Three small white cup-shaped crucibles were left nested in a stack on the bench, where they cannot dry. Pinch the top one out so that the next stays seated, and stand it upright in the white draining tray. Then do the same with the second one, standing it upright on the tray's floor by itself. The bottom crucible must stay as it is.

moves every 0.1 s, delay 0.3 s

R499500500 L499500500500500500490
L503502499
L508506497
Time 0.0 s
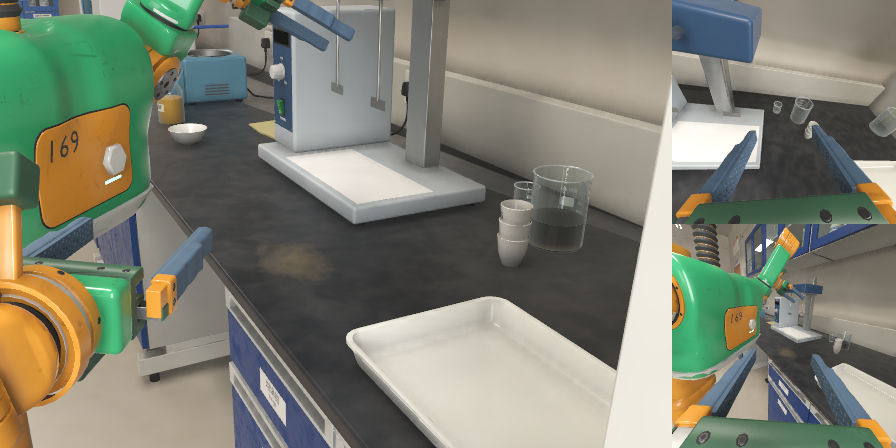C523 R464555367510507599599504490080e409563315 L499536510583550525542473413080e469489453

L518513494500501502500
L527518490501502506500
L534523486501503509500
L539526484502504510500
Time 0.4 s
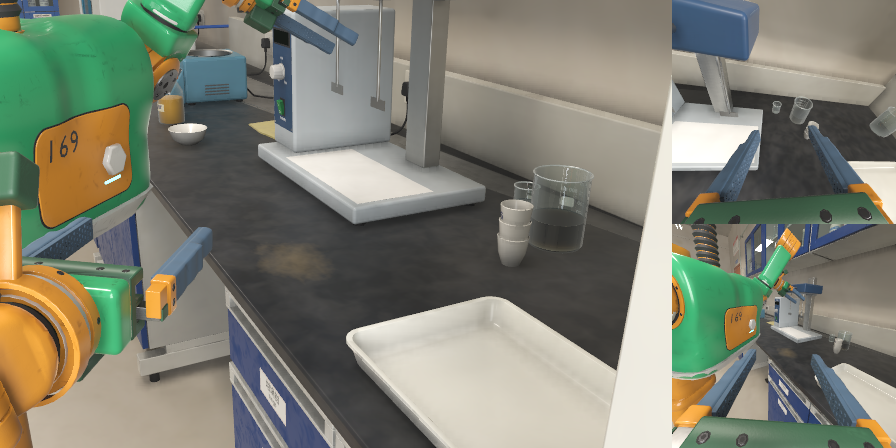C523 R464555367510507599599504490080e409563315 L503538509583551524542474413070e472491452

L541527483502504511500
L542526483501505511500
L541526483501505511500
L542526483502505511500
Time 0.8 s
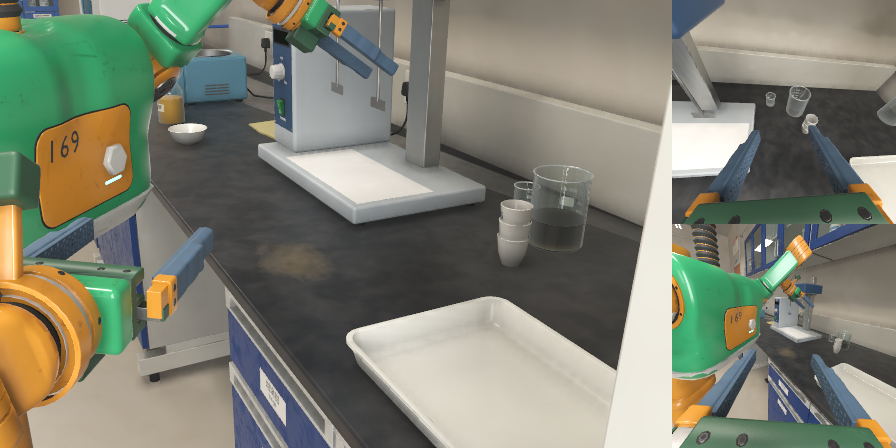C523 R464555367510507599599504489080e409563315 L519549503575562522541482410070e482500442

L542526483502505511500
L541527484502504511500
L541528485501504510500
L541529485501505510500
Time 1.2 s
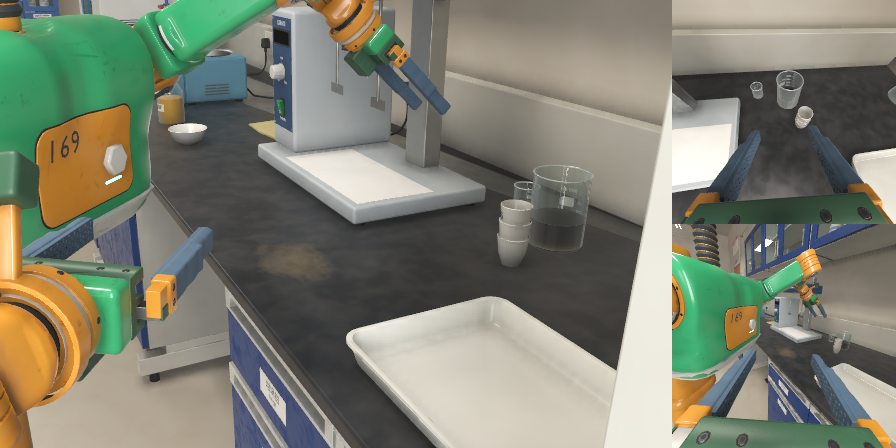C523 R464555367510507599599504489080e409563315 L537561496565574518537491407070e488510436

L538529488501505509500
L532528491501503506500
L524524495501502503500
L515518498
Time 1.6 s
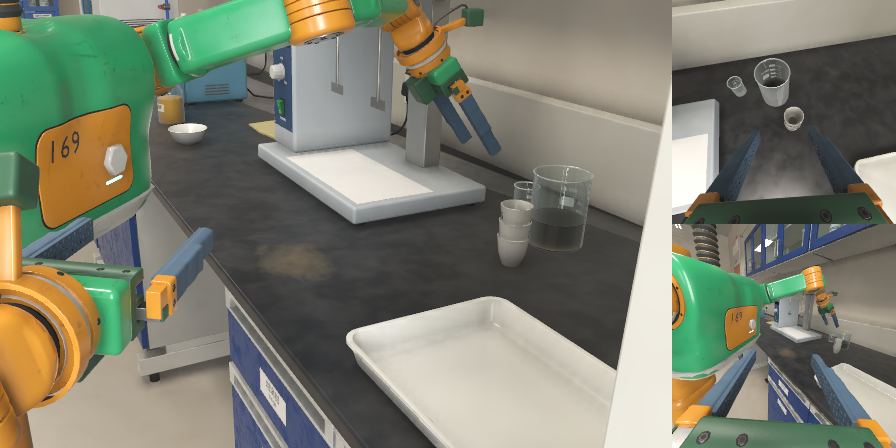C523 R464555367510507599599504489080e409563315 L554573490552584516532498405070e493521439

L508510500
hold
L500500500
L499500500
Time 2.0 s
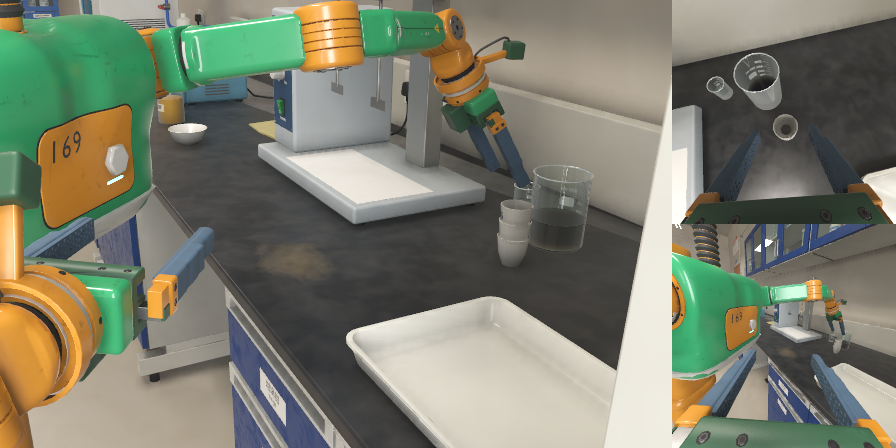C523 R464555367510507599599504489080e409563315 L562582488550585516531500405070e495528444

hold
hold
hold
L498499501
hold
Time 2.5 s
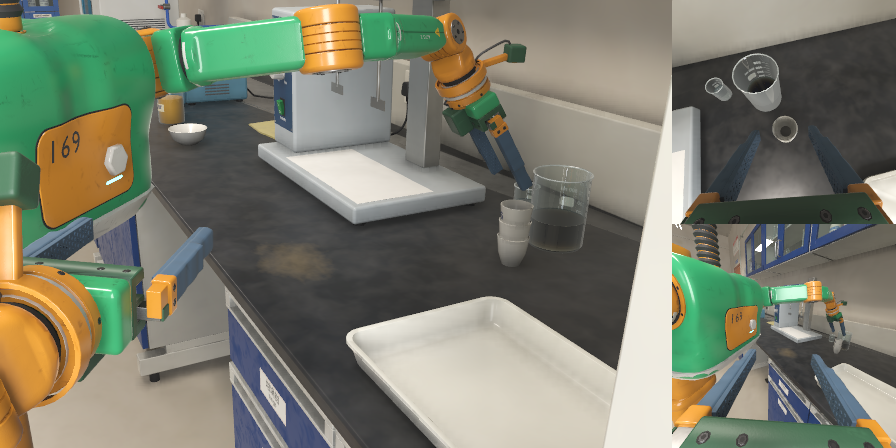C523 R464555367510507599599504490080e409563315 L562582488550585516531500405070e495528444

hold
L498500500
L500505500
L502511500
L505519502
L507523503
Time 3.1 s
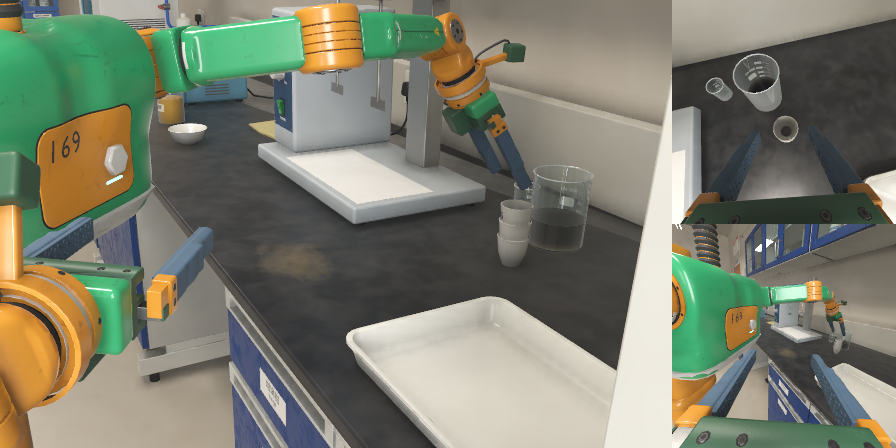C523 R464555367510507599599504490080e409563315 L562582488550585516531500405070e495528444

L507522502
L506516502
L505512502
L503509501500500499500
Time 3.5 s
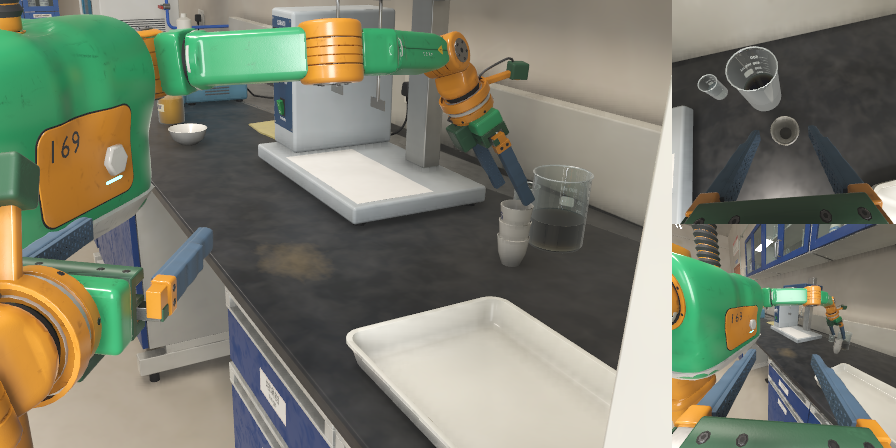C523 R464555367510507599599504490080e409563315 L564590489550585516531500405070e496534448

L501505501
hold
hold
L498500500500500500497
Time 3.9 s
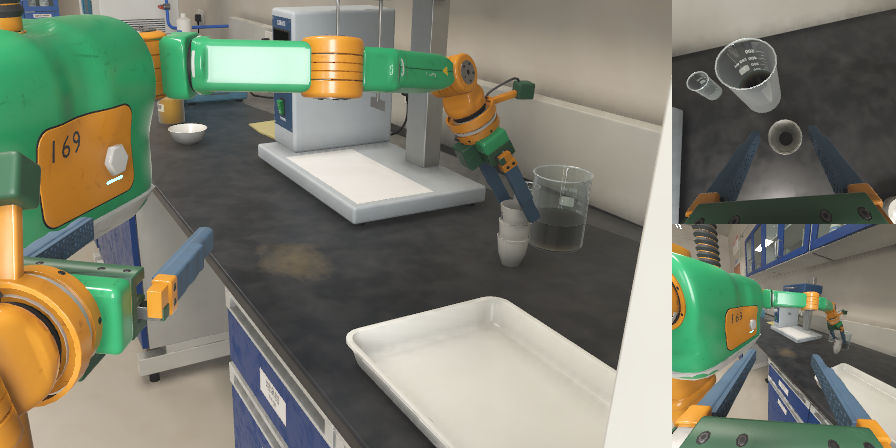C523 R464555367510507599599504490080e409563315 L567596490550585516531500405070e496537450

hold
L499500500501500500497
L499499500
L498499500500500500497
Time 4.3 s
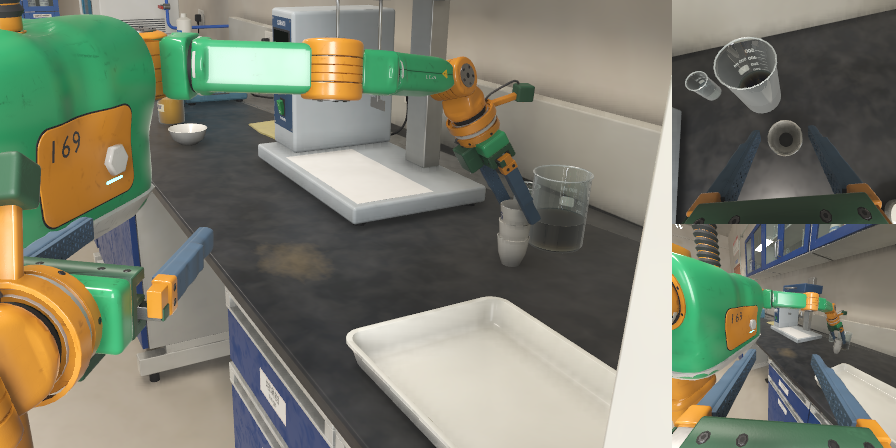C523 R464555367510507599599504490080e409563315 L567596490550585516531500405067e496537451

hold
L498500500500500500497
hold
L499499499500500500497
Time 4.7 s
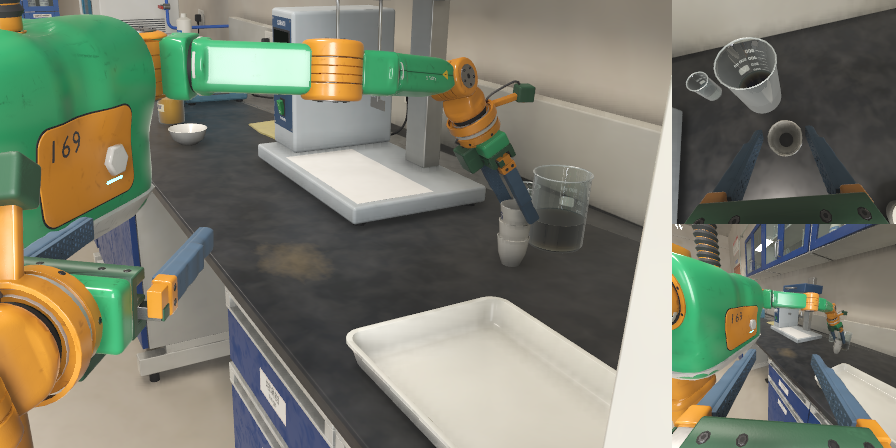C523 R464555367510507599599504490080e409563315 L567596490550585516531500405061e496537450

L499499499
L499499500500500499497
hold
L498500500500500500497
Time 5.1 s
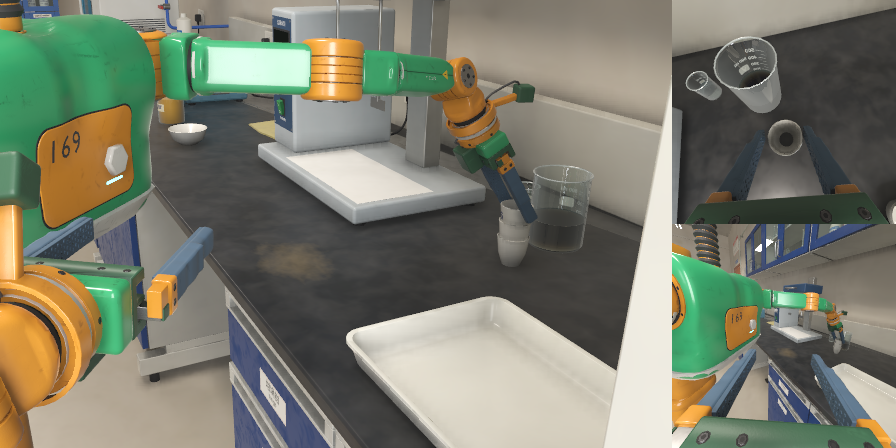C523 R464555367510507599599504490080e409563315 L567596490550585516531500405055e496537450

hold
L498500500500500500497
hold
L499499500500500500497
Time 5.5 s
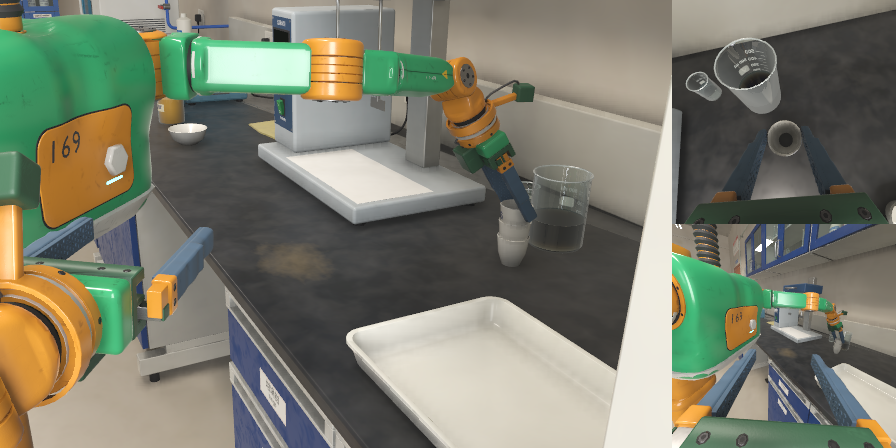C523 R464555367510507599599504490080e409563315 L567596490551585516531500405049e496537450

hold
hold
hold
hold
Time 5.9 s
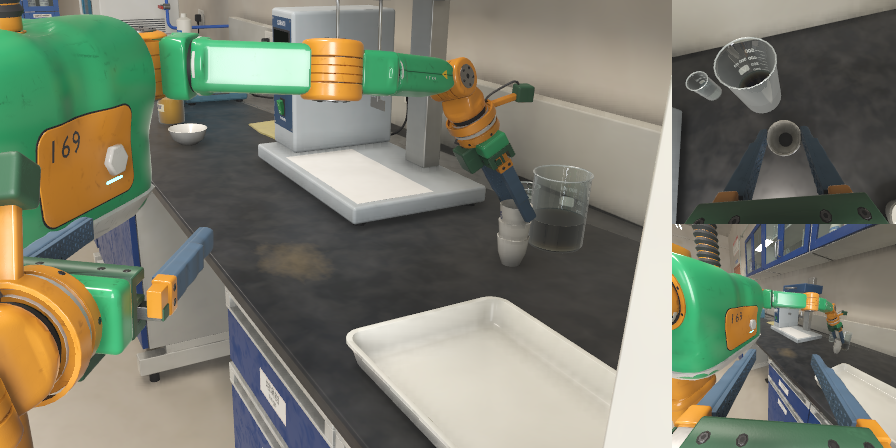C523 R464555367510507599599504490080e409563315 L567596490550585517531500405047e496537450

hold
hold
L498499499
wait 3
L498498500
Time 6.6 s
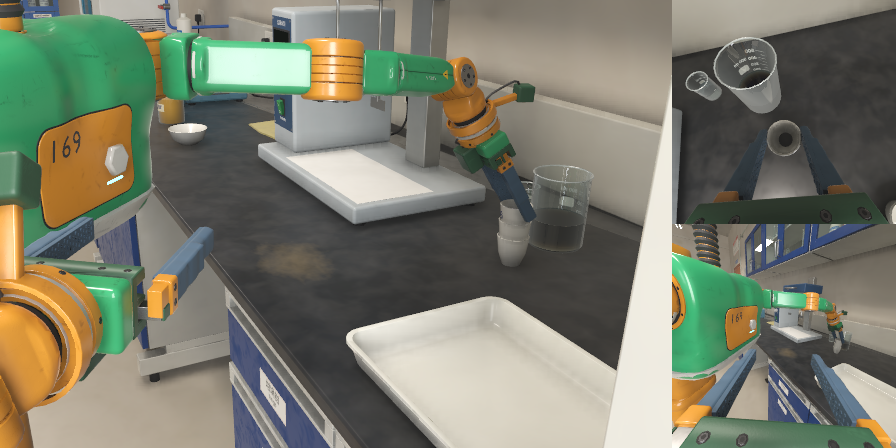C523 R464555367510507599599504490080e409563315 L567596490550585516531500405047e496537450

L498497500
hold
hold
hold
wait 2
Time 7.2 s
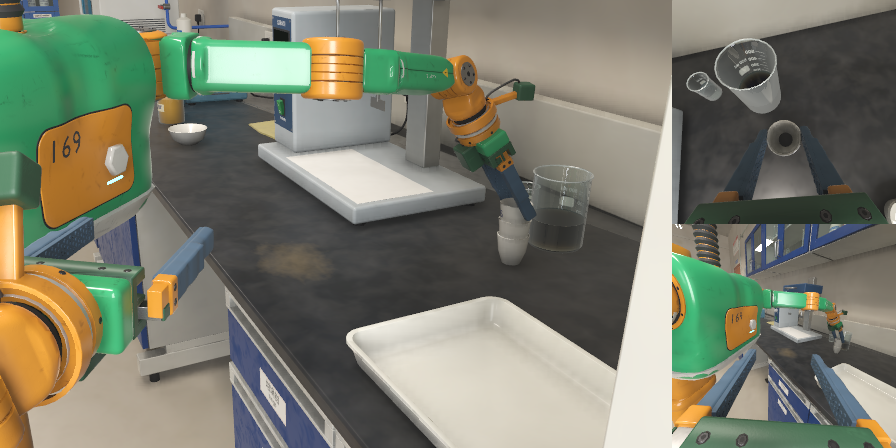C523 R464555367510507599599504490080e409563315 L567595490550585516531500405047e496537450

hold
hold
hold
hold
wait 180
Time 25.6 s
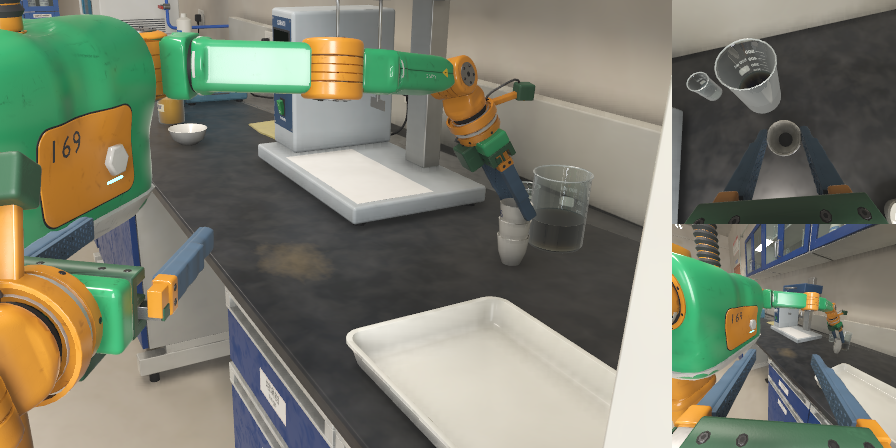C523 R464555367510507599599504490080e409563315 L567595490550585516531500405047e496537450

hold
hold
hold
hold
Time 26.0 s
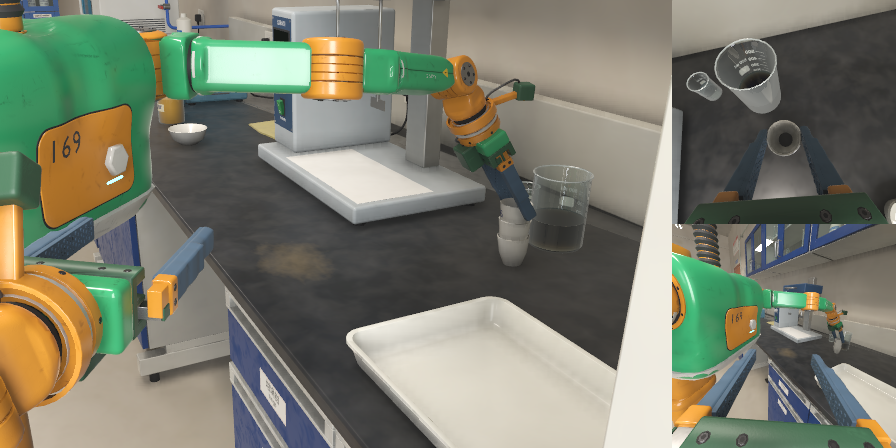C523 R464555367510507599599504490080e409563315 L567595490550585516531500405047e496537450

hold
hold
hold
hold
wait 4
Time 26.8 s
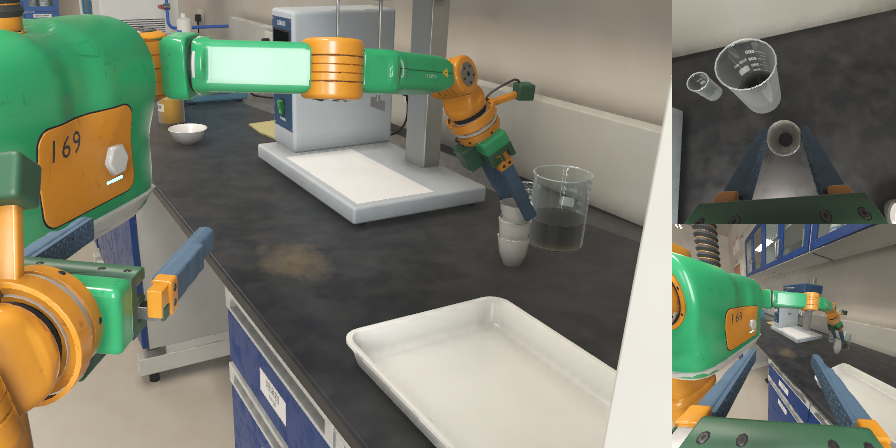C523 R464555367510507599599504490080e409563315 L567595490550585516531500405047e496537450

hold
hold
hold
hold
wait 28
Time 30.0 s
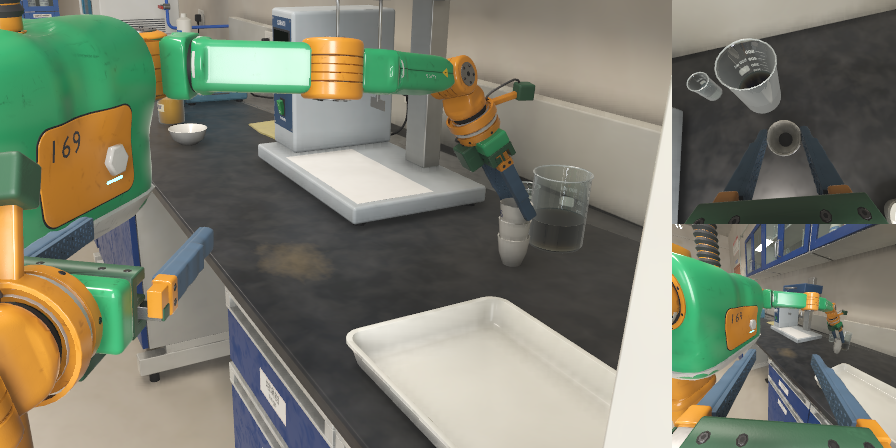C523 R464555367510507599599504490080e409563315 L567595490550585516531500405047e496537450

hold
hold
hold
hold
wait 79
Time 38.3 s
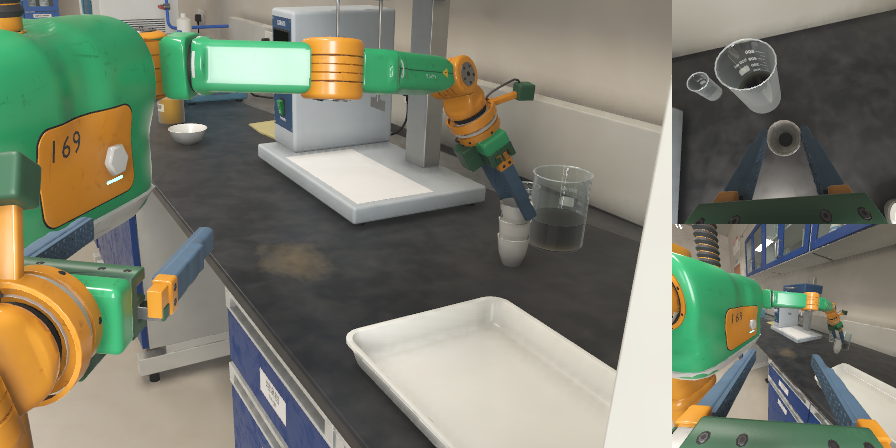C523 R464555367510507599599504490080e409563315 L567595490550585516531500405047e496537450

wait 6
L499498500
L499497500
hold
hold
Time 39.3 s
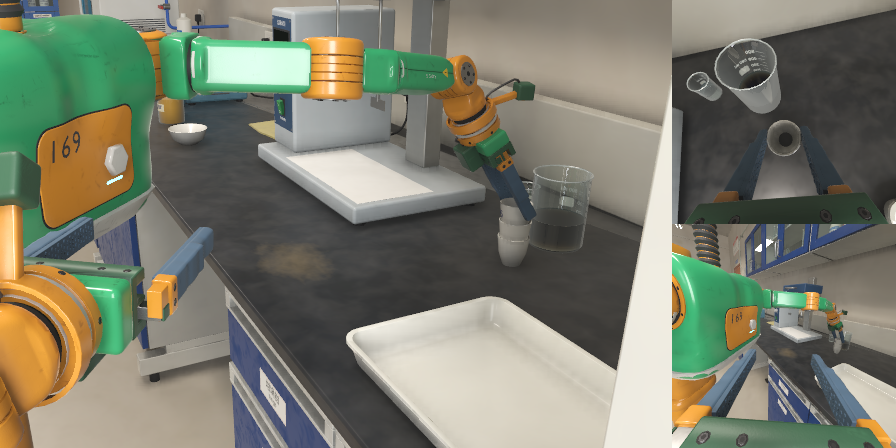C523 R464555367510507599599504490080e409563315 L567595490550585516531500405047e496537450

hold
L498492499
L498483499
L497476494
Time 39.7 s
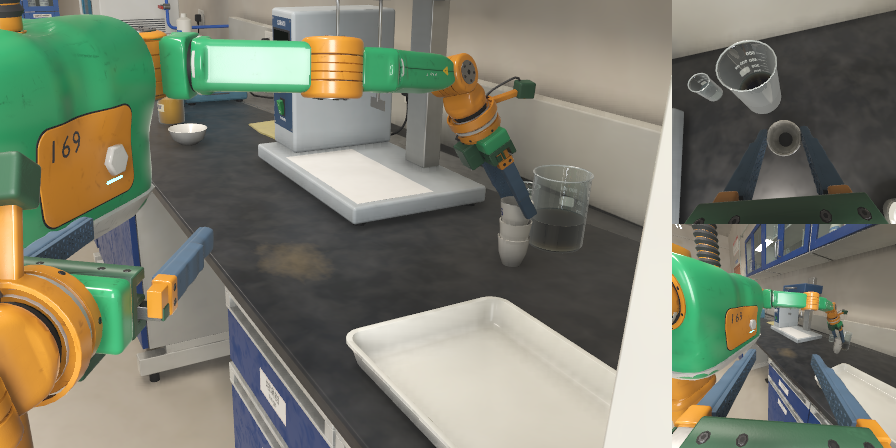C523 R464555367510507599599504490080e409563315 L567594490550585517531500405047e496537450

L496474488500502500500
R498500500 L495478474500507500500
L494484462500512500500
L493490454500516500500
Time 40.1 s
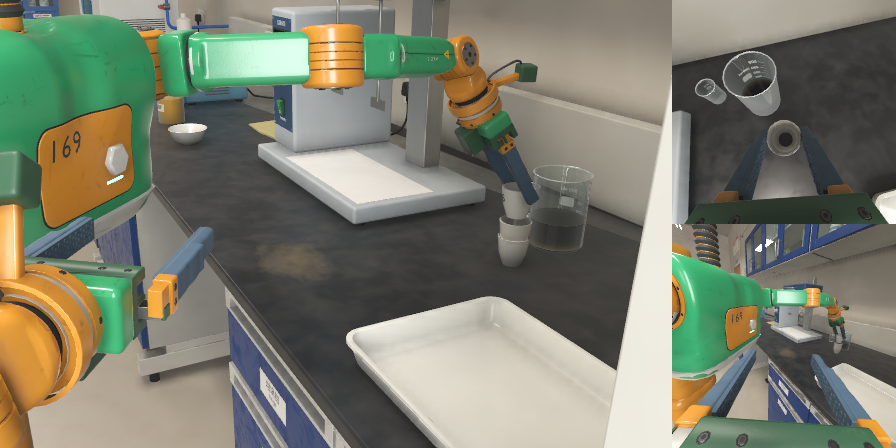C523 R464555367510507599599504490080e409563315 L566586487551585516530500405047e496531447

L492494452500518500500e492489473
L492498451500519500500e491489476
L492500452500519501500e492493480
L492501452499520501500
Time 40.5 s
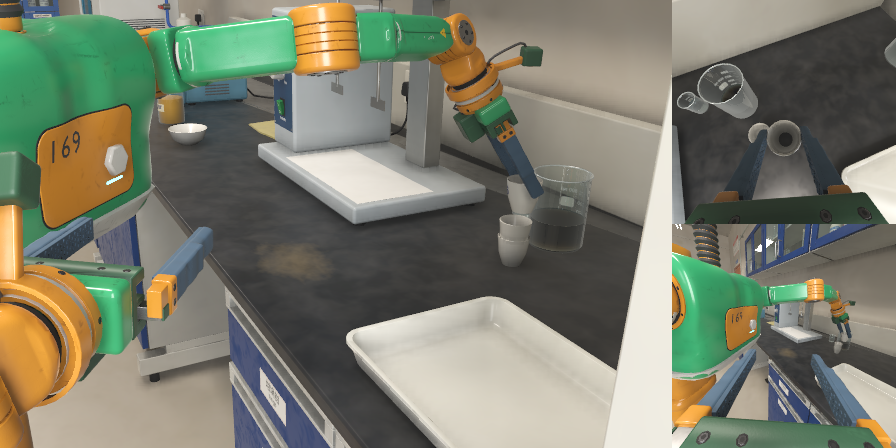C523 R464555367510507599599504490080e409563315 L564581470554584506510501400047e493526435

L492502452499520501500
L491504452499520500500
L491505452500519500500
L491506452500519500500
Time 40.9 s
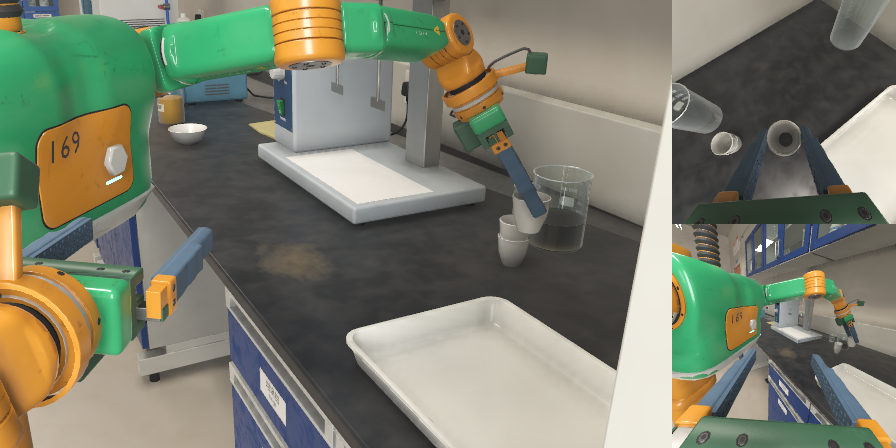C523 R464555367510507599599504490080e409563315 L561581450553585491482501402047e489524426

L491507452499520501500
L491509453499520501500e494501492
L491511454499520500500e496496496
L491513455499519500500e498496499
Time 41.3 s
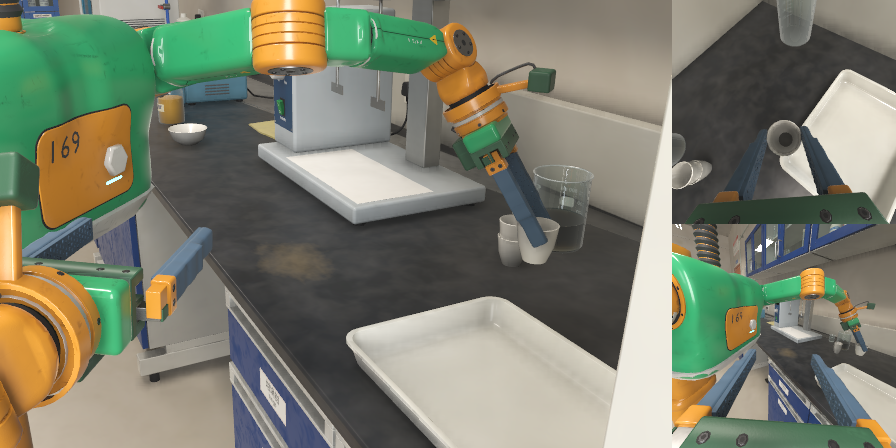C523 R464555367510507599599504490080e409563315 L558583430548585478457501410047e486524419

L491515456499519500500
L492520461499516500500e502508500
L493525468499512500500e503510501
L495523480499506500500e503510501
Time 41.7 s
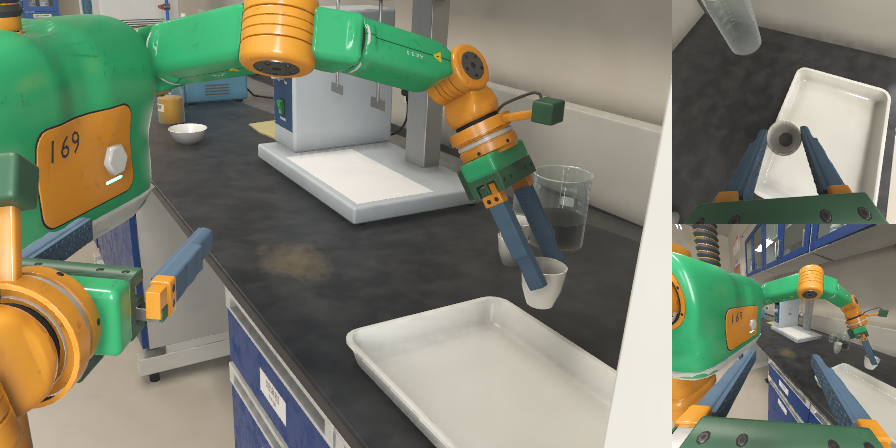C523 R464555367510507599599504490080e409563315 L555589411540585466434501425047e484524417

L497518491
L498510498500501500500
hold
hold
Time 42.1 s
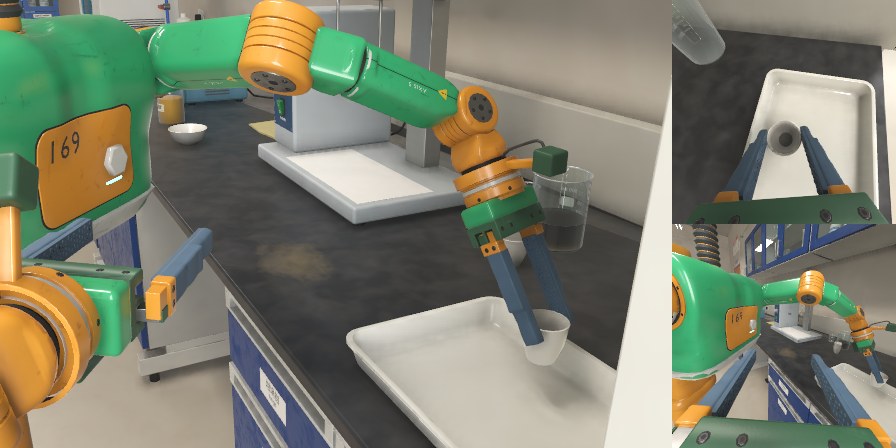C523 R464555367510507599599504490080e409563315 L553598402536585461426500432047e485528417

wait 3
L500500502
hold
L499500502
hold
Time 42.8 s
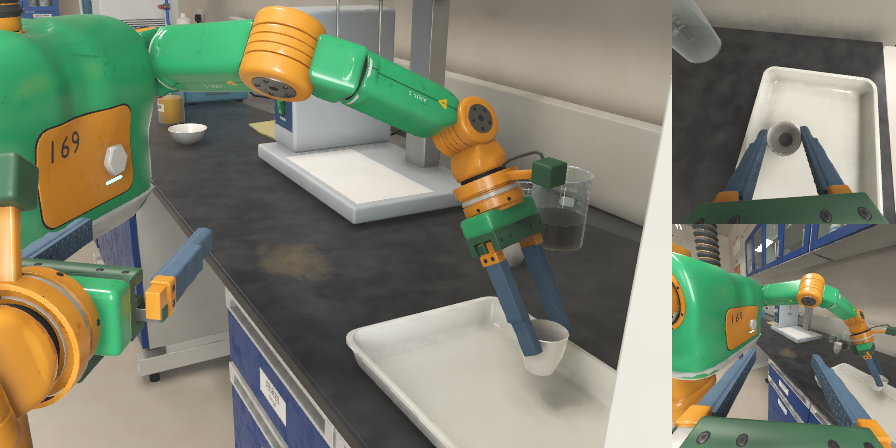C523 R464555367510507599599504490080e409563315 L553599402536585461426500433047e485528417

hold
L499506502
L499513502
L499517502
L499515502
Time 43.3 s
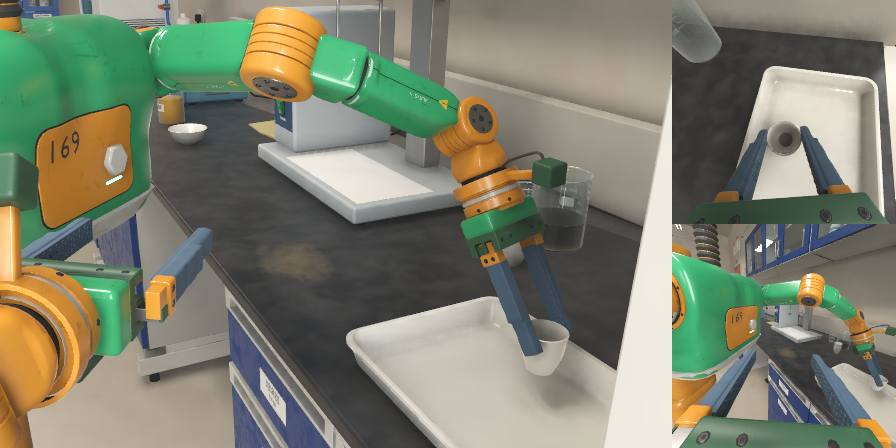C523 R464555367510507599599504490080e409563315 L553600402536585461426500433047e485529417

L499512502
L499508502
L498504501
L498501501
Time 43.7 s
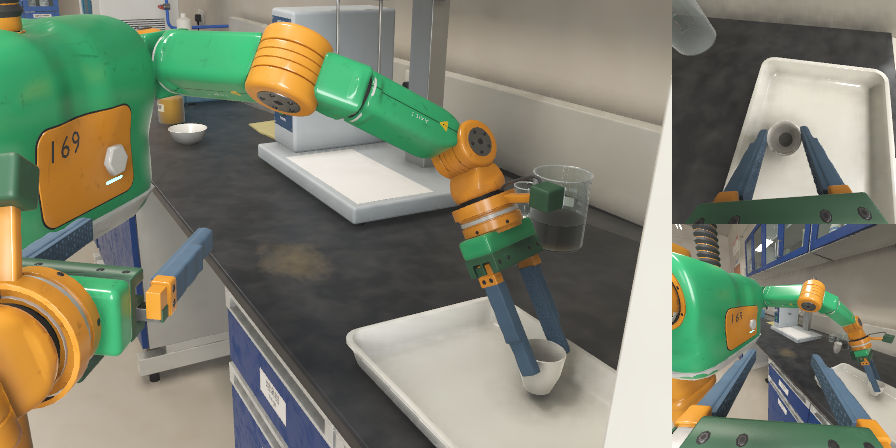C523 R464555367510507599599504490080e409563315 L553606402536585461426500433047e486533419

hold
hold
L499500501500500500519
hold
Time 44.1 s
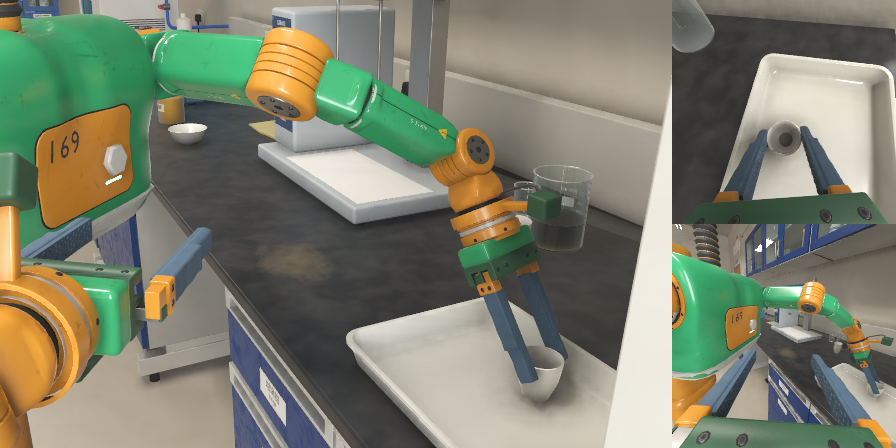C523 R464555367510507599599504490080e409563315 L553607402536585461426501433047e487533419

hold
hold
L498496503
L495488505
L492478510499498500500
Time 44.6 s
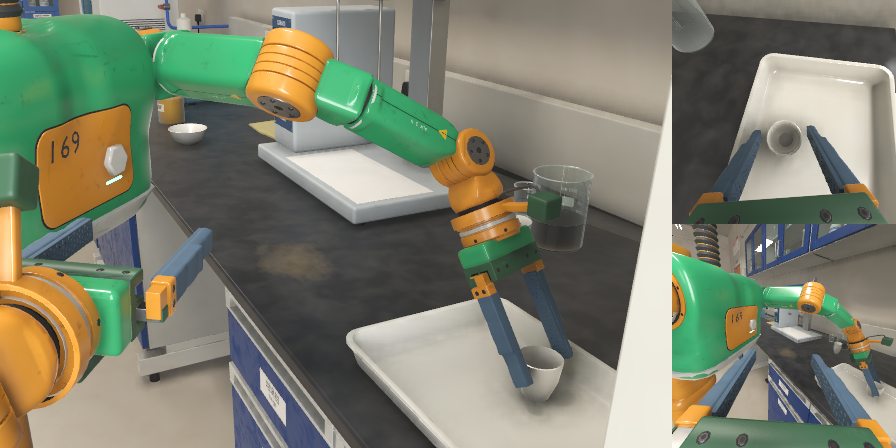C523 R464555367510507599599504490080e409563315 L553607402536585461426501433066e486533418

L490467517499497500500e492470498
L490464525500493500500e492464502
L493469534500486501500e492467505
L497477541500482501504e495476507
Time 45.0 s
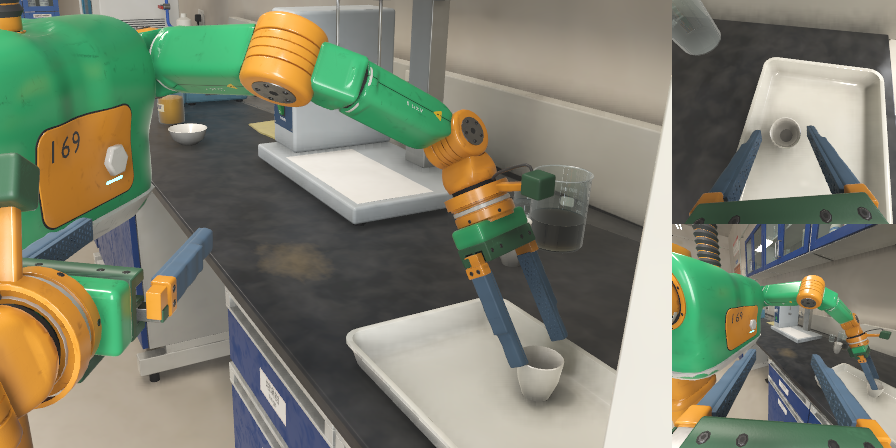C523 R464555367510507599599504490080e409563315 L551599406537584461427501431066e484526417

L501485545500480501500e499485508
L503491547500480500500
L505494549500480500500
L506496549500480500500
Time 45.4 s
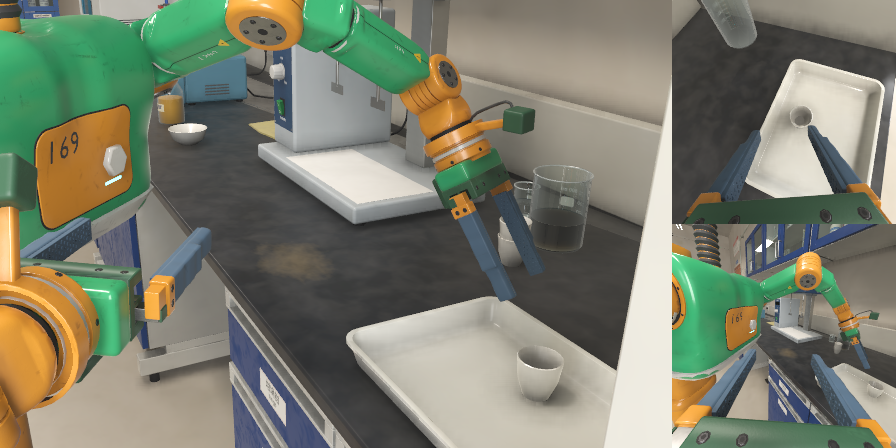C523 R464555367510507599599504490080e409563315 L550588421545584471445500416070e482515419

L506498549500479501500
L506499549501479500500
L507500549501480500500
L507501550500479500500
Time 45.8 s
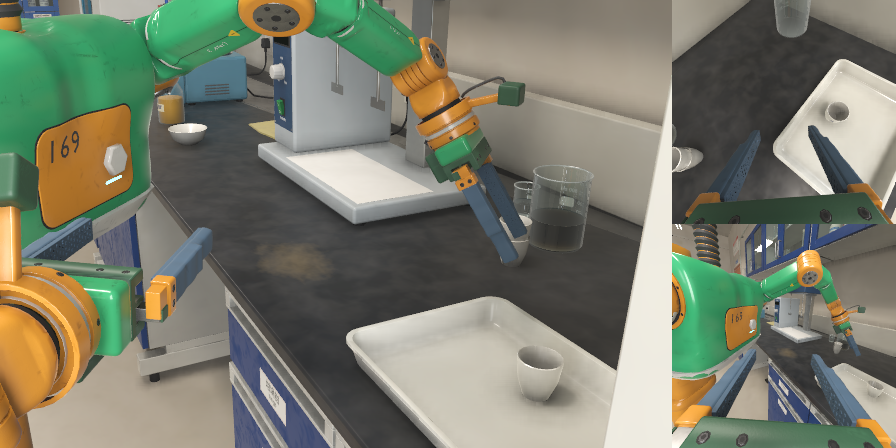C523 R464555367510507599599504490080e409563315 L552586441552584484471499404070e484513424

L507502549500479500500
L507502549501479499500e510507518
L507502549501480499500
L507503548501481499500
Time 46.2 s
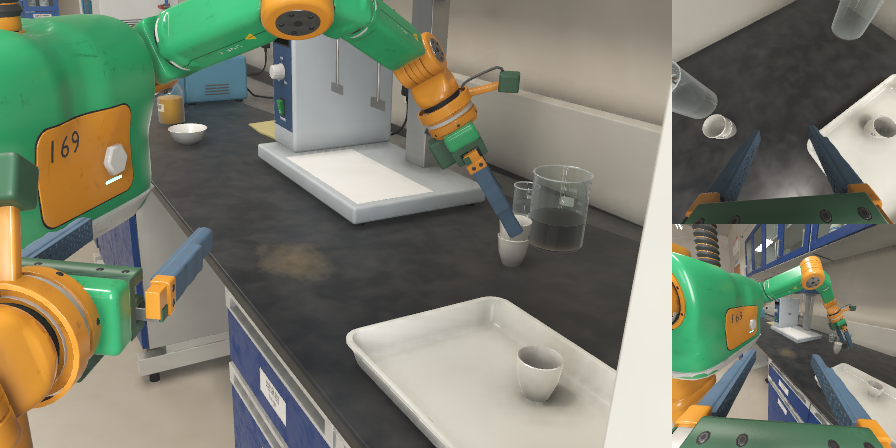C523 R464555367510507599599504490080e409563315 L556586460554584499500499400070e489516430

L507504547501483499500
L507504541501488499500
L505503530501494499500
L502502519501497499500
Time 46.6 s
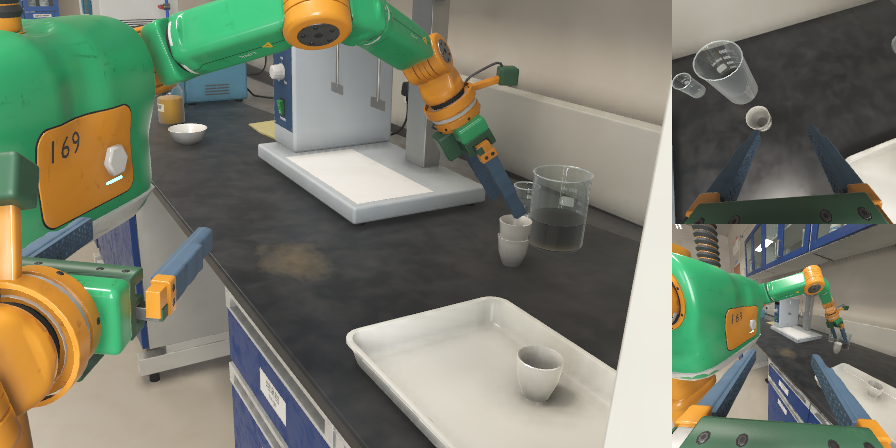C523 R464555367510507599599504489080e409563315 L559588480552584513525499403070e493520439

hold
hold
hold
hold
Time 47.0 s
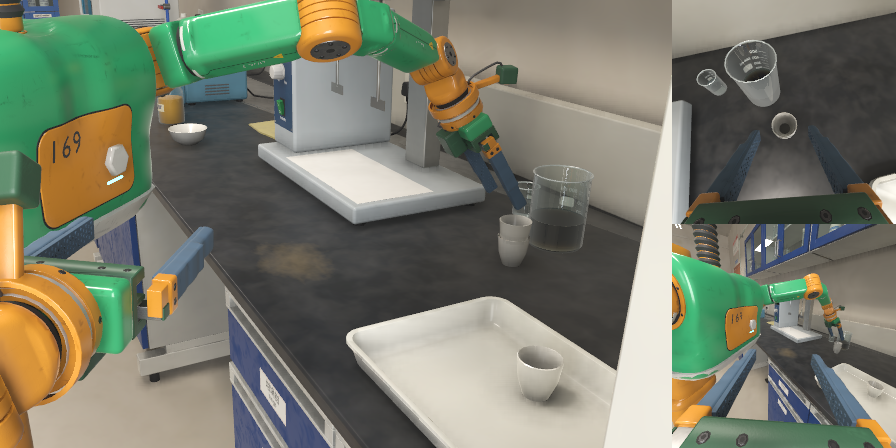C523 R464555367510507599599504490080e409563315 L561589488552584516531499405070e494523445

L499500501
L501503501
L504507501
L507513501500501500500
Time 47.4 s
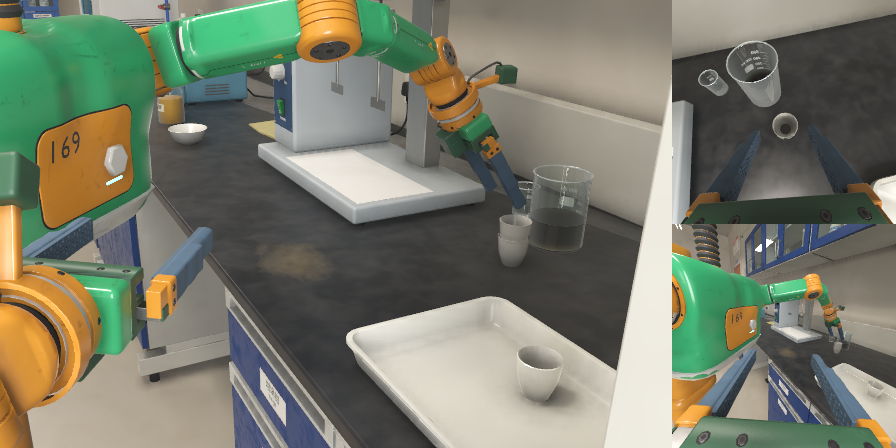C523 R464555367510507599599504490080e409563315 L561589488552584517531500405070e494523445

L511519502
L511521503
L509518503
L506514503
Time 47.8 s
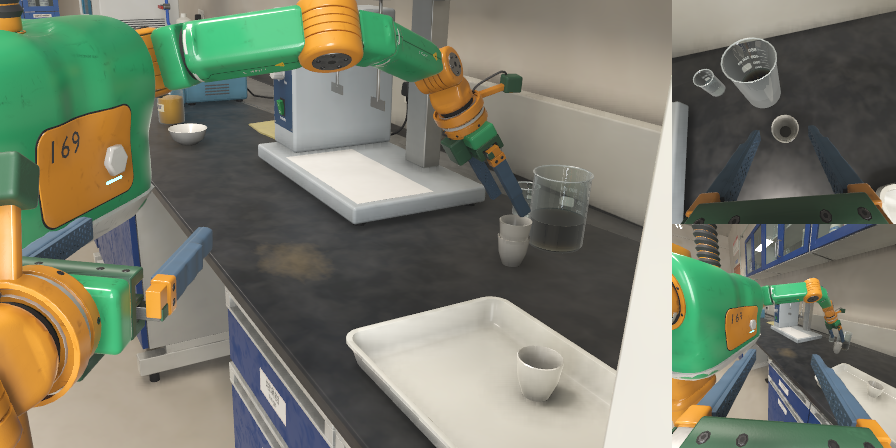C523 R464555367510507599599504490080e409563315 L564594489552584516530500405070e496529448

L504511502
L502507501
hold
hold
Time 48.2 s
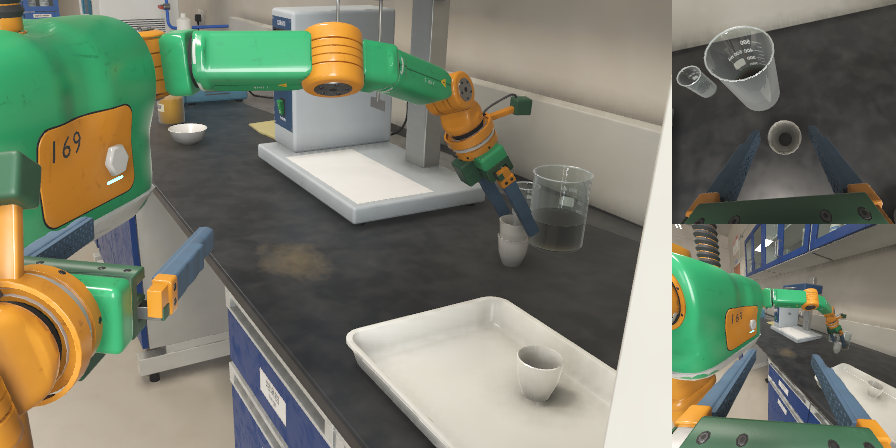C523 R464555367510507599599504490080e409563315 L567601490552584516530500405070e496536453

hold
L499499500501500500497
hold
L498500500500500500497
hold
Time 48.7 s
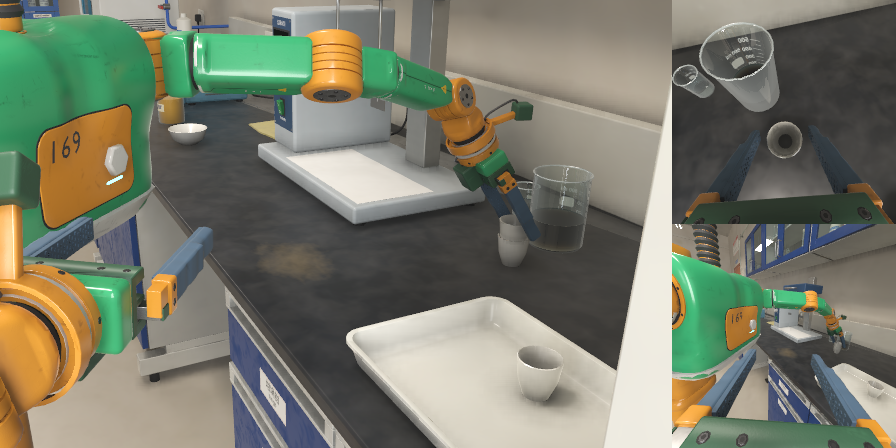C523 R464555367510507599599504490080e409563315 L568602490552584516530500405070e496537453

L498500500500500500497
hold
L499499499500500500497
hold
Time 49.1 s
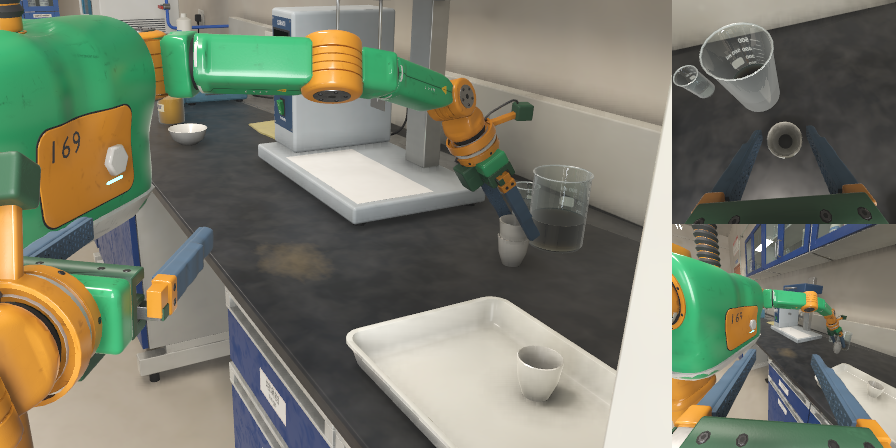C523 R464555367510507599599504490080e409563315 L568602490552584517530500405061e496537453

L498499500500500500497
L498500500
L498500500500500500497
hold
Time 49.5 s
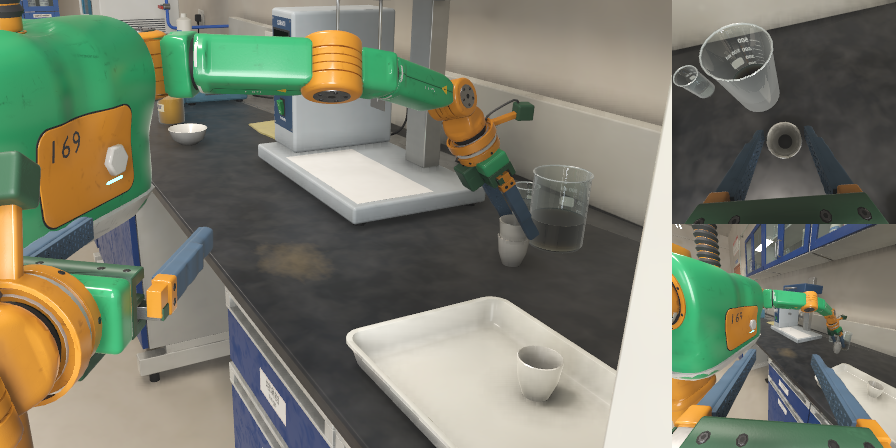C523 R464555367510507599599504490080e409563315 L568602490552584517530500405055e496537453

L499499500500500500497
hold
L498499500500500500497
hold
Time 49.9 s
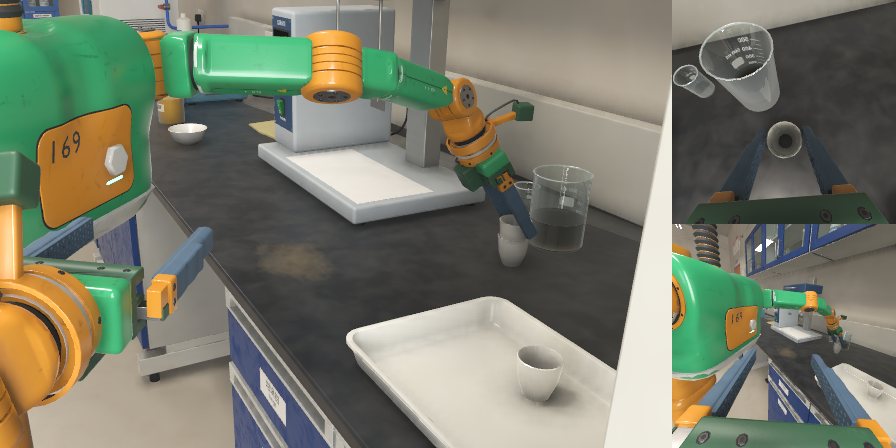C523 R464555367510507599599504490080e409563315 L568602490551584517530500405049e496537453

L498500500500500499497
hold
hold
hold
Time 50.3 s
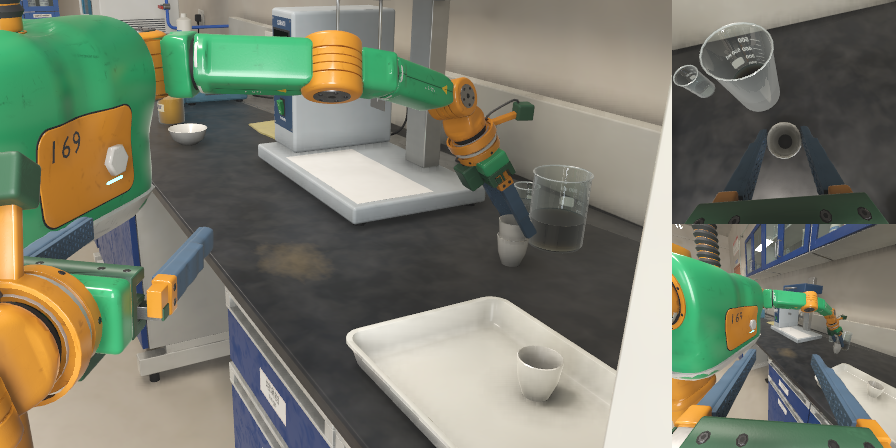C523 R464555367510507599599504490080e409563315 L568602490551584517530500405047e496537453

hold
hold
L499500499
hold
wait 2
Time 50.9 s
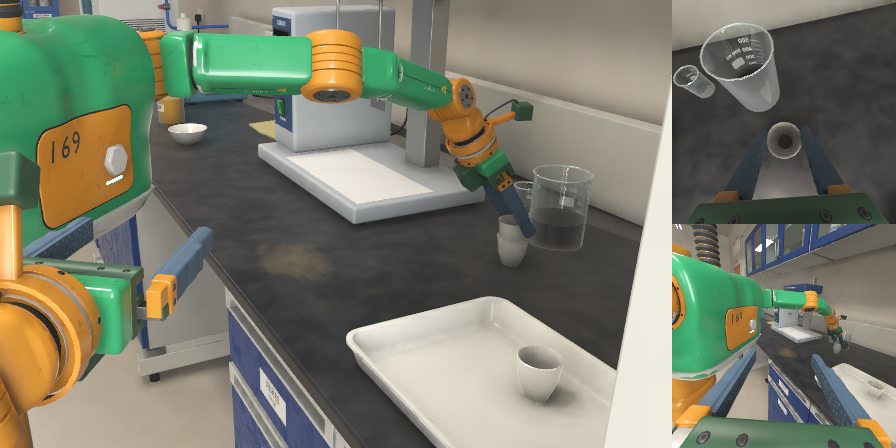C523 R464555367510507599599504490080e409563315 L568602490552584517530500405047e496537453

L498499500
L498498500
hold
L499498500
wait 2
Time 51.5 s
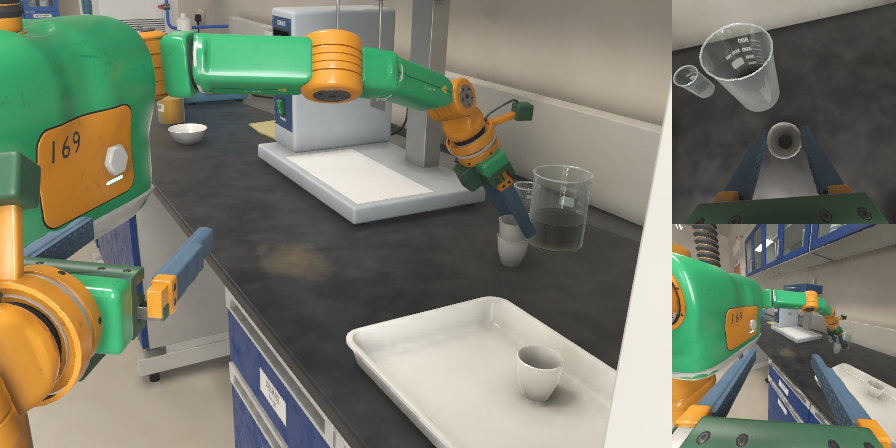C523 R464555367510507599599504490080e409563315 L568602490552584517530500405047e496536453

hold
hold
L498499499
hold
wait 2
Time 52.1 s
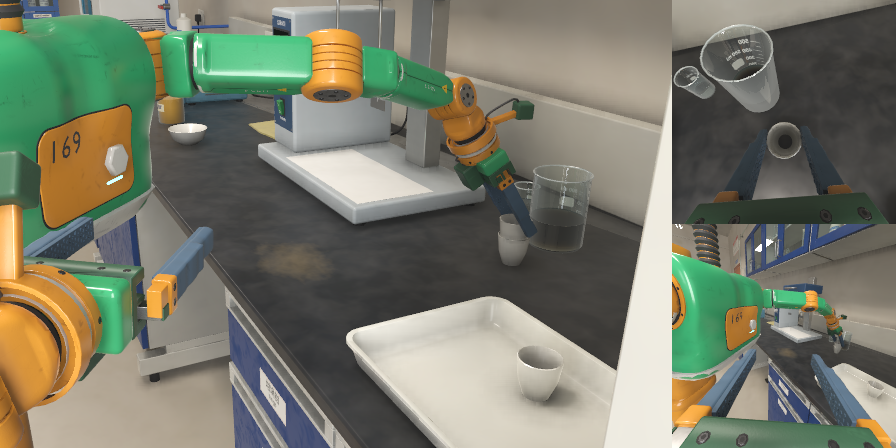C523 R464555367510507599599504490080e409563315 L568602490552584517530500405047e496536453

L498499500
hold
hold
hold
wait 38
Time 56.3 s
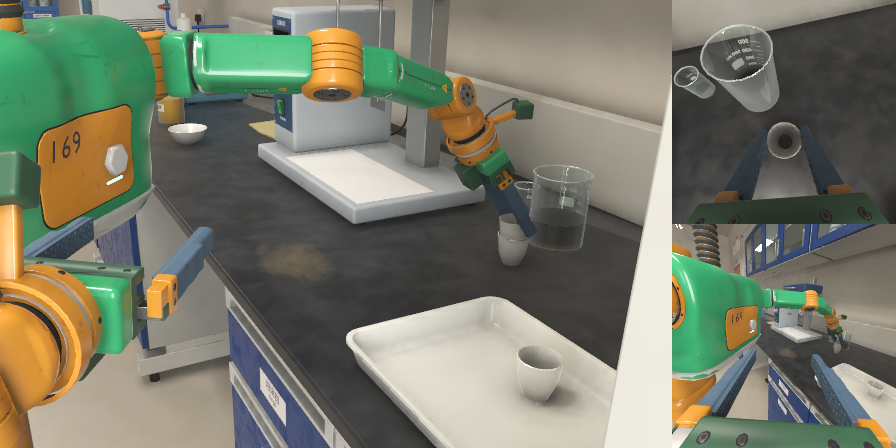C523 R464555367510507599599504490080e409563315 L568601490552584517530500405047e496536452

hold
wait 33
L497500499
hold
L497500499
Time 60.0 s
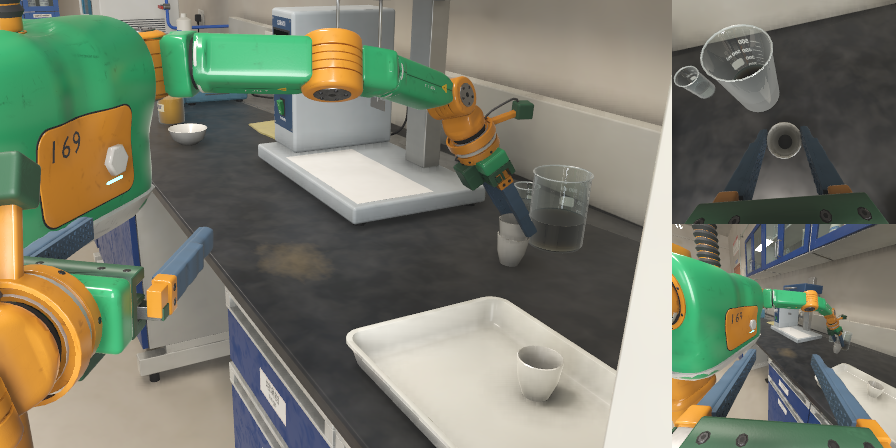C523 R464555367510507599599504490080e409563315 L568601490552584517530500405047e496536452

L497500500
hold
hold
L498498500
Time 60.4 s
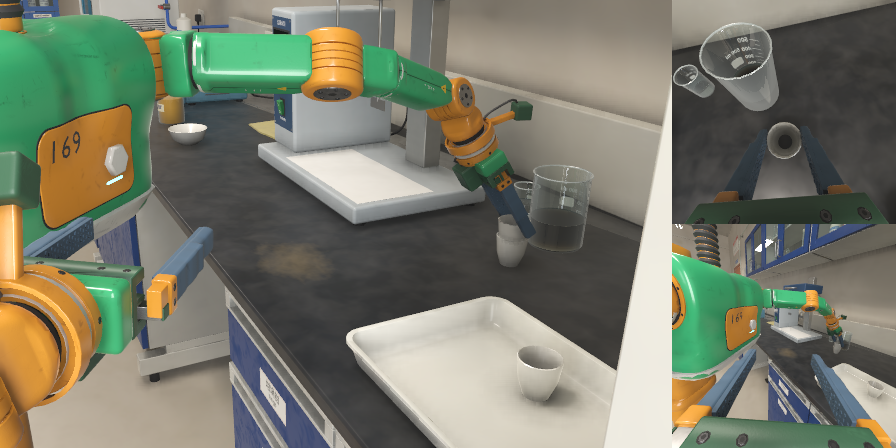C523 R464555367510507599599504490080e409563315 L567602489552584517530500405047e496536452

L497497500
hold
hold
hold
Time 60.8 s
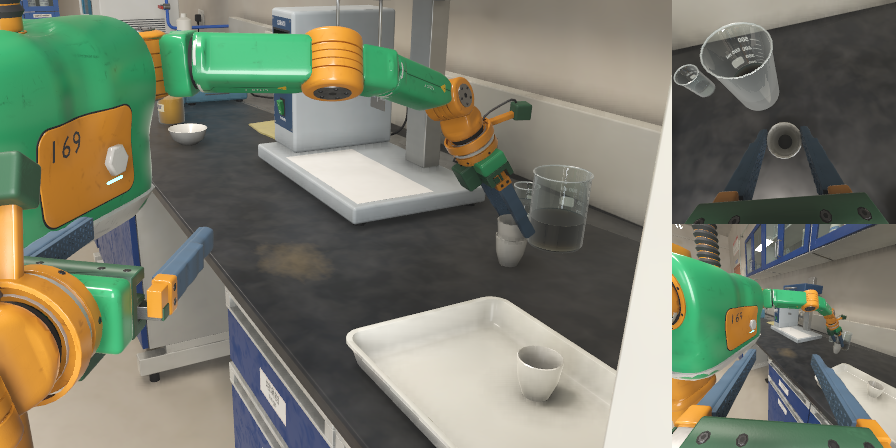C523 R464555367510507599599504490080e409563315 L567601489552584517530500405047e496535451

L498500499
L497501499
L497501499
L497501500
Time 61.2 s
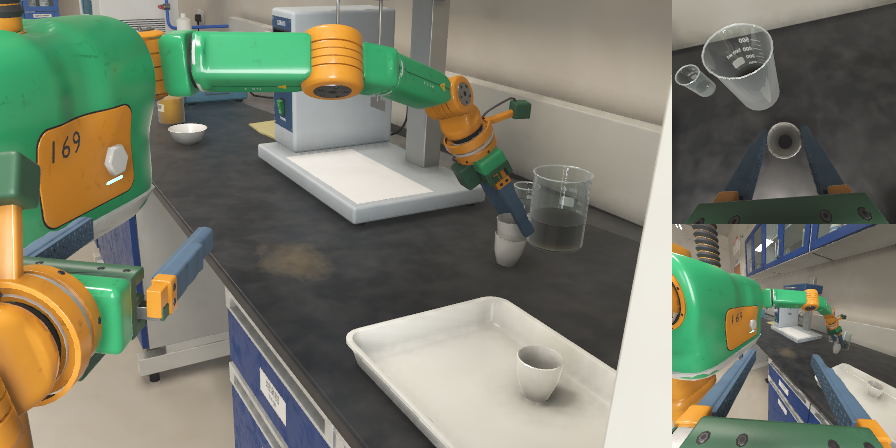C523 R464555367510507599599504490080e409563315 L567601489552584517530500405047e496535451

L497501500
hold
hold
hold
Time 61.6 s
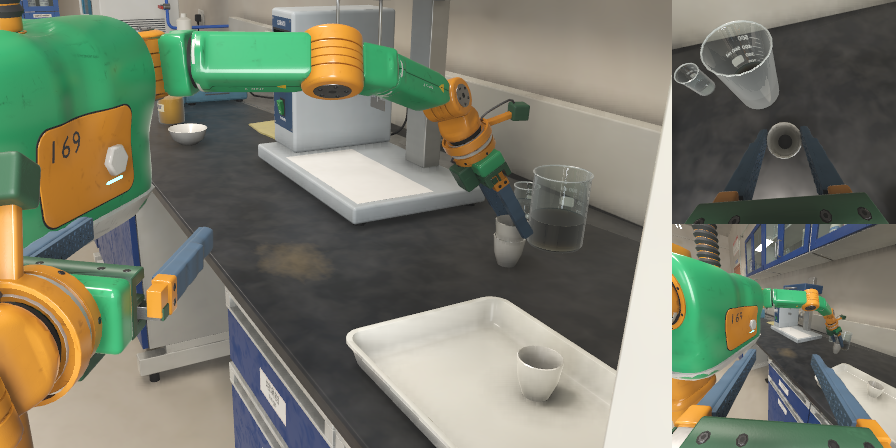C523 R464555367510507599599504490080e409563315 L566602489552584517530500405047e496535451

hold
L499499500
L498498500
L498498500
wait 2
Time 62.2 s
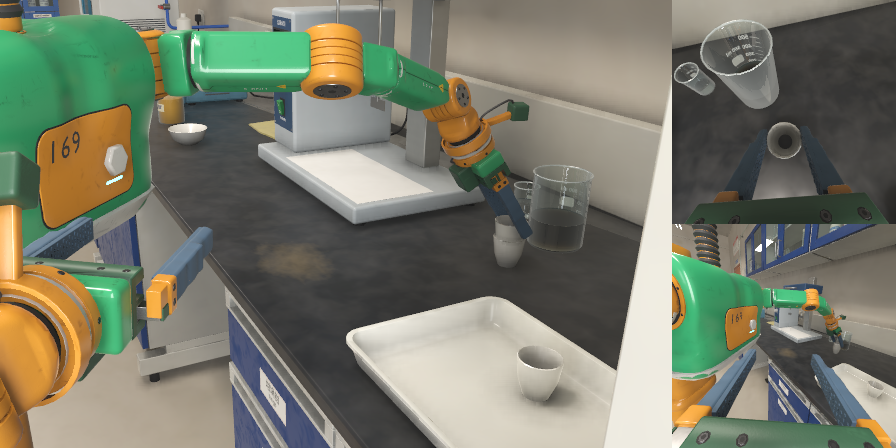C523 R464555367510507599599504490080e409563315 L566602489552584517530500405047e496535451

L499498500
L499497500
hold
hold
L498499500
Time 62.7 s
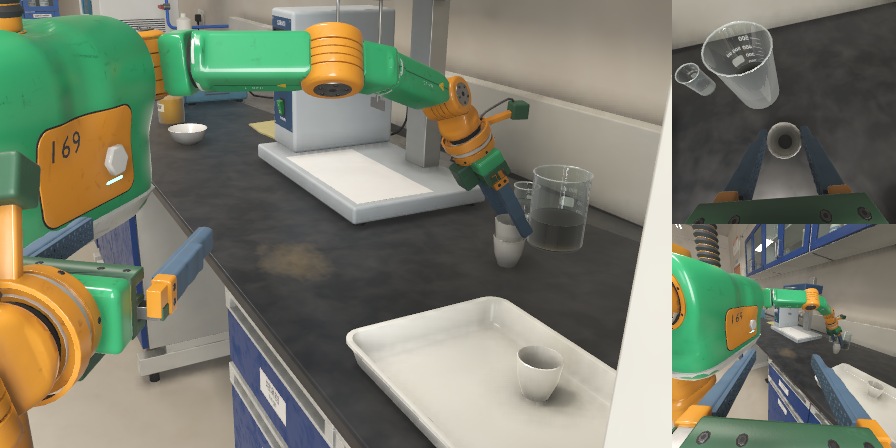C523 R464555367510507599599504490080e409563315 L566601489552584517530500405047e496534451

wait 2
L498492500
L498483499
L497474496500501500500
L496469491500503500500
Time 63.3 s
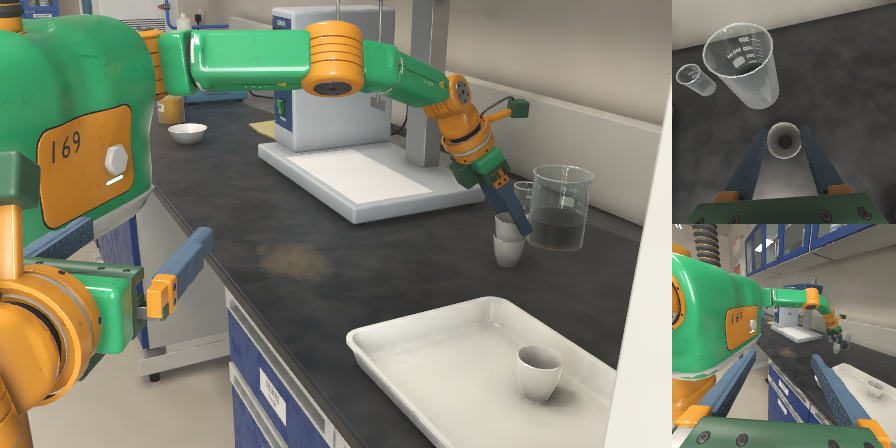C523 R464555367510507599599504490080e409563315 L566600489552584517530500405047e496534450

L492471480500508500500
L489477469500513500500
L487485461500517501500
L485491458499518501500
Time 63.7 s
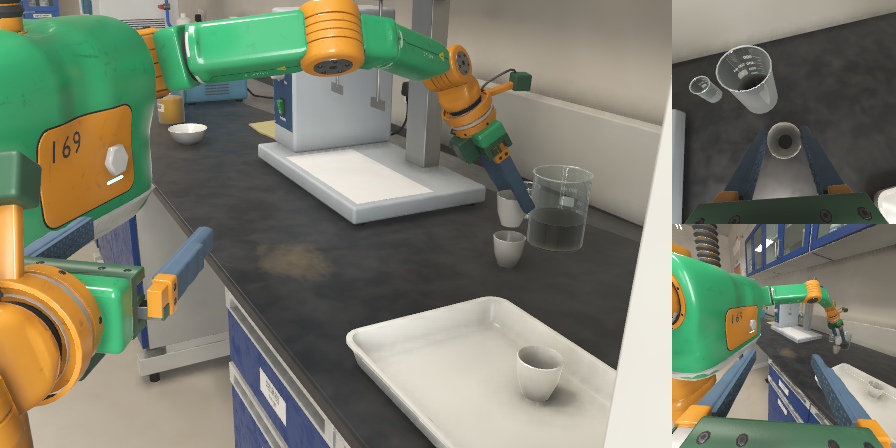C523 R464555367510507599599504490080e409563315 L565588485553584514525500403047e495525446

L484496455499519501500e489481482
L484499456500519500500
L484501456500520500500
L484502456499520501500
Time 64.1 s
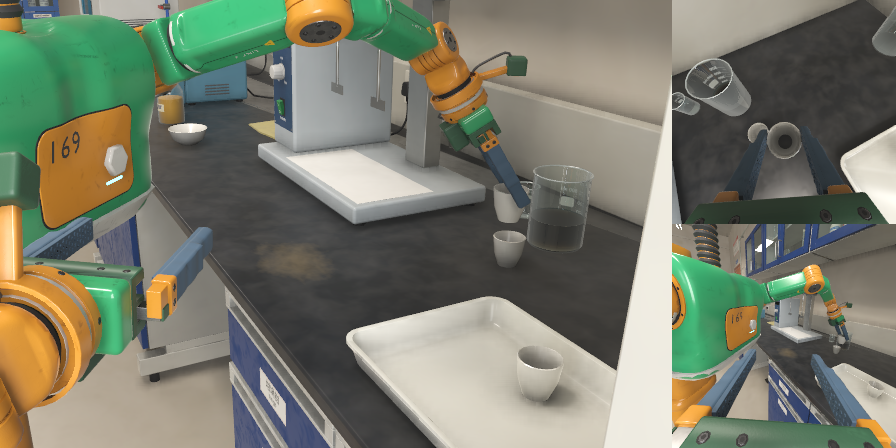C523 R464555367510507599599504490080e409563315 L559583468555584501501500400047e490516437

L484504456499519501500
L483505456499519501500
L483507456499520501500
L483509457499520501500
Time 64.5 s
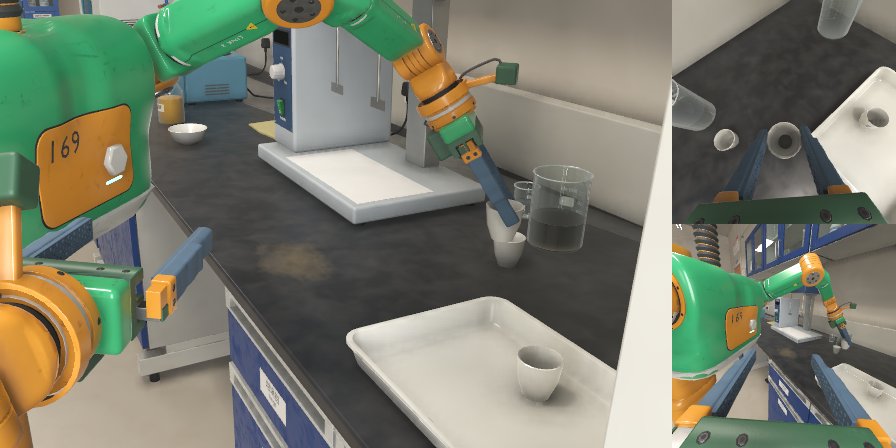C523 R464555367510507599599504490080e409563315 L553584451553584487474501403047e486512429

L483512458499520500500
L484515460499519500500e497504491
L485520464499516501500e499507492
L487523470500512501500e501512492
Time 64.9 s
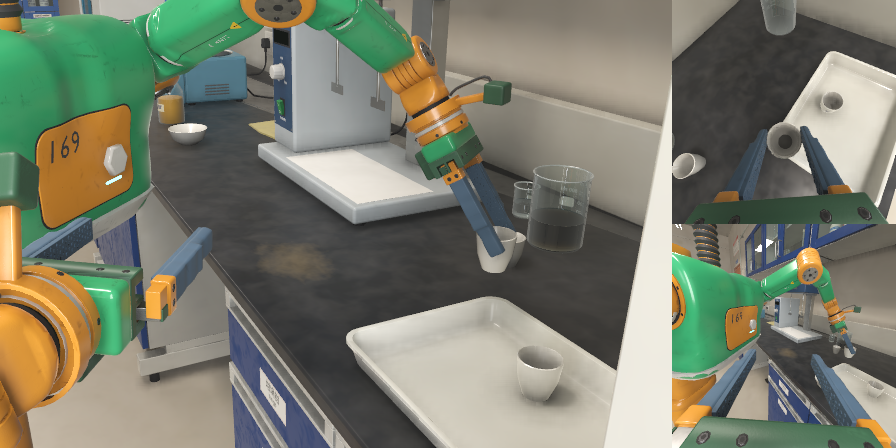C523 R464555367510507599599504490080e409563315 L547587433547584473449501414047e483512423

L491522481500507500500e502512495
L495517491
L497509498499501500500
L498503500
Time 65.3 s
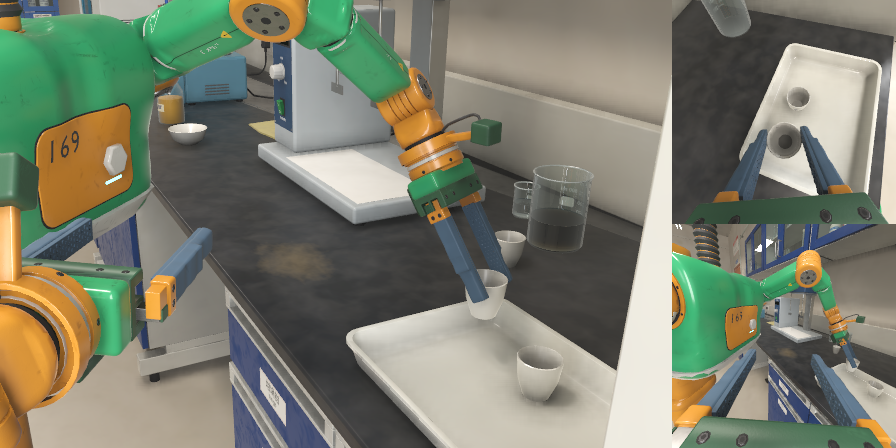C523 R464555367510507599599504490080e409563315 L542596420541584465435501424047e483515420

hold
L499500501
hold
hold
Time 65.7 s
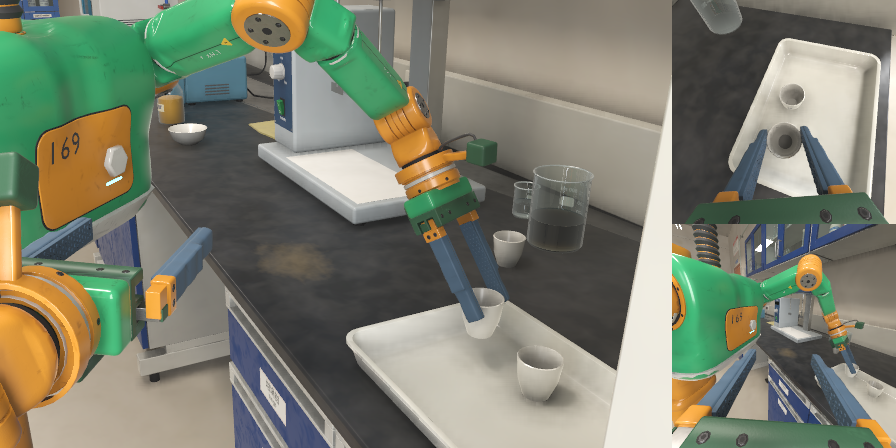C523 R464555367510507599599504490080e409563315 L541599419541584464434500425047e483517420

L500500502
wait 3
L500507501
L500514501
L500517501
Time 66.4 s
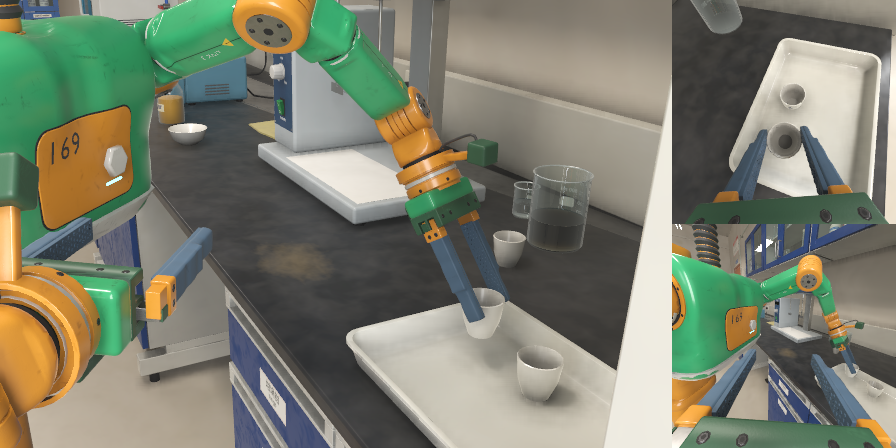C523 R464555367510507599599504490080e409563315 L542599419541584464434500425047e483517420

L500515502
L499512502
L499509501
hold
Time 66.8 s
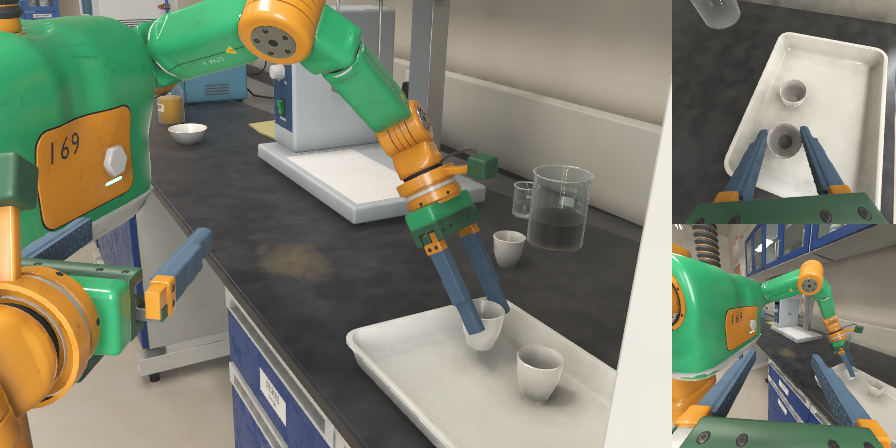C523 R464555367510507599599504490080e409563315 L542604419541584464434500425047e486521421

hold
L499501501
hold
L499501501500500500519
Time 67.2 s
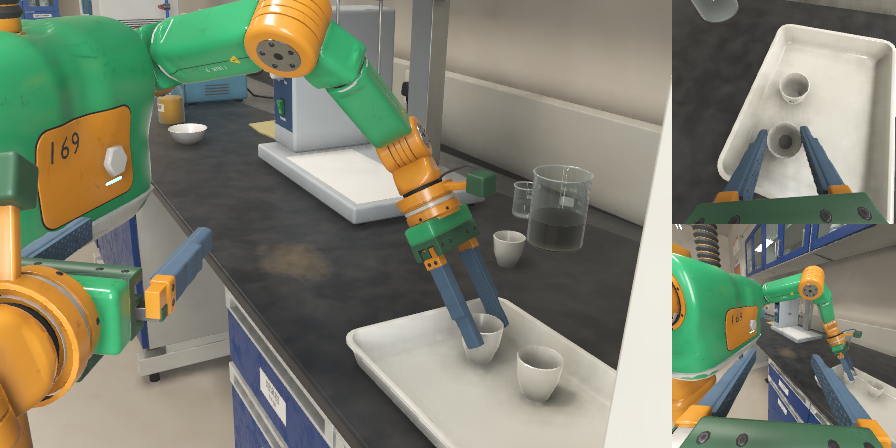C523 R464555367510507599599504490080e409563315 L542607419541584464434500425047e486523421

hold
hold
hold
L498498502
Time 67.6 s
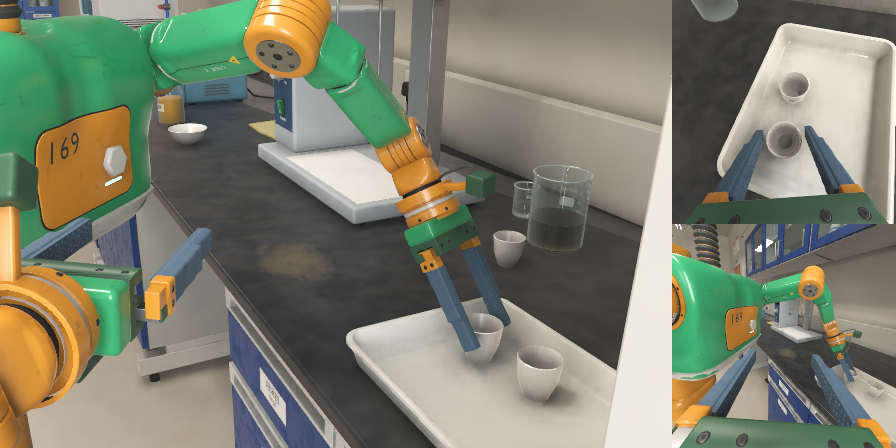C523 R464555367510507599599504490080e409563315 L542608419541584464434500425066e486523421

L496492503
L493484505
L488472509
L483463512
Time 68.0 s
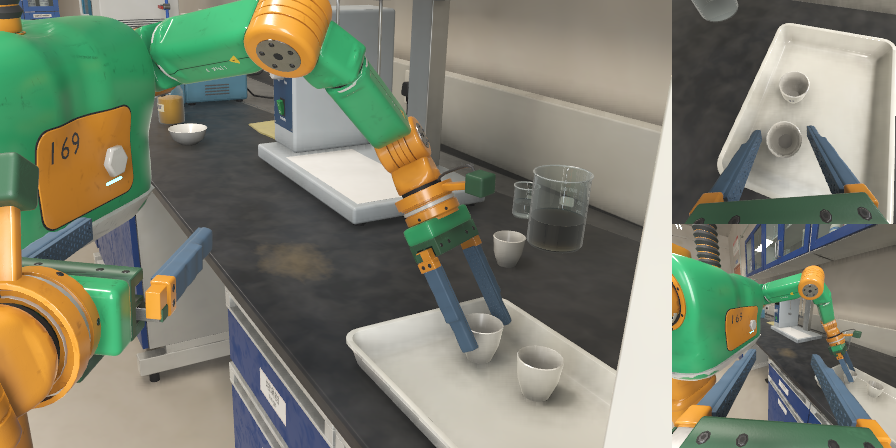C523 R464555367510507599599504490080e409563315 L541606420541584464434500425066e486522421

L480459511e483465504
L479462509e482464509
L482471507e484470510
L487481505e489480509
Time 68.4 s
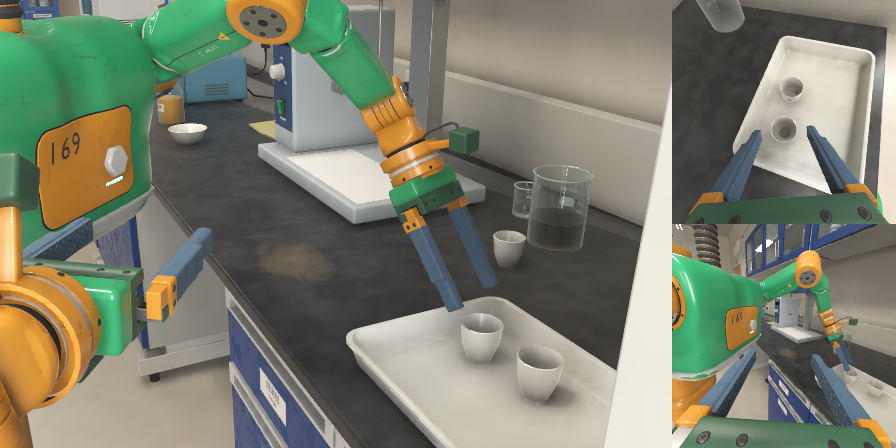C523 R464555367510507599599504490080e409563315 L535592424542584464434501424066e480511420

L493491502e495490506
hold
hold
hold
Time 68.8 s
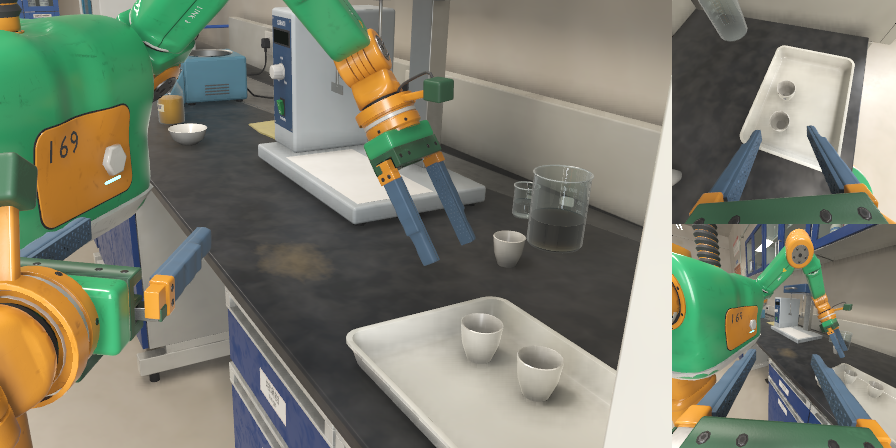C523 R464555367510507599599504490080e409563315 L530583426542584465435501424066e474501423

hold
hold
hold
hold
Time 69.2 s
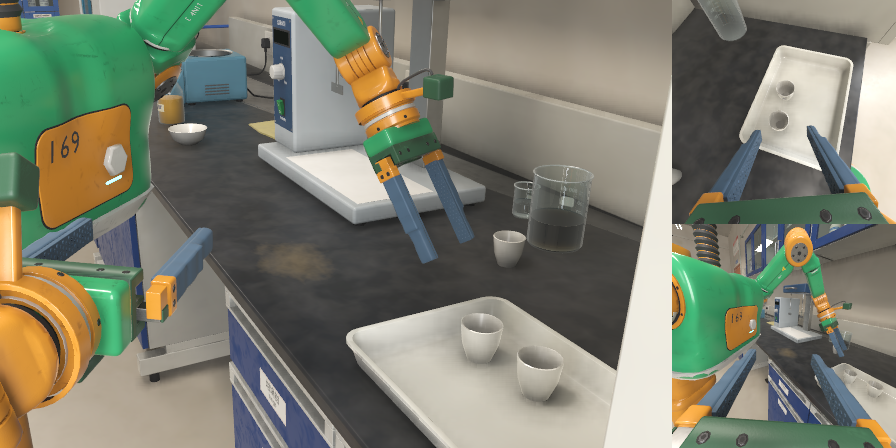C523 R464555367510507599599504490080e409563315 L530583426541584464434500425066e474501423

hold
hold
hold
hold
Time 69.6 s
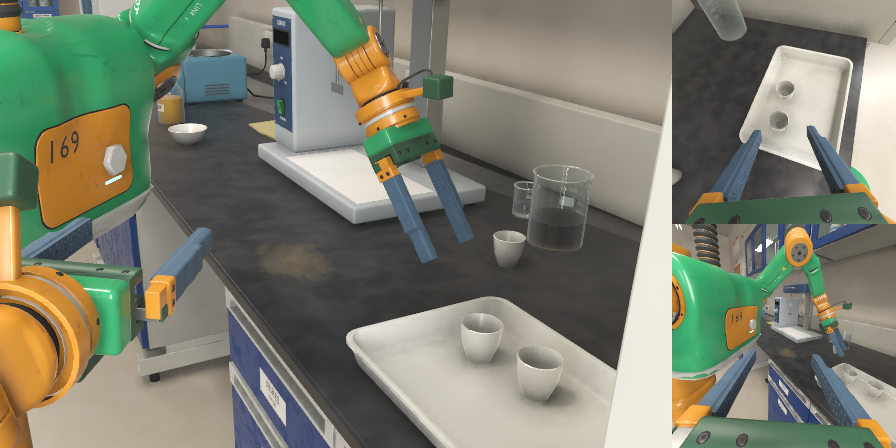C523 R464555367510507599599504490080e409563315 L530583426541584464434500425066e474501423

hold
hold
hold
hold
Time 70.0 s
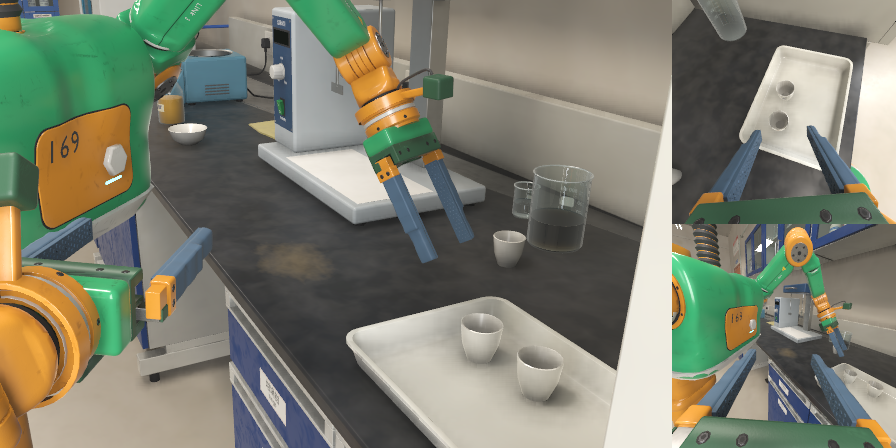C523 R464555367510507599599504490080e409563315 L530583426541584464434500425066e474501423

done
